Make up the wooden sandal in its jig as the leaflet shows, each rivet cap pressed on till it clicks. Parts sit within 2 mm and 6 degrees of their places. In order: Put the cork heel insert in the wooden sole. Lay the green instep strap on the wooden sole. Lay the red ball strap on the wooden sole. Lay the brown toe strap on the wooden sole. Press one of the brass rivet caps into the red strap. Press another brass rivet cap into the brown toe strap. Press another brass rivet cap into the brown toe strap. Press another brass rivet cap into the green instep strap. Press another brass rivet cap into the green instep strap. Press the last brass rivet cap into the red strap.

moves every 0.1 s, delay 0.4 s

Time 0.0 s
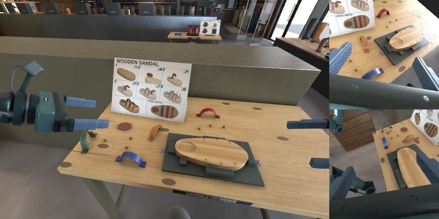C538 R577562306408529526529506596110e618590231 L456559327572548551561493421110e384586257 E505538

hold
B501499505
B504496516
B508492532
B513489547
B516486559
B518485566
B519484570
B518484569
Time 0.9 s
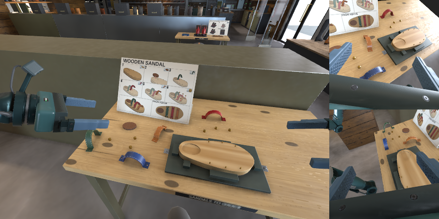C538 R577562306408529526529506596110e617590228 L456559327572548551561493421110e384586259 E505538

B516485564
B514487556
B512490543
B508493529
B503497513
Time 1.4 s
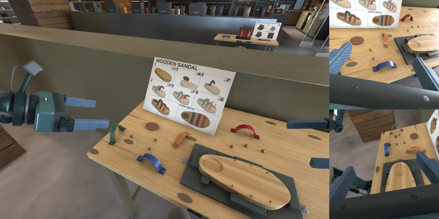C538 R577563306408529526529506596110e617590227 L456559327572548551561493421110e384586259 E505538

hold
hold
hold
hold
hold
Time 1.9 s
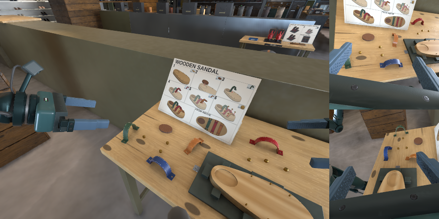C538 R577563306408529526529506596110e618590231 L456559327572548551561493421110e384586257 E505538

hold
E493502
E471507
E439515
E407523
E387528
E384529
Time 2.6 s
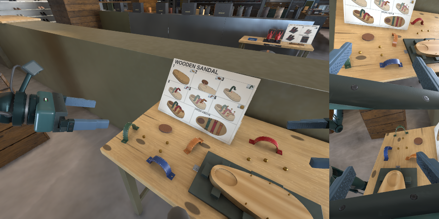C538 R577562307408529526528506596110e618590232 L456559327571548551561493421110e384586256 E504538

E400525
E432517
hold
hold
hold
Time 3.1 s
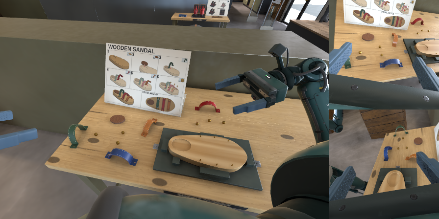C544 R536560334406529482483506598110e605588284 L417557299541548577590493456110e384584203 E478544

hold
hold
hold
R487504501501501499466 L489508499498495501460
R472508502501501498500 L478516497496490502460
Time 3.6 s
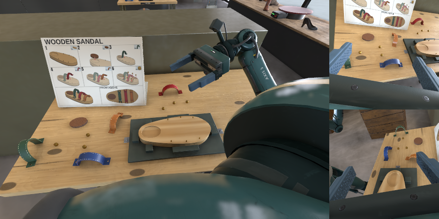C548 R511559340413529461461506592110e590587308 L404556278522548585597493478110e394583178 E464548

R460512503502502497500 L470522496494486503460
R452514504503503496500 L466525496493485503460
R449514505503503496500 L466525495493484502460
R447515505503503496500 L465526495493484502468
R448515505502504496500 L466525495492484501500
R447515505502504496500e464506517 L467525494492484501500
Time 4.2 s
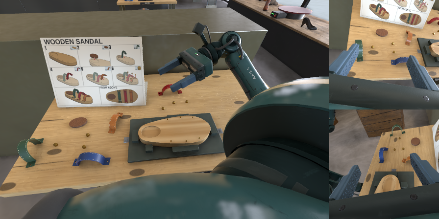C548 R498563341413533463463505593085e587586312 L394563277507554584600495494082e396583174 E464548

R447515505503503496500e460506515 L472521495494486501500
R447515504503503496500e459504514 L479516496495490500500
R448515505502504496500e459502512 L489508498497494500500
R448516505502504496500e457502509 L496503499
R447516505503504496500
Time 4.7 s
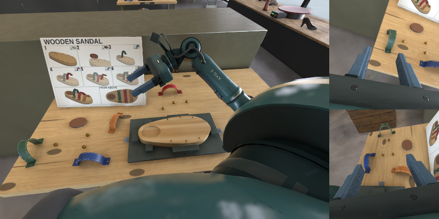C548 R469571343414541469468504595076e572587322 L376577274483565574597499524046e397582171 E464548

R448516504503504495500
R448516504502503495500
R449518505502503496500
R450521505502504496500
R452525504502504496500
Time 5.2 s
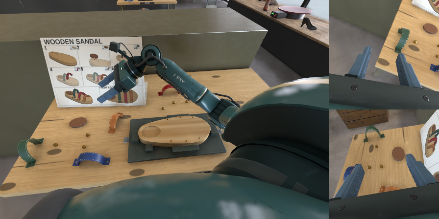C548 R441580345416549476473502596076e549588328 L372580273477567571595500531046e397582171 E464548

R458530504502503496500
R466535503502503496500
R481533502
R493527500
R500516500
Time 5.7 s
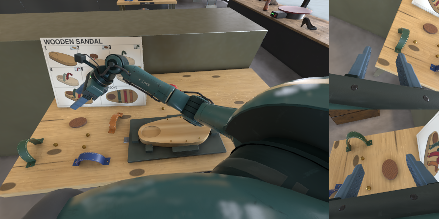C548 R415591348419556482479501598076e526584329 L372580273477567571595500531046e397582171 E464548

hold
hold
R500500501
R499502500500500500492
R497510497
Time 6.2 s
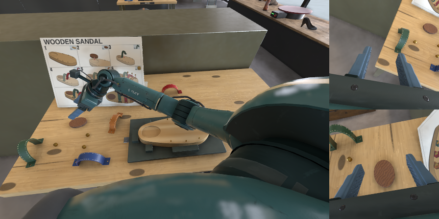C548 R408604348420558484481500598076e518585325 L372580273477567571595500531046e397582171 E464548

R495521493e494508491
R494528492500499499500
R494528493
R496521495
R499514498
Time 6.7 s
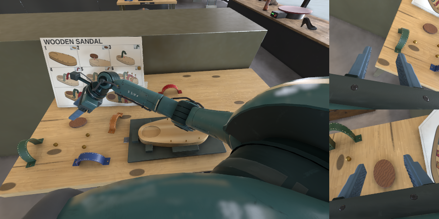C548 R407607347420558484481500598068e518586325 L372580273477567571595500531046e397582171 E464548

R500508499
hold
R500501500
R500500501500500500477
hold
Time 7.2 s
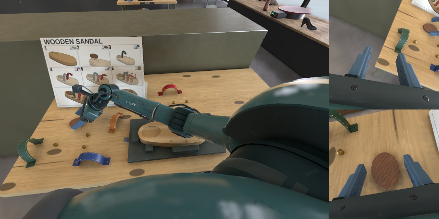C548 R405618345421559484480500598068e515589320 L372580273477567571595500531046e397582171 E464548

hold
hold
hold
hold
R500500500500500500492
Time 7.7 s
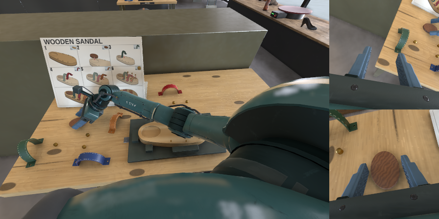C548 R405619345421559484480500598055e515589320 L372580273477567571595500531046e397582171 E464548

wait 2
R502486499500499500500 L504506512500501500500
R506473498501497500500 L508512526
R522469494501492498500 L512518538501502500500e497514531
R539473489500486497500 L514522545
R549478486500484497500 L516523548501502500500
R553483485500485497500e537503508 L515521546501502501500
R555488485501489497500 L512517537501502501500
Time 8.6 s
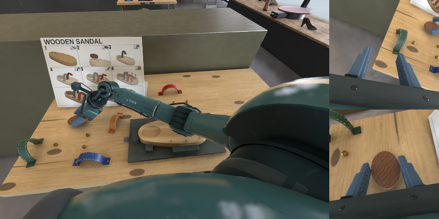C548 R406613345421559483478500598051e517588322 L373582278478567571595500530046e396583175 E464548

R555491485501492497500 L509513526
R555492486501496497500 L505507514501501500500
R554492487500500497500
R554493488501505497500
R555494489501509497500
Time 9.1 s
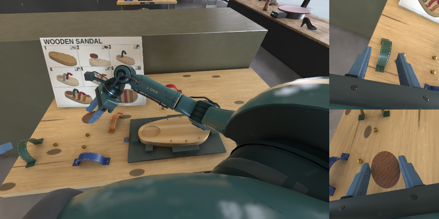C548 R431602338430564467456499590051e536588327 L381594301480566572596501526046e397592195 E464548

R555495489500513497500e561492483
R553497490500517497500
R551500491501518496500
R546503492501517497500
R532510494500513498500
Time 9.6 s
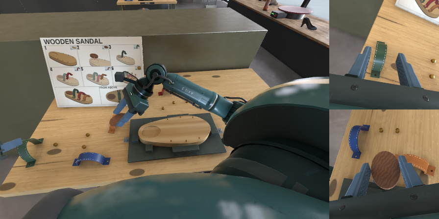C548 R460598331433568472460499592051e564587326 L382595305481566573597500525046e398593198 E464548

R518515496500507499500
R507511499
hold
hold
hold
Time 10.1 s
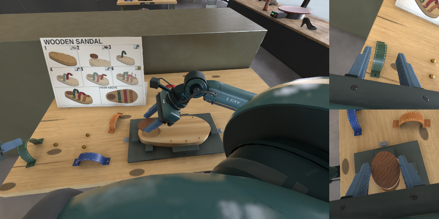C548 R485600327431572493489500599051e594577314 L382595305481565573597500525046e398593198 E464548

R501509501499500500500
R501517502
R500515501499500500500
R499508500
R496503500
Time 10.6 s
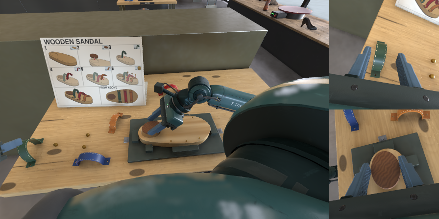C548 R487603326431572494491499600051e597576312 L382596305480565573597500526046e398593198 E464548

R494501500
R496502500499500505500
R499503500499500509500
R501503499499500511500
R501503499499500511500
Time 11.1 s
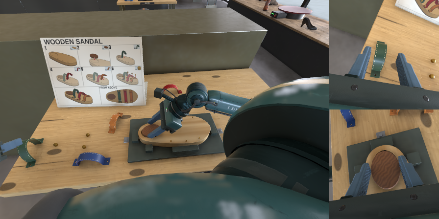C548 R486608327431572493491501600051e596578311 L382596305480565573597500526046e398593198 E464548

hold
R500501500500500502500
hold
hold
R500501500500500500510
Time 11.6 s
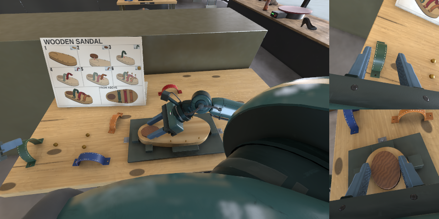C548 R485609327420560492491501600051e599579305 L382596305481565573597500525046e398593198 E464548

hold
hold
hold
R500498501 L500501501500500500497
R502488506499503499500 L498507505
R505477513500507499500 L496514510
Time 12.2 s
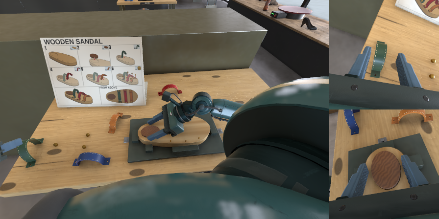C548 R485609327420559492491500600061e600579304 L382596305480565573597500526046e398593198 E464548

R509474522500513498500e506490502 L494519513500499499500
R513475531500517498500 L494521515
R515477536500519498500 L496520513
R516479538500519497485 L497518510
R517480537499519497500 L498512507
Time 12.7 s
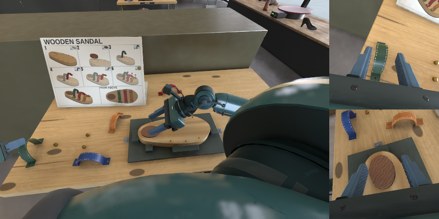C548 R487603331420560498498501600061e601576306 L381600308481566573597500526043e399594199 E464548

R518481538499520497500 L499509504
R517482538500520497500 L500504502
R517482538500519498500 L500503500500499500475
R516484533499516498500
R512488525499513498500 L500500500500500500500
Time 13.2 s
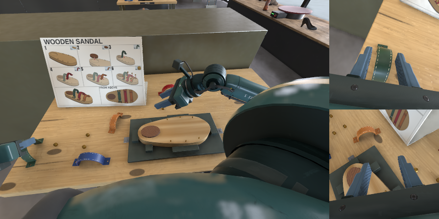C548 R495591350427564524533501594046e603572307 L379608314480566573596500526043e401596203 E464548

R507493514500508499500
hold
R500500500
hold
L501498500500500500490
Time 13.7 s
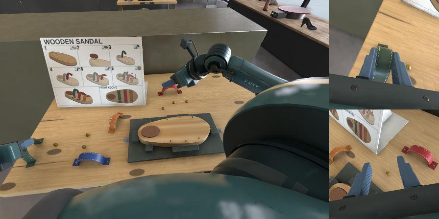C548 R503583367440567543559501581046e601568312 L379610314480566573596500527026e402597203 E464548

L507489502
L515480505500501500500
L531478510
L544482514500502500500
L552487516
L554489516500502500500
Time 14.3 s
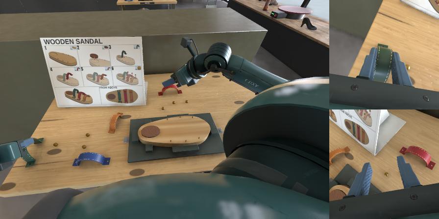C548 R503583367440567544560500580046e601568313 L380608314480566573596500527026e402597204 E464548

L555490516500502500500e522509529
L555491516500502500500e519505529
L555491515500503499500e498490527
L555492513500503499500e479475529
L554493511e477468533
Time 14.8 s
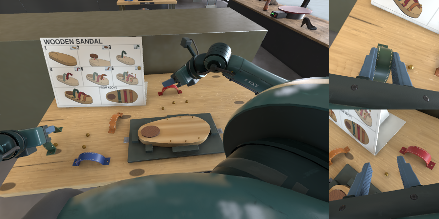C548 R503583367441567544560500580046e601568312 L403599321482566573597500524026e407599215 E464548

L554494509500502500500e486468537
L556493507499503500500e497471540
L556493506499503499500e507475540
L556492505e515478540
L556492503500502500500e522482538
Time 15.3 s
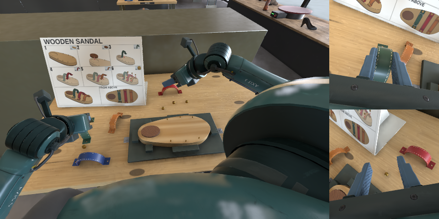C548 R503583367441567544560500580046e601568313 L432594329485565574598499520026e405592232 E464548

L557492501500503500500e527483536
L557493500e528477536
L557494499500502500500e528469536
L556495498500503500500e531464534
L556498498e535463531
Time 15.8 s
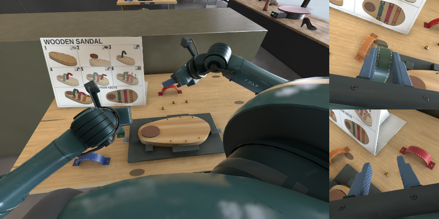C548 R503583367441567544560500580046e601568312 L463590333488566574599499517026e410579253 E464548

L552502499499502499500e536467525
L537510499499502500500e527475516
L519515499e515485508
L507511500e504496502
L502504500e501500500
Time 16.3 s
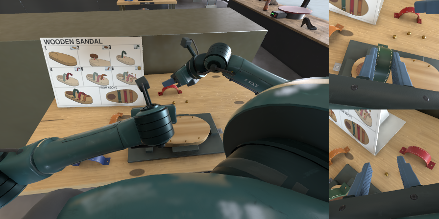C548 R503583367441567544560500580046e601568313 L493587332491565575599499513026e427563272 E464548

Le499500500
hold
hold
L498506501
L498512501501499500500
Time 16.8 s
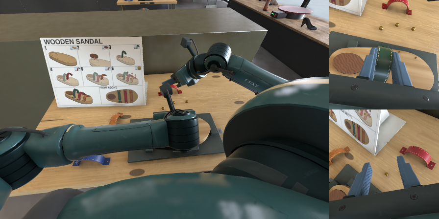C548 R503583367440567544560500580046e601568312 L504592332492566575599499511026e435556277 E464548

L498512501
L500508500
L500506500
L500505500
L500505500
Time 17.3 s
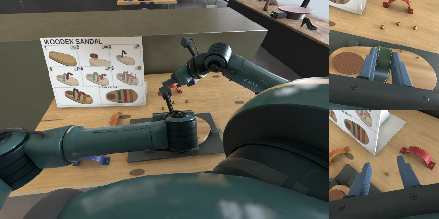C548 R503583367440567544560500580046e601568313 L504595333491566575599499512026e435557276 E464548

L500504500
hold
L500501500
hold
hold
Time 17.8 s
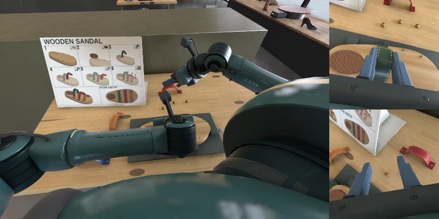C548 R503583367440567544560500580046e601568313 L503598333491565575599499512026e435559276 E464548

L500501500500500500510
L500501500500500500509
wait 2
R502503505500496500500 L499492500
R504509514501490501500 L497480500
R506515521501484502500 L486473498500499501500
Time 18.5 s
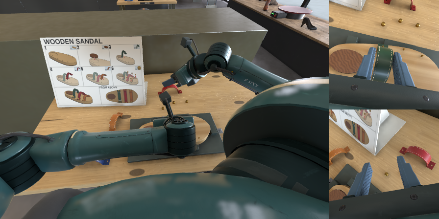C548 R503583367440567544560500580046e601568313 L503599333491566575599499512034e435559276 E464548

R508516523501482502500 L469474495
R508516524501482502500 L454480494500498500500
R508516524501481502500 L448487493
R509517524501481502500 L446492492499498500511
R509516523501481502500 L446496492499497500500
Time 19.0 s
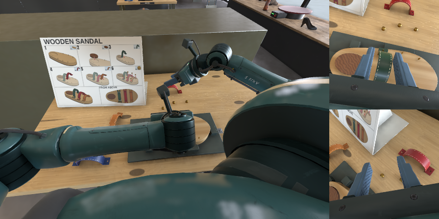C548 R505586372434566536548500588046e602568312 L501592332491565575599500513035e433556276 E464548

R509516523501481502500 L445498492
R509516523500481502500 L445499491500498500500e457493466
R509516522500482502500 L446499490500498500500e459491463
R508514520501484501500 L447500488500498500500
R506511514500489501500 L447500485499497500500
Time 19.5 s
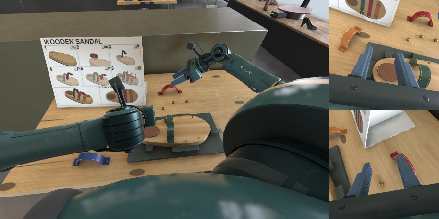C548 R510595385423563512515501599046e595571318 L474585328488566574599500516045e408552266 E464548

R503504506500495500500 L447499483
L448500480500498500500e473493449
R501500500 L449500478500498500500e476491446
L451499476500498500500e481492444
L452499474499498500500e486494442
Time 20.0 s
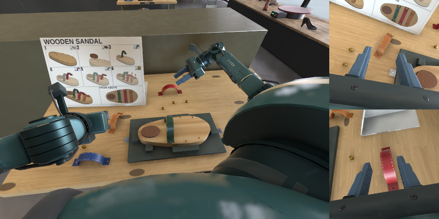C548 R514602396421559488485500599046e577573330 L445584321486566574598499520046e387549245 E464548

L453500471499498501500e491493441
L454500469500498500500e496490439
L455499468500498500500e501489439
L457499467500498500500
L458500466499497500500
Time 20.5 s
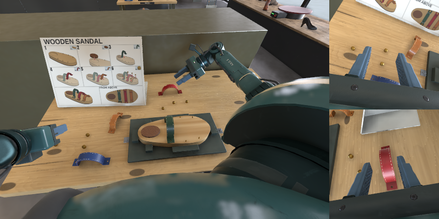C548 R514603396421560487484500599046e577573331 L417584309483566573597499523046e375546215 E464548

L458500465
L457500466500498500500
L459500467500498500500
L464500471500498500500
L472499478
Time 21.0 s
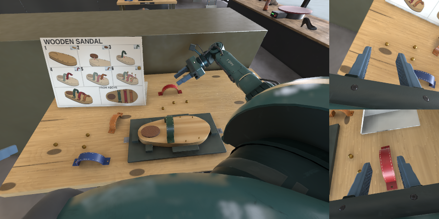C548 R514603396421560487484500599046e577573331 L394583291480567572596500527046e377541182 E464548

L482500486
L492500494499499500500
hold
hold
hold
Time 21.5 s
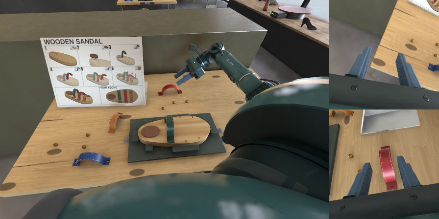C548 R514603396421560487484500599046e577573331 L374583275478566571595500530046e386537161 E464548

R491507499500500500497
R482514498
R479518497
R482519498500501501500
R487517498
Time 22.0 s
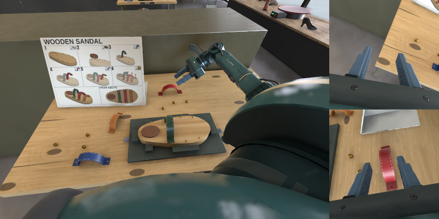C548 R514603396421560487484500599046e577573331 L372583273477567571595500531046e387537160 E464548

R492512499
R496505500
R499502500
hold
R500500500500500500475
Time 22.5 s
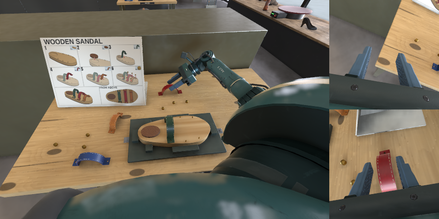C548 R505611395420559487485500599043e572577330 L372583273477567571595500531046e387537160 E464548

R500500500
hold
hold
hold
hold
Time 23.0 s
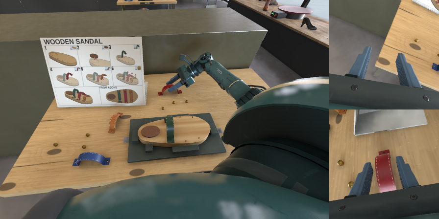C548 R504613395420559488485500599039e571578330 L372583273477567571595500531046e387537160 E464548

hold
R500500500500500500490
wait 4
R501489500500501500500
R503477500500503500500
R510467499500508500500 L500500499
R516463498500512500500e531492487
R520462498500513500500
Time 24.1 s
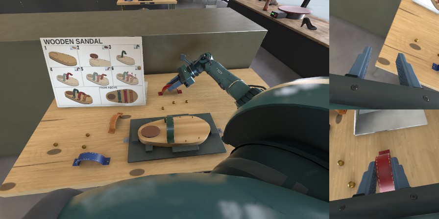C548 R504613395420559488485500599025e571578330 L372583273477567571595500531046e387537160 E464548

R520466497500512500500
R517473497500510500500
R512481498500507500500
R506490500
R502496500500501501500
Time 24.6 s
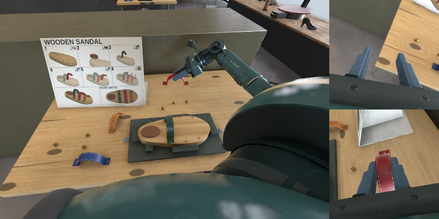C548 R511595394420560502503500600025e584574326 L372583273477567571595500531046e387537160 E464548

hold
hold
hold
B500502499
B501505498
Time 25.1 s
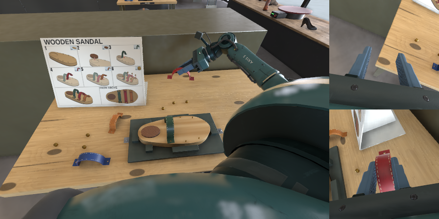C548 R516588393420559509512500599025e592569322 L372583273477567571595500531046e387537160 E464548

B501509497
R499500500 B502512495
B502515494
B503518493
B503522492
B503525490
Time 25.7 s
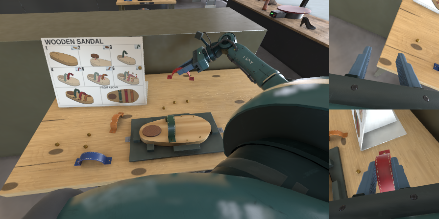C548 R516588393420559509512500599025e593569322 L372583273477567571595500531046e388537160 E464548

B504527489
B505529488
B505532487
B505534487
B505535486
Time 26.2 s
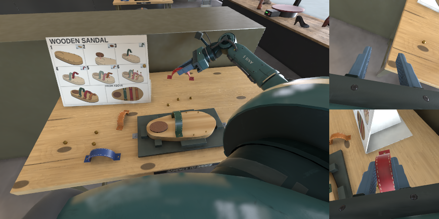C548 R516588394420559509512500599025e593569323 L372583273477567571595500531046e388537160 E464548

L500500500 B505536486
B506538485
B506539485
B506539484
B506539484
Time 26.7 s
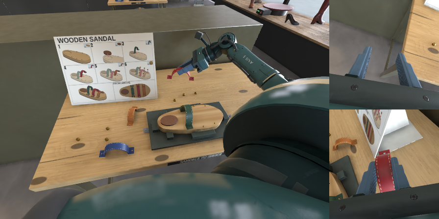C548 R516588394420559510512500599025e593569323 L372583273477567571595500531046e389537160 E464548

B506539485
B506538485
B506537485
B506537485
B505536486
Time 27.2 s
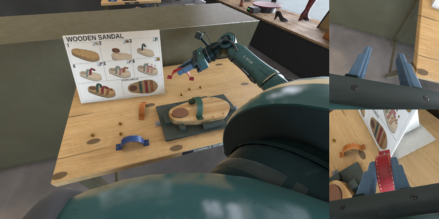C548 R516588393420559509512500599025e593569323 L372583273477567571595500531046e389537160 E464548

B505533487
B505531488
B504529489
B504527490
B503524491
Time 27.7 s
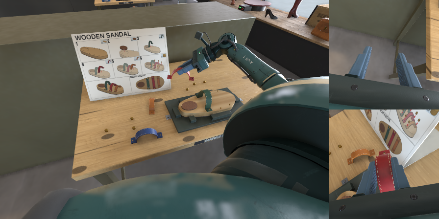C548 R516588394420559509512500599025e593569323 L372584273477567571595500531046e389537160 E464548

B503521491
B503518492
B502514494
B501511496
B501508497
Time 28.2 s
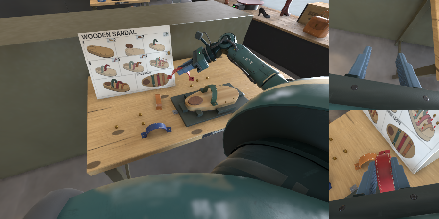C548 R516588394420559510512500599025e593569323 L372583273477567571595500531046e388537160 E464548

hold
hold
hold
hold
hold
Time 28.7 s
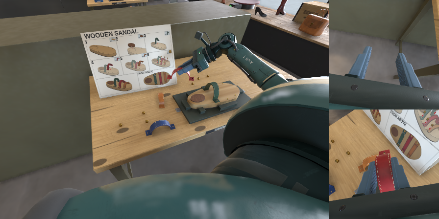C548 R516588394420559510512500599025e592569322 L372583273477567571595500531046e387537160 E464548

R511499507500506500500
R523499514500513500500
R531498517500517500500
R533498518500518500500
R535498517500519500500
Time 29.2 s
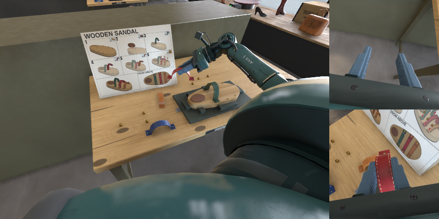C548 R516588394420559510513500599025e592569322 L372583273477567571595500531046e387537160 E464548

R536499514500519499500e514499483
R536498509500519499500
R536498504500518500500
R536498496500518500500
R535498489500519500500
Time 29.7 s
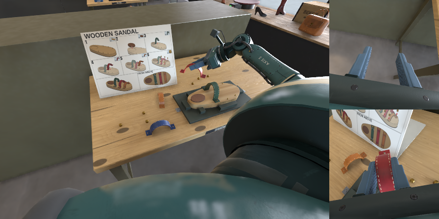C548 R533587403427559535544501590025e600565315 L372583273477567571595500531046e387537160 E464548

R531499483500519499500
R527500478500518499500
R525503475500518500500
R524507475500519500500
R521516479500518500500
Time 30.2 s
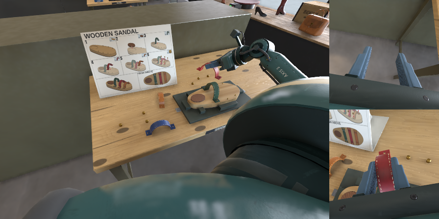C548 R553586401444559558572500569025e607570302 L372583273477567571595500531046e387537160 E464548

R516523484500516500500
R508527491500510500500
R502525496
R500515499
R500505500
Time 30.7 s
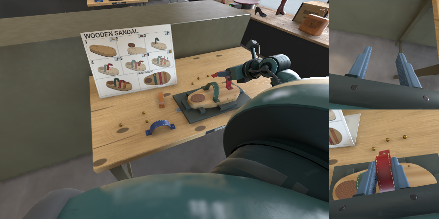C548 R566590389467559573591500541025e608579283 L372583273477567571595500531046e387537160 E464548

hold
hold
R499502501499499500500
R498504502499499501500
R499505502
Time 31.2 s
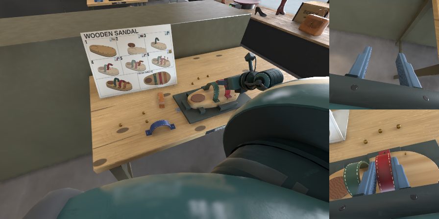C548 R567598388471559575593500536025e606584277 L372583273477567571595500531046e387537160 E464548

R500505500
R500506499
R500506500
R500506500
R500504500
hold
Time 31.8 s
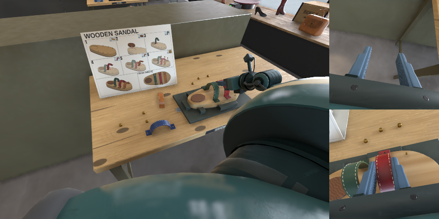C548 R566600388470560574593501537025e605584277 L372583273477567571595500531046e387537160 E464548

hold
R500501500500500500510
hold
hold
hold
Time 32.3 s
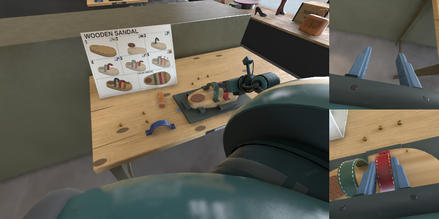C548 R566602388470559575593501537025e605585277 L372583273477567571595500531046e387537160 E464548

R500493500
R500480501
R494468503500501500500
R485461505499502500500
R473465509500503499500
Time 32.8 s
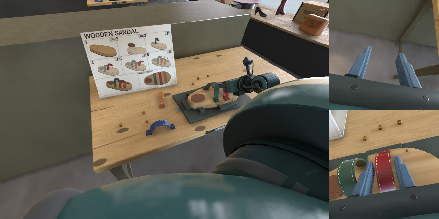C548 R566603388470560574593501537035e605585277 L372583273477567571595500531046e387537160 E464548

R461478513500504499500
R453491515500505500511
R450500515500505500500e491487542
R449504511500504500500
R449506504500504500500
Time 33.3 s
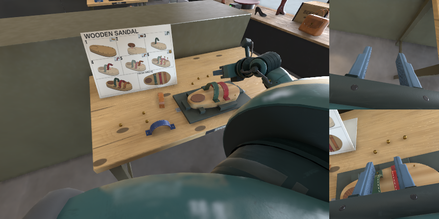C548 R558586391473560575594500534035e606581286 L372583273477567571595500531046e387537160 E464548

R450507496500504500500
R451506488500504500500
R454506482500504501500
R461505479500503501500e471518513
R467504478500503500500e485495519
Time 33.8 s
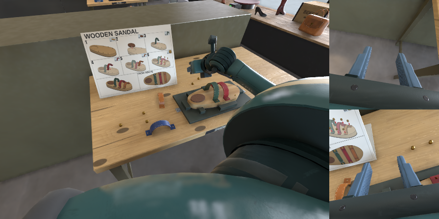C548 R531587396480561577597500525046e600576308 L372584273477567571595500531046e387537160 E464548

R471505478500502500500e496470528
R476507480500502500500e498459531
R479509482499502500500e493462529
R481510483499502500500e488469525
R484515485499502500500e486471522
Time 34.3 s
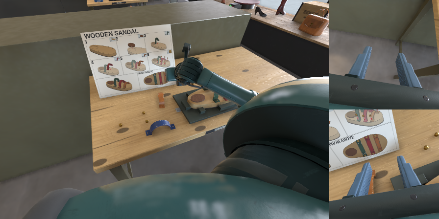C548 R509590386486560579598500518046e586580319 L372583273477567571595500531046e387537160 E464548

R487520488500502500500e484473520
R489522490500502500500e481474519
R491523491499501500500e481477516
R496524495e484476513
R500520498e489480509
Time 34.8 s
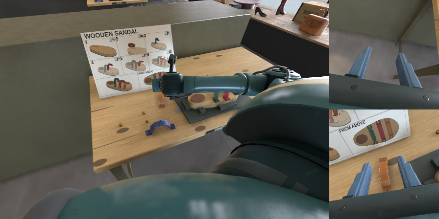C548 R499596377489560579599500513046e581562334 L372584273477567571595500531046e387537160 E464548

R501510500e493491504
hold
hold
hold
R500507509500500500497e495496502
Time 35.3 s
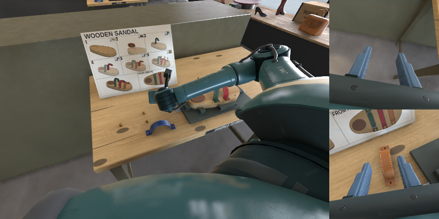C548 R496606374490560579599500512046e572550341 L372583273477567571595500531046e387537160 E464548

R499515518e493493504
R498520521e488494505
R498521519e484493506
R498517513e486494505
R499512508e490497503
R500506503e493497502
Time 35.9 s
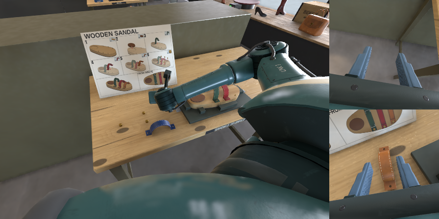C548 R496610378491560579599500512043e570548343 L372583273477567571595500531046e387537160 E464548

R500502501e497498501
Re499500500
hold
hold
R500501500500500500475
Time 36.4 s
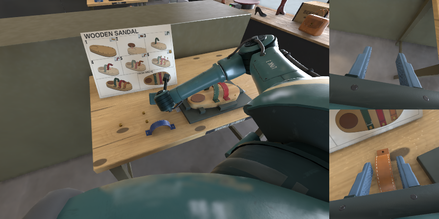C548 R495618385491560579599500512043e564545345 L372583273477567571595500531046e387537160 E464548

hold
hold
hold
hold
hold
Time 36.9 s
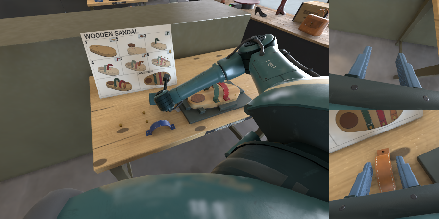C548 R495618385491560579599500512038e564545345 L372584273477567571595500531046e387537160 E464548

hold
R500500500500500500490
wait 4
R500486500
R500470500
R503457500
R507450501500499499500
R517451502500498499500e532479488 Le500501500
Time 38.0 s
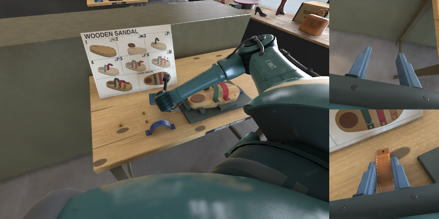C548 R495618384491561579599500512026e564545345 L372584273477567571595500531046e387537160 E464548

R528455503500497500500e543483480
R539466504500496500500e552493471
R547474505500495500500e555502462
R552484505500496500500
R553490505501496500500
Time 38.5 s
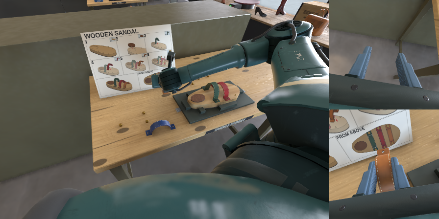C548 R501593385489561579599500514026e575536341 L372583273477567571595500531046e387537160 E464548

R554495506501496500500
R554498506500496500500
R554500505500496500500
R555501505500496500500e522512451
R555503505500495499500e516507457
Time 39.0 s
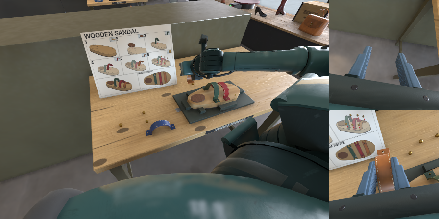C548 R527583387482560578597500522026e603537320 L372583273477567571595500531046e387537160 E464548

R554506505500495499500e512500463
R553511505500496500500e508495471
R550516505500496500500e506491478
R541527504500496499500e503491489
R530535503500497499500e500496500
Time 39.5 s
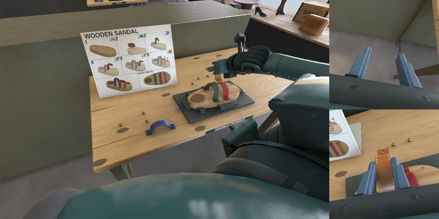C548 R556583390476560576595500530026e618543294 L372583273477567571595500531046e387537160 E464548

R516535501
R505528500500499500500
R500516499
hold
hold
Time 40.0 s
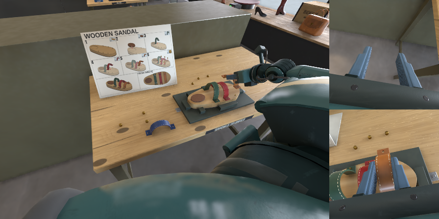C548 R578596393471560575593499536026e620540285 L372583273477567571595500531046e387537160 E464548

R500500500
R500501500
R500503500500501500500
R500504500
R500505500
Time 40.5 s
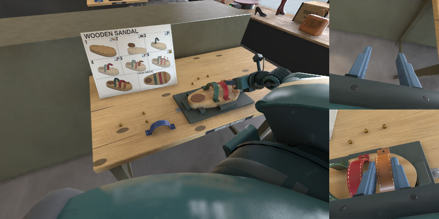C548 R578602393471560574593499537026e620540287 L372583273477567571595500531046e387537160 E464548

R500506500
R500506500
R500505500
R500505500
R500504500
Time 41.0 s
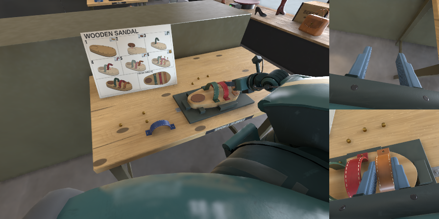C548 R578604393471560575593500536026e620542287 L372583273477567571595500531046e387537160 E464548

hold
hold
R500501500499500500510
R500501500499500500509
hold
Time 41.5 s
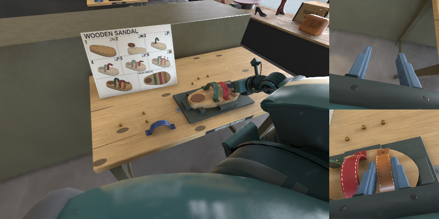C548 R578607393471560575593499536026e620543288 L372583273477567571595500531046e387537160 E464548

hold
R500498500
R500488500
R499477502499500499500
R492474513495501498500
R483479525490500496500
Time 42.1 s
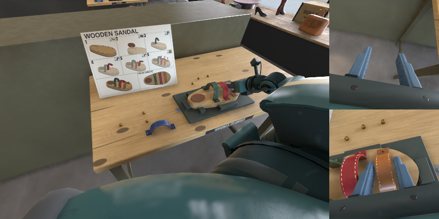C548 R578607393471560574593500536035e619542288 L372583273477567571595500531046e387537160 E464548

R475492533487500495500
R471505535486500495497
R467511532487500495500
R462513526487500495500
R457513519487501495500
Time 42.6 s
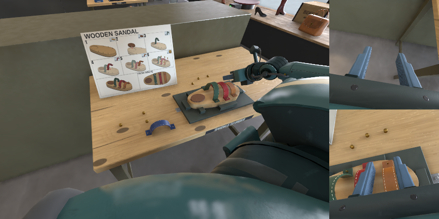C548 R575597398474567570593500536035e618539294 L372583273477567571595500531046e387537160 E464548

R456513512487501495500
R457516508488500495500e461499538
R462520505489500495500e461498533
R476522503493500496500
R490520501497500498500
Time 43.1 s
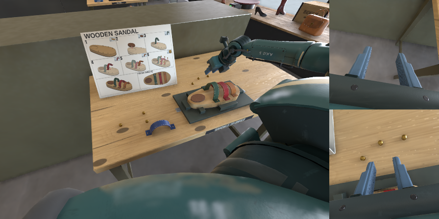C548 R555602413480584550593500536032e602538322 L372583273477567571595500531046e387537160 E464548

R499513499499500500500
hold
hold
hold
R499509503500500500497
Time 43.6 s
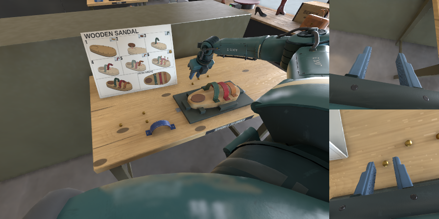C548 R539613415487593535593499536032e585539336 L372584273477567571595500531046e387537160 E464548

R498518504
R498519503
R499513501
R500506500500500500500
R500503500
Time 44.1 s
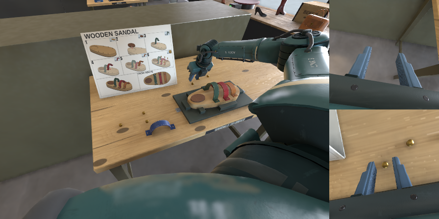C548 R539616416487593535593500536029e584540337 L372583273477567571595500531046e387537160 E464548

hold
hold
R500499500500500500471
hold
hold
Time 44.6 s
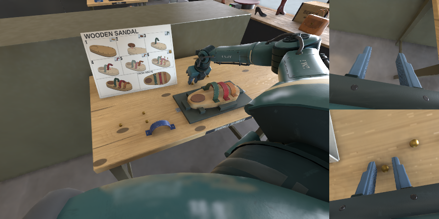C548 R539621417487593535593500536029e582542338 L372583273477567571595500531046e387537160 E464548

hold
hold
hold
R502489498
R506478496
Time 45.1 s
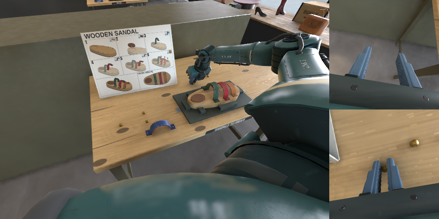C548 R539621417487593535593500536012e582542338 L372583273477567571595500531046e387537160 E464548

R515472490
R524471483
R531472478
R533476476499500499500
R534482475
R532489477
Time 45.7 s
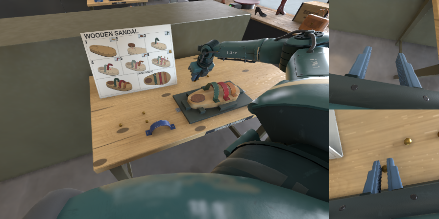C548 R542614415487593535593500536012e587539335 L372584273477567571595500531046e387537160 E464548

R522502485
R510512493
R503512498
hold
hold
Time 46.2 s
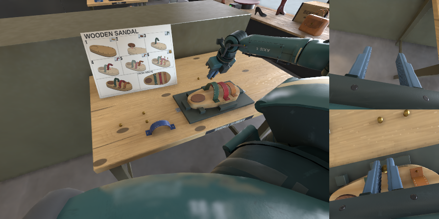C548 R559602402487593535593499536012e604538320 L372583273477567571595500531046e387537160 E464548

hold
R499503500
R499505499500500501500
R500506499
R500506500
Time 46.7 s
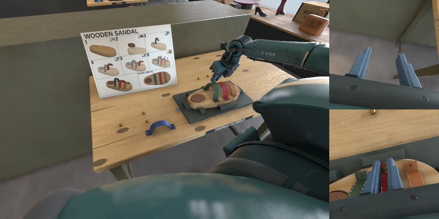C548 R562606400488593534593499536012e605538318 L372583273477567571595500531046e387537160 E464548

R500506500
R500506500
R500506500
R500506500
R500508500
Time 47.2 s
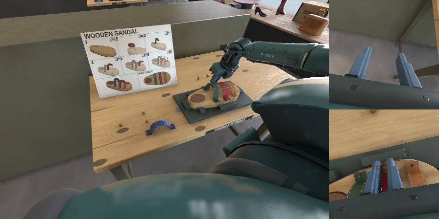C548 R562608400487593535593500536012e605538318 L372583273477567571595500531046e387537160 E464548

R500509500
R500509500
hold
hold
R500504500
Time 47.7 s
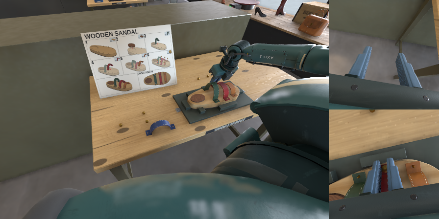C548 R562609401487593535593500536012e605538319 L372584273477567571595500531046e387537160 E464548

R500501500499499500510
R500500500
hold
R499499500
R499498501
R497491506501501500500
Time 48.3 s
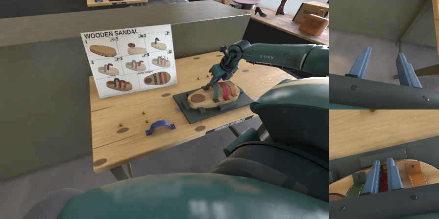C548 R562609400486593535593500536014e605538318 L372584273477567571595500531046e387537160 E464548

R494486515502503501500
R487494529505505502500
R482506541507507502500
R481515545508508502500e470501531
R482517543508508502510
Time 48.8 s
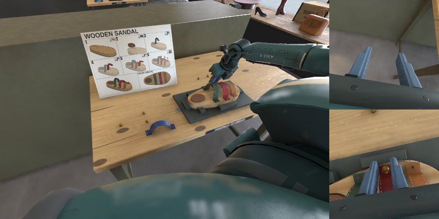C548 R561608401486593535593500536022e605538319 L372583273477567571595500531046e387537160 E464548

R485513535508507501500
R489511524506505501500
R495505513
R499501504501501500500
hold
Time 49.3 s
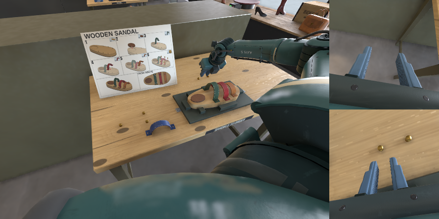C548 R553611421488588547597501524025e591539332 L372583273477567571595500531046e387537160 E464548

hold
hold
hold
R500510503500500500497
R499519505
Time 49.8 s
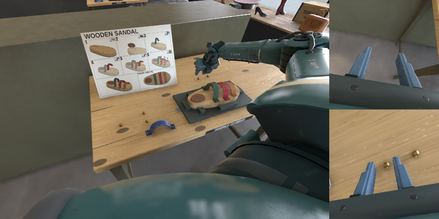C548 R550613428490585552598500520032e586540336 L372584273477567571595500531046e387537160 E464548

R499519504
R500513502
R501507500
R500503500
hold
hold
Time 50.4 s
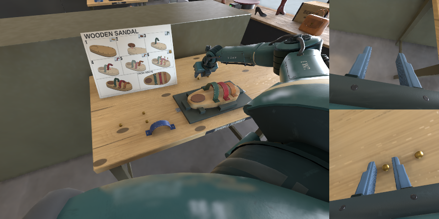C548 R549619429490585552598500520029e583543337 L372584273477567571595500531046e387537160 E464548

R500500500500500500471
hold
hold
hold
hold
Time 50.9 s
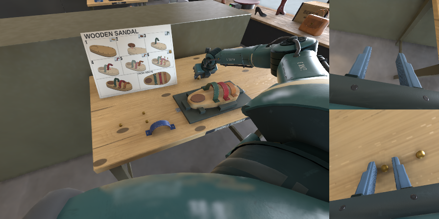C548 R549621429490585552598500520029e582544338 L372584273477567571595500531046e387537160 E464548

hold
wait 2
R503488496
R508475491500498500500
R518470481500496500500
R526472472500494500500
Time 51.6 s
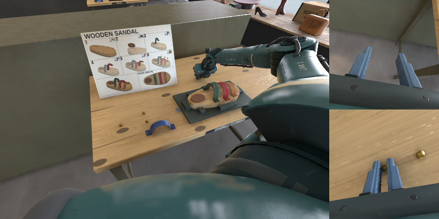C548 R549621429490585552598500520012e582544338 L372584273477567571595500531046e387537160 E464548

R532475466500493501500
R534478463500493501500
R534483462499493500500
R532489465499494500500
R523502476500496500500e516502473
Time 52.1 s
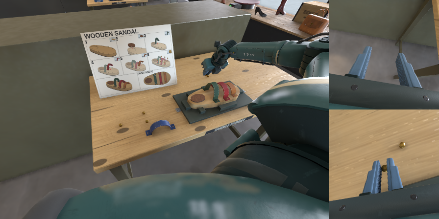C548 R558608420486585552597500526012e595539329 L372584273477567571595500531046e387537160 E464548

R513514487500497500500e506504487
R504512495
R501504499499500500500
hold
R500500500
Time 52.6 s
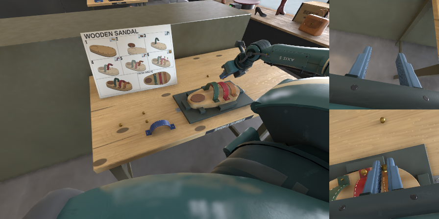C548 R574604404481585550593500536012e611538309 L372583273477567571595500531046e387537160 E464548

hold
R500502500
R500503500501500500500
R500504500
R500505500
R500506500
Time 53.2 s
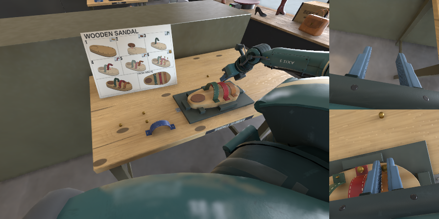C548 R574606403481585549593500536012e612539309 L372583273477567571595500531046e387537160 E464548

R500506501
R500505501
R500505500
R500507499
R500509499
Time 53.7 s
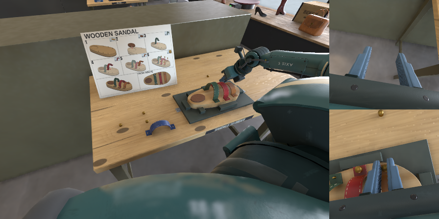C548 R574609403481584550593500536012e611539309 L372583273477567571595500531046e387537160 E464548

hold
hold
R500504500
R501501499498500499510
R501500499499500499509
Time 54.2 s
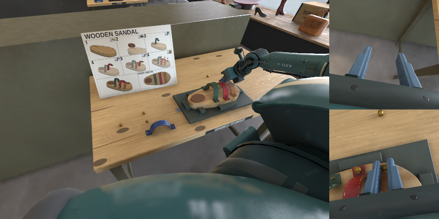C548 R574609403481584551593500536012e611539310 L372584273477567571595500531046e387537160 E464548

R500500500500500500500
hold
R500498501
R499491503501503500500
R498484506502506501500
R497486511503511501500
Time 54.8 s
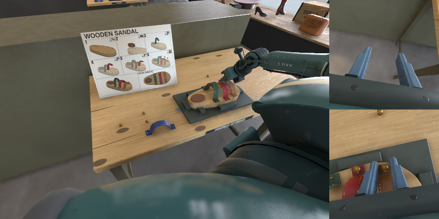C548 R574609403481584550593499536022e611538309 L372583273477567571595500531046e387537160 E464548

R496493515504515501500
R495498517504517501500
R495501518504518501500
R495502518505518500500
R496503517505517500511
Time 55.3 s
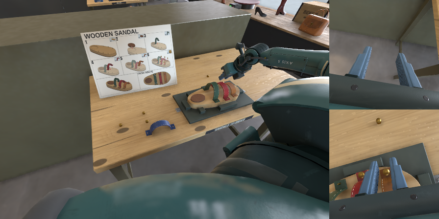C548 R574604406485583554596500527021e611538310 L372583273477567571595500531046e387537160 E464548

R497504516505517500500
R496504516505518499500
R495504516505518499500
R495504516506517499500
R496505515505518498500
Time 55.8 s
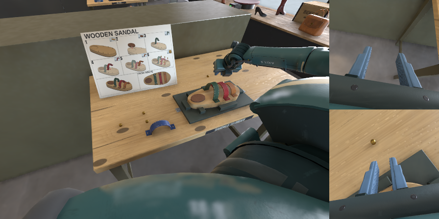C548 R571605415503578562600500495021e605538319 L372583273477567571595500531046e387537160 E464548

R496506515505518498500e472502523
R495506514505517498500
R495506513504517498500
R495508512504518497500
R494508512504517497500
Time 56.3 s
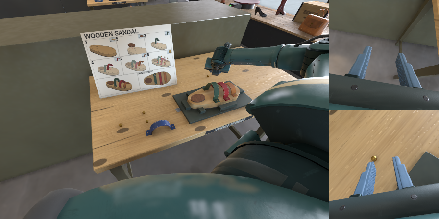C548 R569607423526572564593500463032e594540330 L372583273477567571595500531046e387537160 E464548

R493508510504517497500
R494508508503516497500
R496505505502509498500
hold
hold
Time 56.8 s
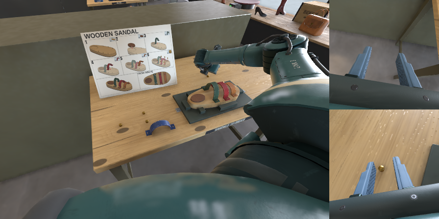C548 R566611431549566558576500435032e575544341 L372583273477567571595500531046e387537160 E464548

R500500500500500500500
hold
hold
R503508502500500500497
R505516504
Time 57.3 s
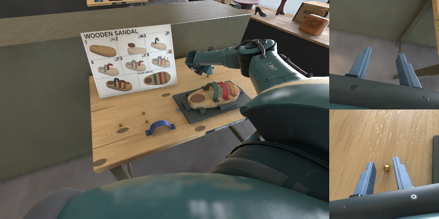C548 R564613433559562552566500425032e564548344 L372583273477567571595500531046e387537160 E464548

R504517503
R501513501
R500507500
hold
hold
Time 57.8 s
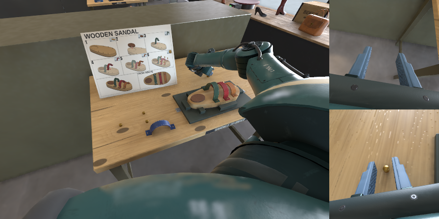C548 R565617434559562552566500425029e562550345 L372583273477567571595500531046e387537160 E464548

R500500500500500500471
hold
hold
hold
hold
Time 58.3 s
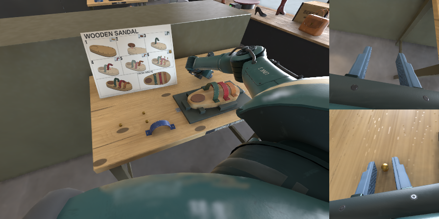C548 R566620434559562552566500425029e561552344 L372583273477567571595500531046e387537160 E464548

hold
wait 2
R500487500
R501475499500498500500
R504468495500492500500
R507470490499485499500
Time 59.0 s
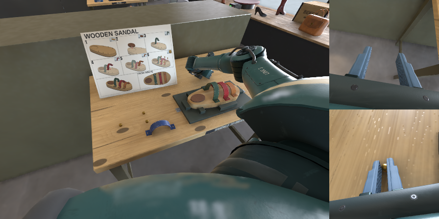C548 R566620434559562552566500425011e561552344 L372583273477567571595500531046e387537160 E464548

R512475484499482500500
R514480479500482500500
R515486475500482500500
R515489472500482500500
R514490471500481500500
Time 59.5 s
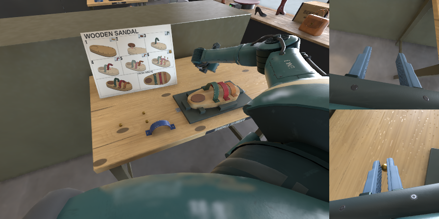C548 R568607431551562560577499436011e574544341 L372583273477567571595500531046e387537160 E464548

R512491471500481500500
R511491469500482500500
R509492468500482500500e529501453
R508492468500482500500e526502453
R507493467499482501500e522500452
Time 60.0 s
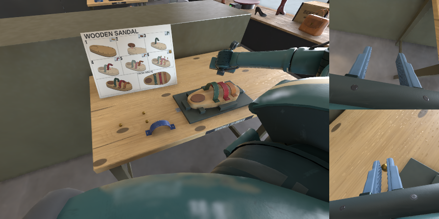C548 R575600417528562573594500465011e601539323 L372583273477567571595500531046e387537160 E464548

R507494466499482501500
R506495466500482500500
R506498466500482500500
R505501466500481500500
R504510470500482500500
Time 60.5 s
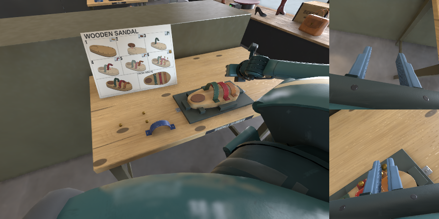C548 R580595399501562578600500498011e617539298 L372583273477567571595500531046e387537160 E464548

R504519476500484500500
R503524486500491501500
R501523495
R499514500
R500506500
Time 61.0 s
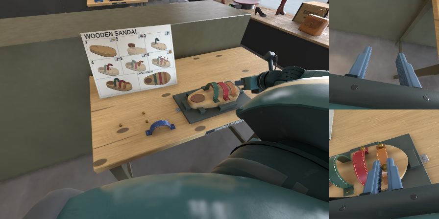C548 R583597382476562575595500531011e621528280 L372584273477567571595500531046e387537160 E464548

hold
hold
R499502501499499500500
R499505502
R500506501
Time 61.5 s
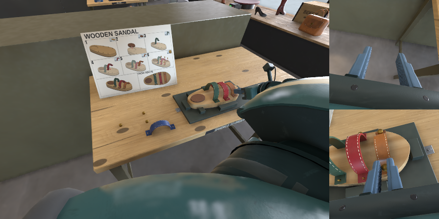C548 R583605379472561574593500536011e621529280 L372584273477567571595500531046e387537160 E464548

R500505500
R500505500
R500506500
R499506500
R499506500
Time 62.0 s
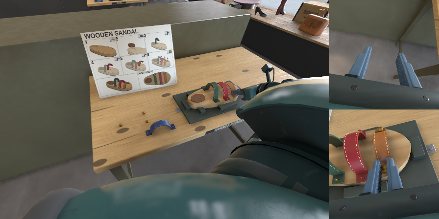C548 R583607380471562573593501537011e621529282 L372584273477567571595500531046e387537160 E464548

R499508500
R499509500
R499509500
hold
hold
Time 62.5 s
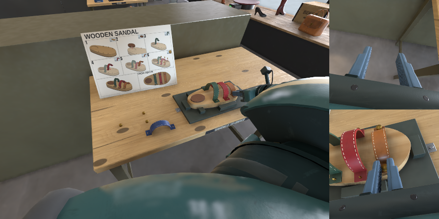C548 R583608380471561574593500536011e621532281 L372584273477567571595500531046e387537160 E464548

hold
hold
hold
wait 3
R499504500
R500501500498500500510
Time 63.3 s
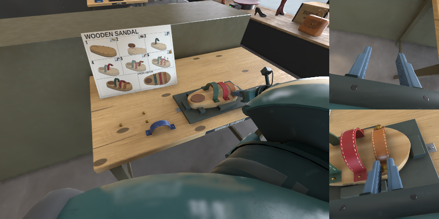C548 R583608380471560574593500536011e621534281 L372584273477567571595500531046e387537160 E464548

R499500500
R499499500
R500499499
R501497499
R501486496
R500475492
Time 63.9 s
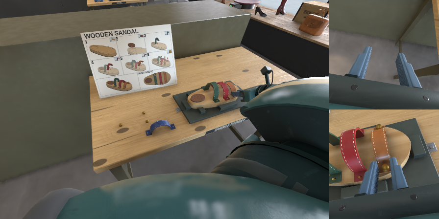C548 R583608380471562573593501536021e621532281 L372583273477567571595500531046e387537160 E464548

R488469486497500499500
R472471483494500498500e496474492
R457483482492500497500e499495498
R450496483492500497511e502513507
R447504486492500497500
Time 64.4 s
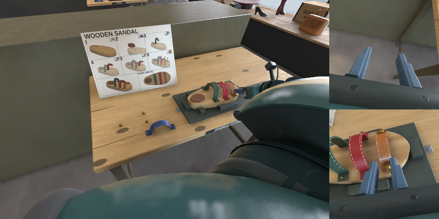C548 R583601377471562573593501536021e620526279 L372583273477567571595500531046e387537160 E464548

R447508487492500496500
R447510487492499496500
R447512487492500497500
R448513487491500497500
R446513486491500497500
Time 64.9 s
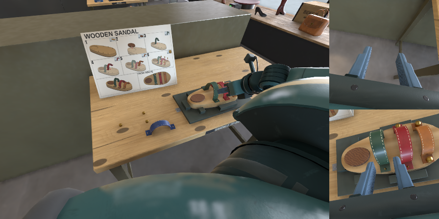C548 R558596368475574563593501536032e620525281 L372583273477567571595500531046e387537160 E464548

R447513487492500497500
R447513486492500497500
R447512487491500496500
R447512487491500496500
R447512487492500497500e445516541
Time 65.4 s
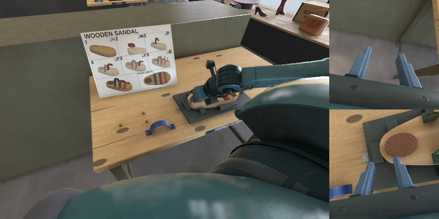C548 R530602360480584550593500536032e612534308 L372583273477567571595500531046e387537160 E464548

R448513486492500497500e445514534
R449512487492499497500e442511528
R451511487492499497500e445511521
R460508490494500498500
R472506492496500499500
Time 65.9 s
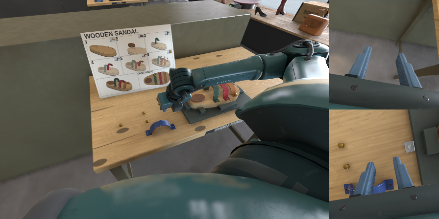C548 R502609353486592537593500536032e586545335 L372584273477567571595500531046e387537160 E464548

R485504496
R495501499499500500500
hold
hold
R500500500
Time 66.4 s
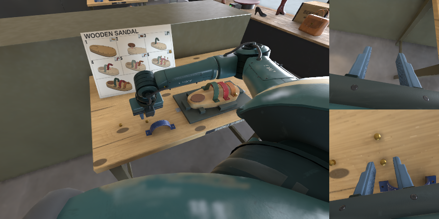C548 R481614347490596526593499537032e560550345 L372583273477567571595500531046e387537160 E464548

hold
R500505501500500500497
R500515503
R500519503500500501500
R500516502
R500510501
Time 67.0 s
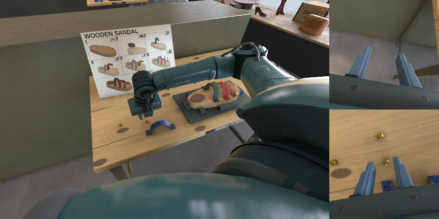C548 R480614347490596525593500537032e559551345 L372583273477567571595500531046e387537160 E464548

R500505500
R500502500
hold
R500500500500500500471
hold
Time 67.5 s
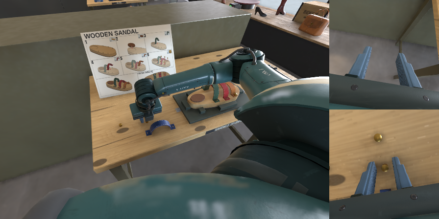C548 R480621349489596525593501537029e559554344 L372583273477567571595500531046e387537160 E464548

hold
hold
hold
hold
hold
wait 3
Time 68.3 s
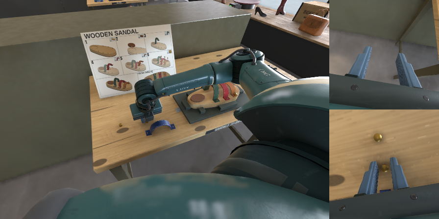C548 R480622349489596525593501537018e559554344 L372583273477567571595500531046e387537160 E464548

R504489504
R509478510
R520476521
R530480531
R535486536
R537488538e533486489
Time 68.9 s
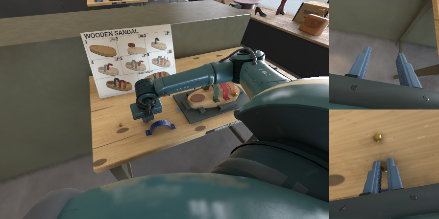C548 R481620349489596525593501537012e560553344 L372583273477567571595500531046e387537160 E464548

R539489537e530487488
R540490534e530490486
R542491532e528491485
R545491530
R547490526
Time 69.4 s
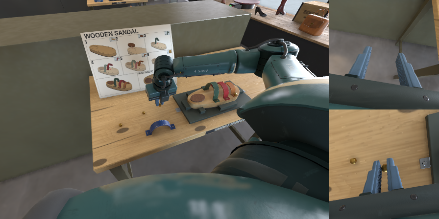C548 R496610365489596525593501537012e575546341 L372583273477567571595500531046e387537160 E464548

R548490523
R549491520
R550493519
R549496518500500500500
R546501516
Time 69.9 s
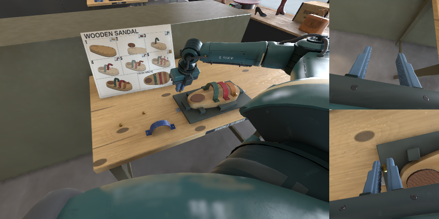C548 R519605382489596525593501537012e591541332 L372583273477567571595500531046e387537160 E464548

R531510510
R516516505
R506512502500500500500
hold
hold
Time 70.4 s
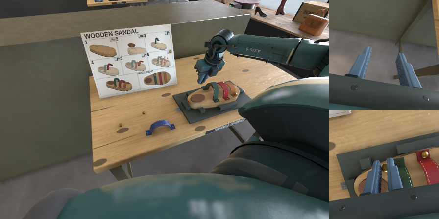C548 R546602392489596525593501537012e601538323 L372583273477567571595500531046e387537160 E464548

hold
R499502500
R498504499500500501500
R498505499
R500505499
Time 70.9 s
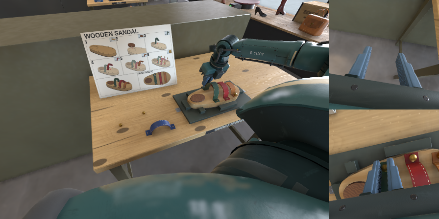C548 R550606394488596525593501537012e602539322 L372583273477567571595500531046e387537160 E464548

R500505500
R500506500
R500506500
R499506500
R500507500
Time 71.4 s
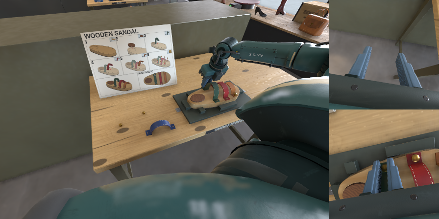C548 R549608393488596525593502537012e602539322 L372583273477567571595500531046e387537160 E464548

R500509500499500500500
hold
hold
hold
R499504500
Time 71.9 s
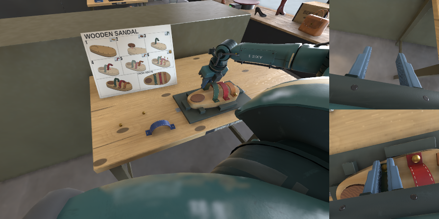C548 R550610394488596526593502537012e602539323 L372583273477567571595500531046e387537160 E464548

R499500500499500500510
hold
R499499500
hold
R499498500
R495490501501501501500
R486482502503503501500
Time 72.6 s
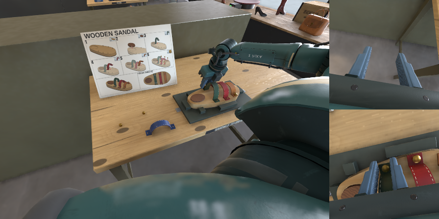C548 R549610394488596525593502536022e601539322 L372583273477567571595500531046e387537160 E464548

R471484502506507502500
R457491502509509502500
R449496501511511502500
R448500501511511502510e476504522
R449502498511511502500e471506523
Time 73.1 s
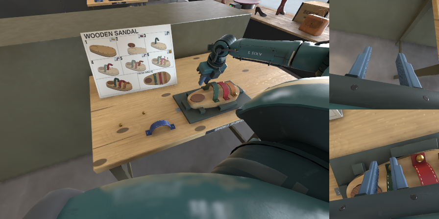C548 R545605394487595528594503533022e601539323 L372583273477567571595500531046e387537160 E464548

R450501495511512502500
R452502489511512501500
R453502485512511501500
R456502479512511500500
R459502474511512500500
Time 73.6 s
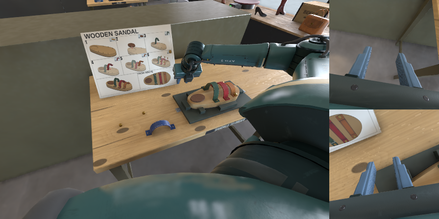C548 R518604394492587548599501514032e590542332 L372583273477567571595500531046e387537160 E464548

R462502469511512499500e451513514
R466503465511511499500
R468503462511511498500e445512507
R470505461510511497500e438502505
R472506463510511497500e434497500
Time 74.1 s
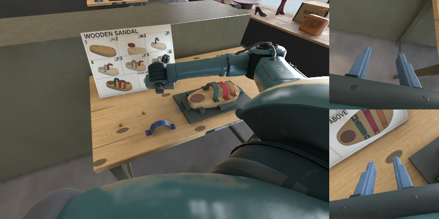C548 R494605383504575566600501493032e569549343 L372583273477567571595500531046e387537160 E464548

R475510466509510497500e438496495
R484516477506507498500e454497493
R493518490503504499500e473499494
R498512497e489500497
R499505499500500500500
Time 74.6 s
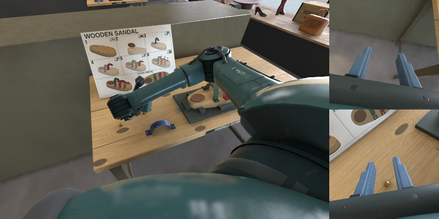C548 R478607363522560577596500473032e537553346 L372583273477567571595500531046e387537160 E464548

hold
hold
R503508504500500500497e500497501
R505516508e499495501
R504517506e498497500
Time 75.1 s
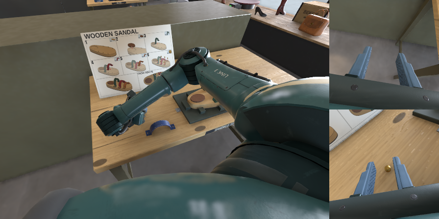C548 R475613358527556578595500468032e523553343 L372584273477567571595500531046e387537160 E464548

R501513502e496498499
R500507500e495497499
R499503500e497495500
Re498497500
R501500500499500500500
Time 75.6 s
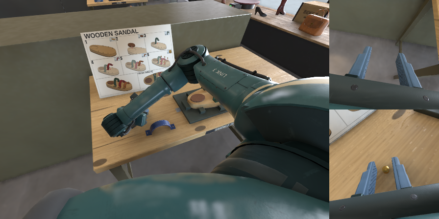C548 R476619360527556578595500468029e522551343 L372583273477567571595500531046e387537160 E464548

hold
R500500500500500500471
hold
hold
hold
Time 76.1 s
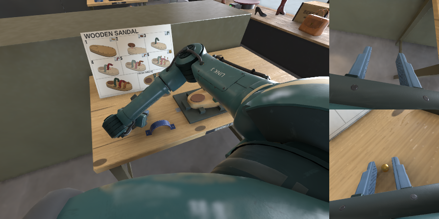C548 R476620360527557578595500468029e521550343 L372583273477567571595500531046e387537160 E464548

hold
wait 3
R505488502498498501500
R512477505496496501500
R526474510493493502500
R538478513490491502500
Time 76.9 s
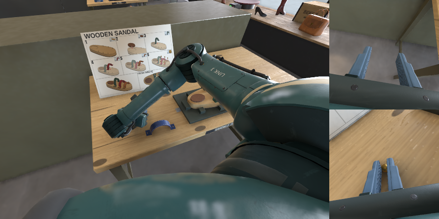C548 R476620360527556578595500468012e521550343 L372583273477567571595500531046e387537160 E464548

R546481515490489502500
R548483516490489502500e580474495
R549484514492489501500
R549484512494489500500
R550485509496489500500
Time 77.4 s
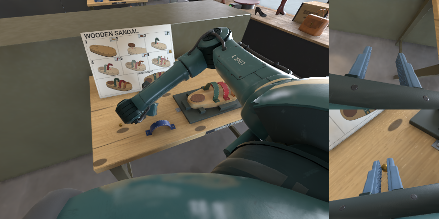C548 R487610364517565574597500478012e539540348 L372583273477567571595500531046e387537160 E464548

R551484508499489500500
R552484504501489500500
R552483502503489500500
R552482499506489500500
R552484497508488501500
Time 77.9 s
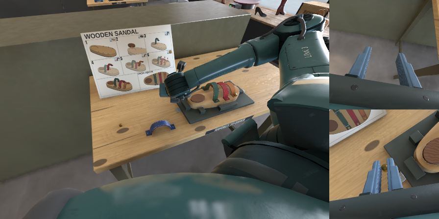C548 R513602371500574567600500499012e582533338 L372584273477567571595500531046e387537160 E464548

R553489495510488502500
R551497495510489502500e520511416
R542514496510490502500e509508435
R529529498509492502500
R515534498505495502500
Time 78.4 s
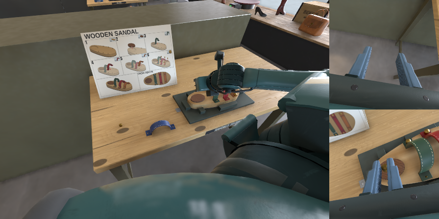C548 R540593372484569571598501521012e616545299 L372584273477567571595500531046e387537160 E464548

R504528499
R500516500500500500500
R500506500
hold
hold
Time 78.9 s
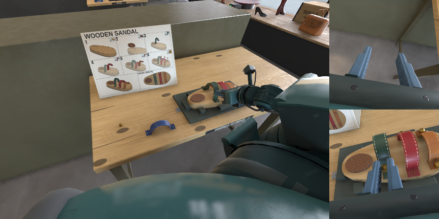C548 R559601370470556577593500536012e621550270 L372583273477567571595500531046e387537160 E464548

R500501500500500501500
R499503500500499501500
R500505500
R500505500e499507497
R500505500e498510496
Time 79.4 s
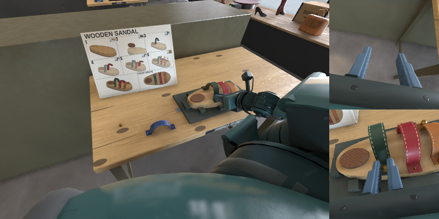C548 R559605370470556577593500536012e620553270 L372583273477567571595500531046e387537160 E464548

R500506500e498510496
R500506500e498507498
R500506500e499505498
R500508500e499504500
R500510500e499504501
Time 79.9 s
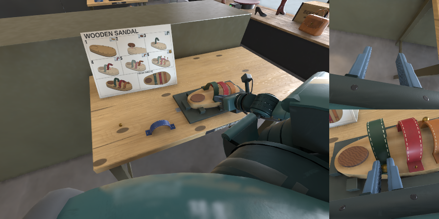C548 R559607370469556577593501537012e620556270 L372583273477567571595500531046e387537160 E464548

Re500501503
hold
hold
hold
R500505500
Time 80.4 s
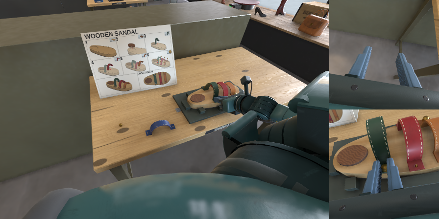C548 R559608370469554578593500537012e619559269 L372584273477567571595500531046e387537160 E464548

R499501499498500500510
R499500499498500500509
hold
hold
R500498500
R500487496499500500500
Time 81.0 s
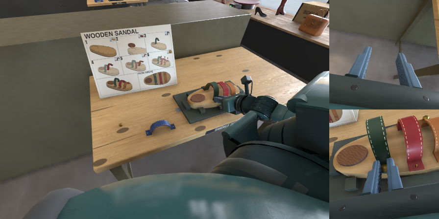C548 R559608370469554578593501537012e619558268 L372583273477567571595500531046e387537160 E464548

R496476492497501499500
R480478490491502497500
R463486490485503495500
R451496492483504493500
R447504493483505493511
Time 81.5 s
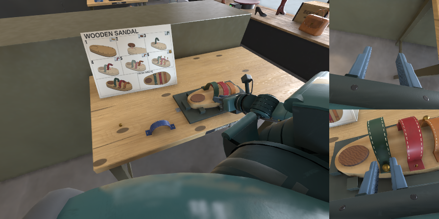C548 R559606369469556577593501537021e619555268 L372583273477567571595500531046e387537160 E464548

R448508493484505494500
R450509493486505495500
R449510493489505496500
R445510491491505498500e440473568
R444510488494505499500
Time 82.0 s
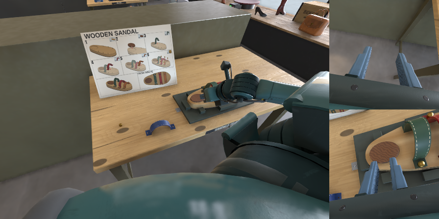C548 R539600364479576562595501531022e617548295 L372583273477567571595500531046e387537160 E464548

R444510486496504500500
R445508487501504501500
R446509486504505501500
R446508485508505501500e426504521
R447507484511504502500e423509512
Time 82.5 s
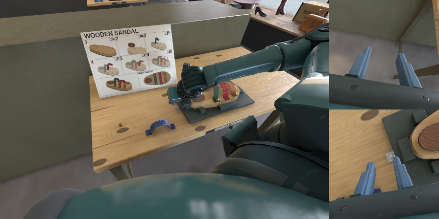C548 R511605359490587547598500521032e588533334 L372583273477567571595500531046e387537160 E464548

R448507484514504502500e423513504
R448506483516504502500e420514495 Le500501500
R449505482518504502500e421514486
R453504482518504502500e429517479
R461504485515503501500e444518477
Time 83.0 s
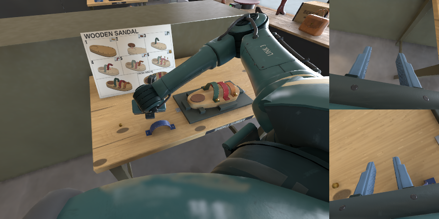C548 R482610351493582557599500513032e549535348 L372583273477567571595500531046e387537160 E464548

R471502489512502501500e459513479
R484501494507501501500e479508488
Re494505496
R500500500500500500500
hold
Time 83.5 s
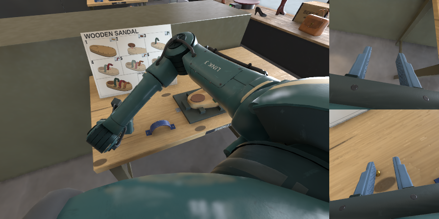C548 R457613342497561579600500504032e510544340 L372584273477567571595500531046e387537160 E464548

R500501500500500500497
R500508504
R501515508
R502516507
R501512503
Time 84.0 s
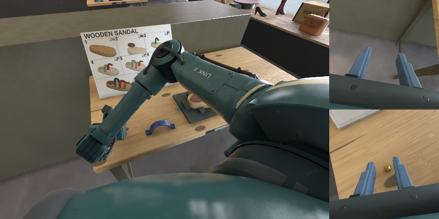C548 R453613340497556583600500503032e505546336 L372583273477567571595500531046e387537160 E464548

R500507500
hold
R500501500
R500501500500500500471
hold
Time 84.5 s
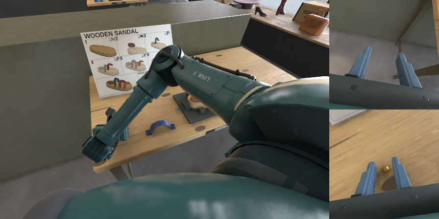C548 R453619343497556583600500503029e505549336 L372583273477567571595500531046e387537160 E464548

hold
hold
hold
hold
R505490501498499500500
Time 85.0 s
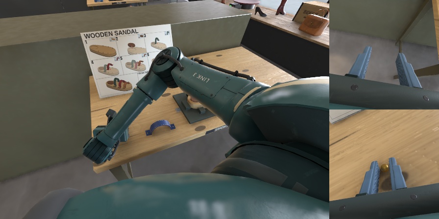C548 R453620343497556583600500503015e505550336 L372583273477567571595500531046e387537160 E464548

R513480503495499499500
R528480506489498499500e537473521
R541485509485497499500
R548489510483496499500
R550491509484496498500
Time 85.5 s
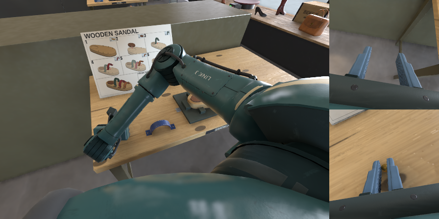C548 R455617343497558582600500504012e506548337 L372583273477567571595500531046e387537160 E464548

R551491509485496498500e572481506
R551492510487496498500e574482499
R551493511489497498500e572489491
R551493511491497498500e572493484
R550492511493496498500e572503476
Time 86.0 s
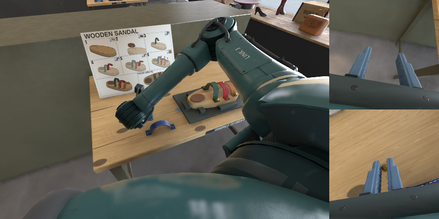C548 R478610348493578563599500511012e535536347 L372584273477567571595500531046e387537160 E464548

R550491511495496499500
R551491512498496499500
R551491513501496500500
R551492514503496500500
R550491514505496500500
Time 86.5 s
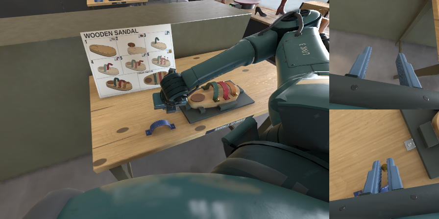C548 R505605354491588547598500519012e575530341 L372583273477567571595500531046e387537160 E464548

R550490515508496501500
R550490515510496502500
R550491515512496503500
R550492515513496504500
R550494516515496505500
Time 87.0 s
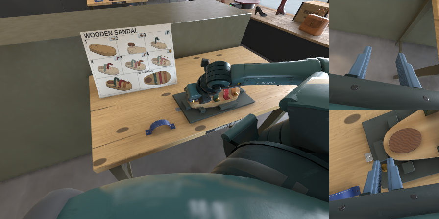C548 R532600361487585550596500526012e608540315 L372583273477567571595500531046e387537160 E464548

R549497515516496505500
R545505513515496505500e501501459
R539513512514496505500
R523519507509498503500
R508521502
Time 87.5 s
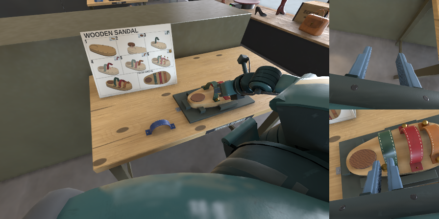C548 R559596369476569568594500533012e621547279 L372583273477567571595500531046e387537160 E464548

R500514501501500500500
hold
hold
hold
R500501500500500501500
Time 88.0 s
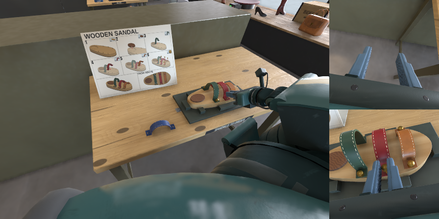C548 R572605374470556577593499537012e621550267 L372584273477567571595500531046e387537160 E464548

R500503499
R500505499
R500505500
R500505500
R500506500
R500506500
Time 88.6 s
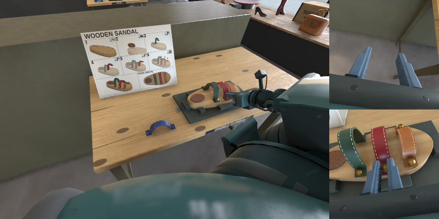C548 R572606373469555577593500537012e620551267 L372584273477567571595500531046e387537160 E464548

R500505500
R500507500
R500509500498500500500
hold
hold
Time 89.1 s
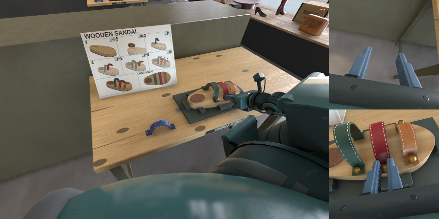C548 R572608374469555578593499537012e620554267 L372584273477567571595500531046e387537160 E464548

R500504500
R500500499498500500510
R500499499498500500509
hold
hold
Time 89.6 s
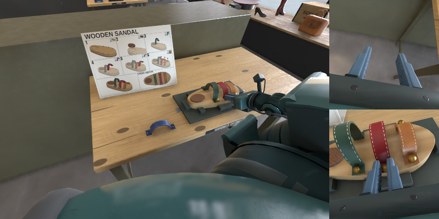C548 R572608374469554578593499537012e620554267 L372584273477567571595500531046e387537160 E464548

R500499500
R504489499
R508478497
R516469499
R521466503501500500500
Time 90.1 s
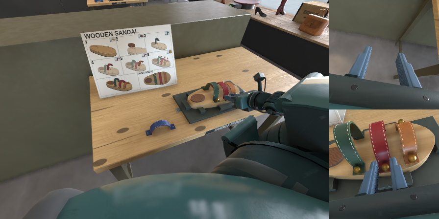C548 R572608373469556577593500537021e620553267 L372583273477567571595500531046e387537160 E464548

R518472505e500457504
R513482504e498470504
R511486503e497473505
R510488503e497478504
R510487503e498491499
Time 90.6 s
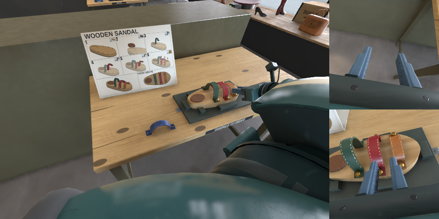C548 R579596373469556577593500537021e622536267 L372584273477567571595500531046e387537160 E464548

R513485504500500500529e501509488
R520477505e502525482
R526468507501500501500e502527480
R529465508e501521488
R528467508 Le500501500
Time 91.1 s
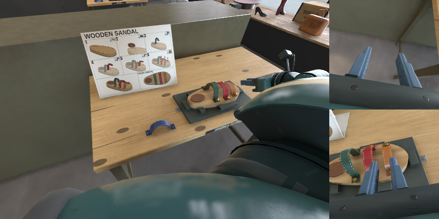C548 R585588375469555577593500537021e621523268 L372583273477567571595500531046e387537160 E464548

R522475507
R516481505
R508489503
R503497501
hold
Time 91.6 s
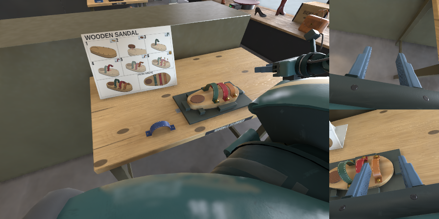C548 R598573378469554578593500537050e621535261 L372584273477567571595500531046e387537160 E464548

hold
hold
hold
hold
hold
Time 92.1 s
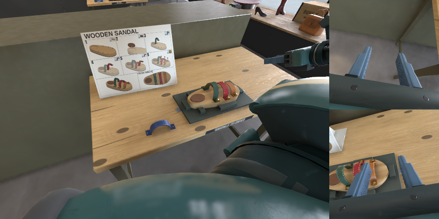C548 R602567380469555578593500537050e621535262 L372583273477567571595500531046e387537160 E464548

hold
hold
hold
hold
hold
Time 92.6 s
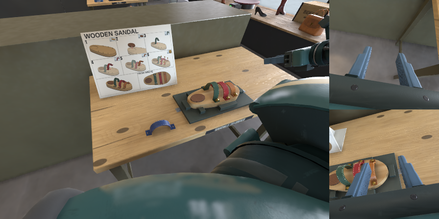C548 R602567380469554578593500537050e621535262 L372583273477567571595500531046e387537160 E464548

done
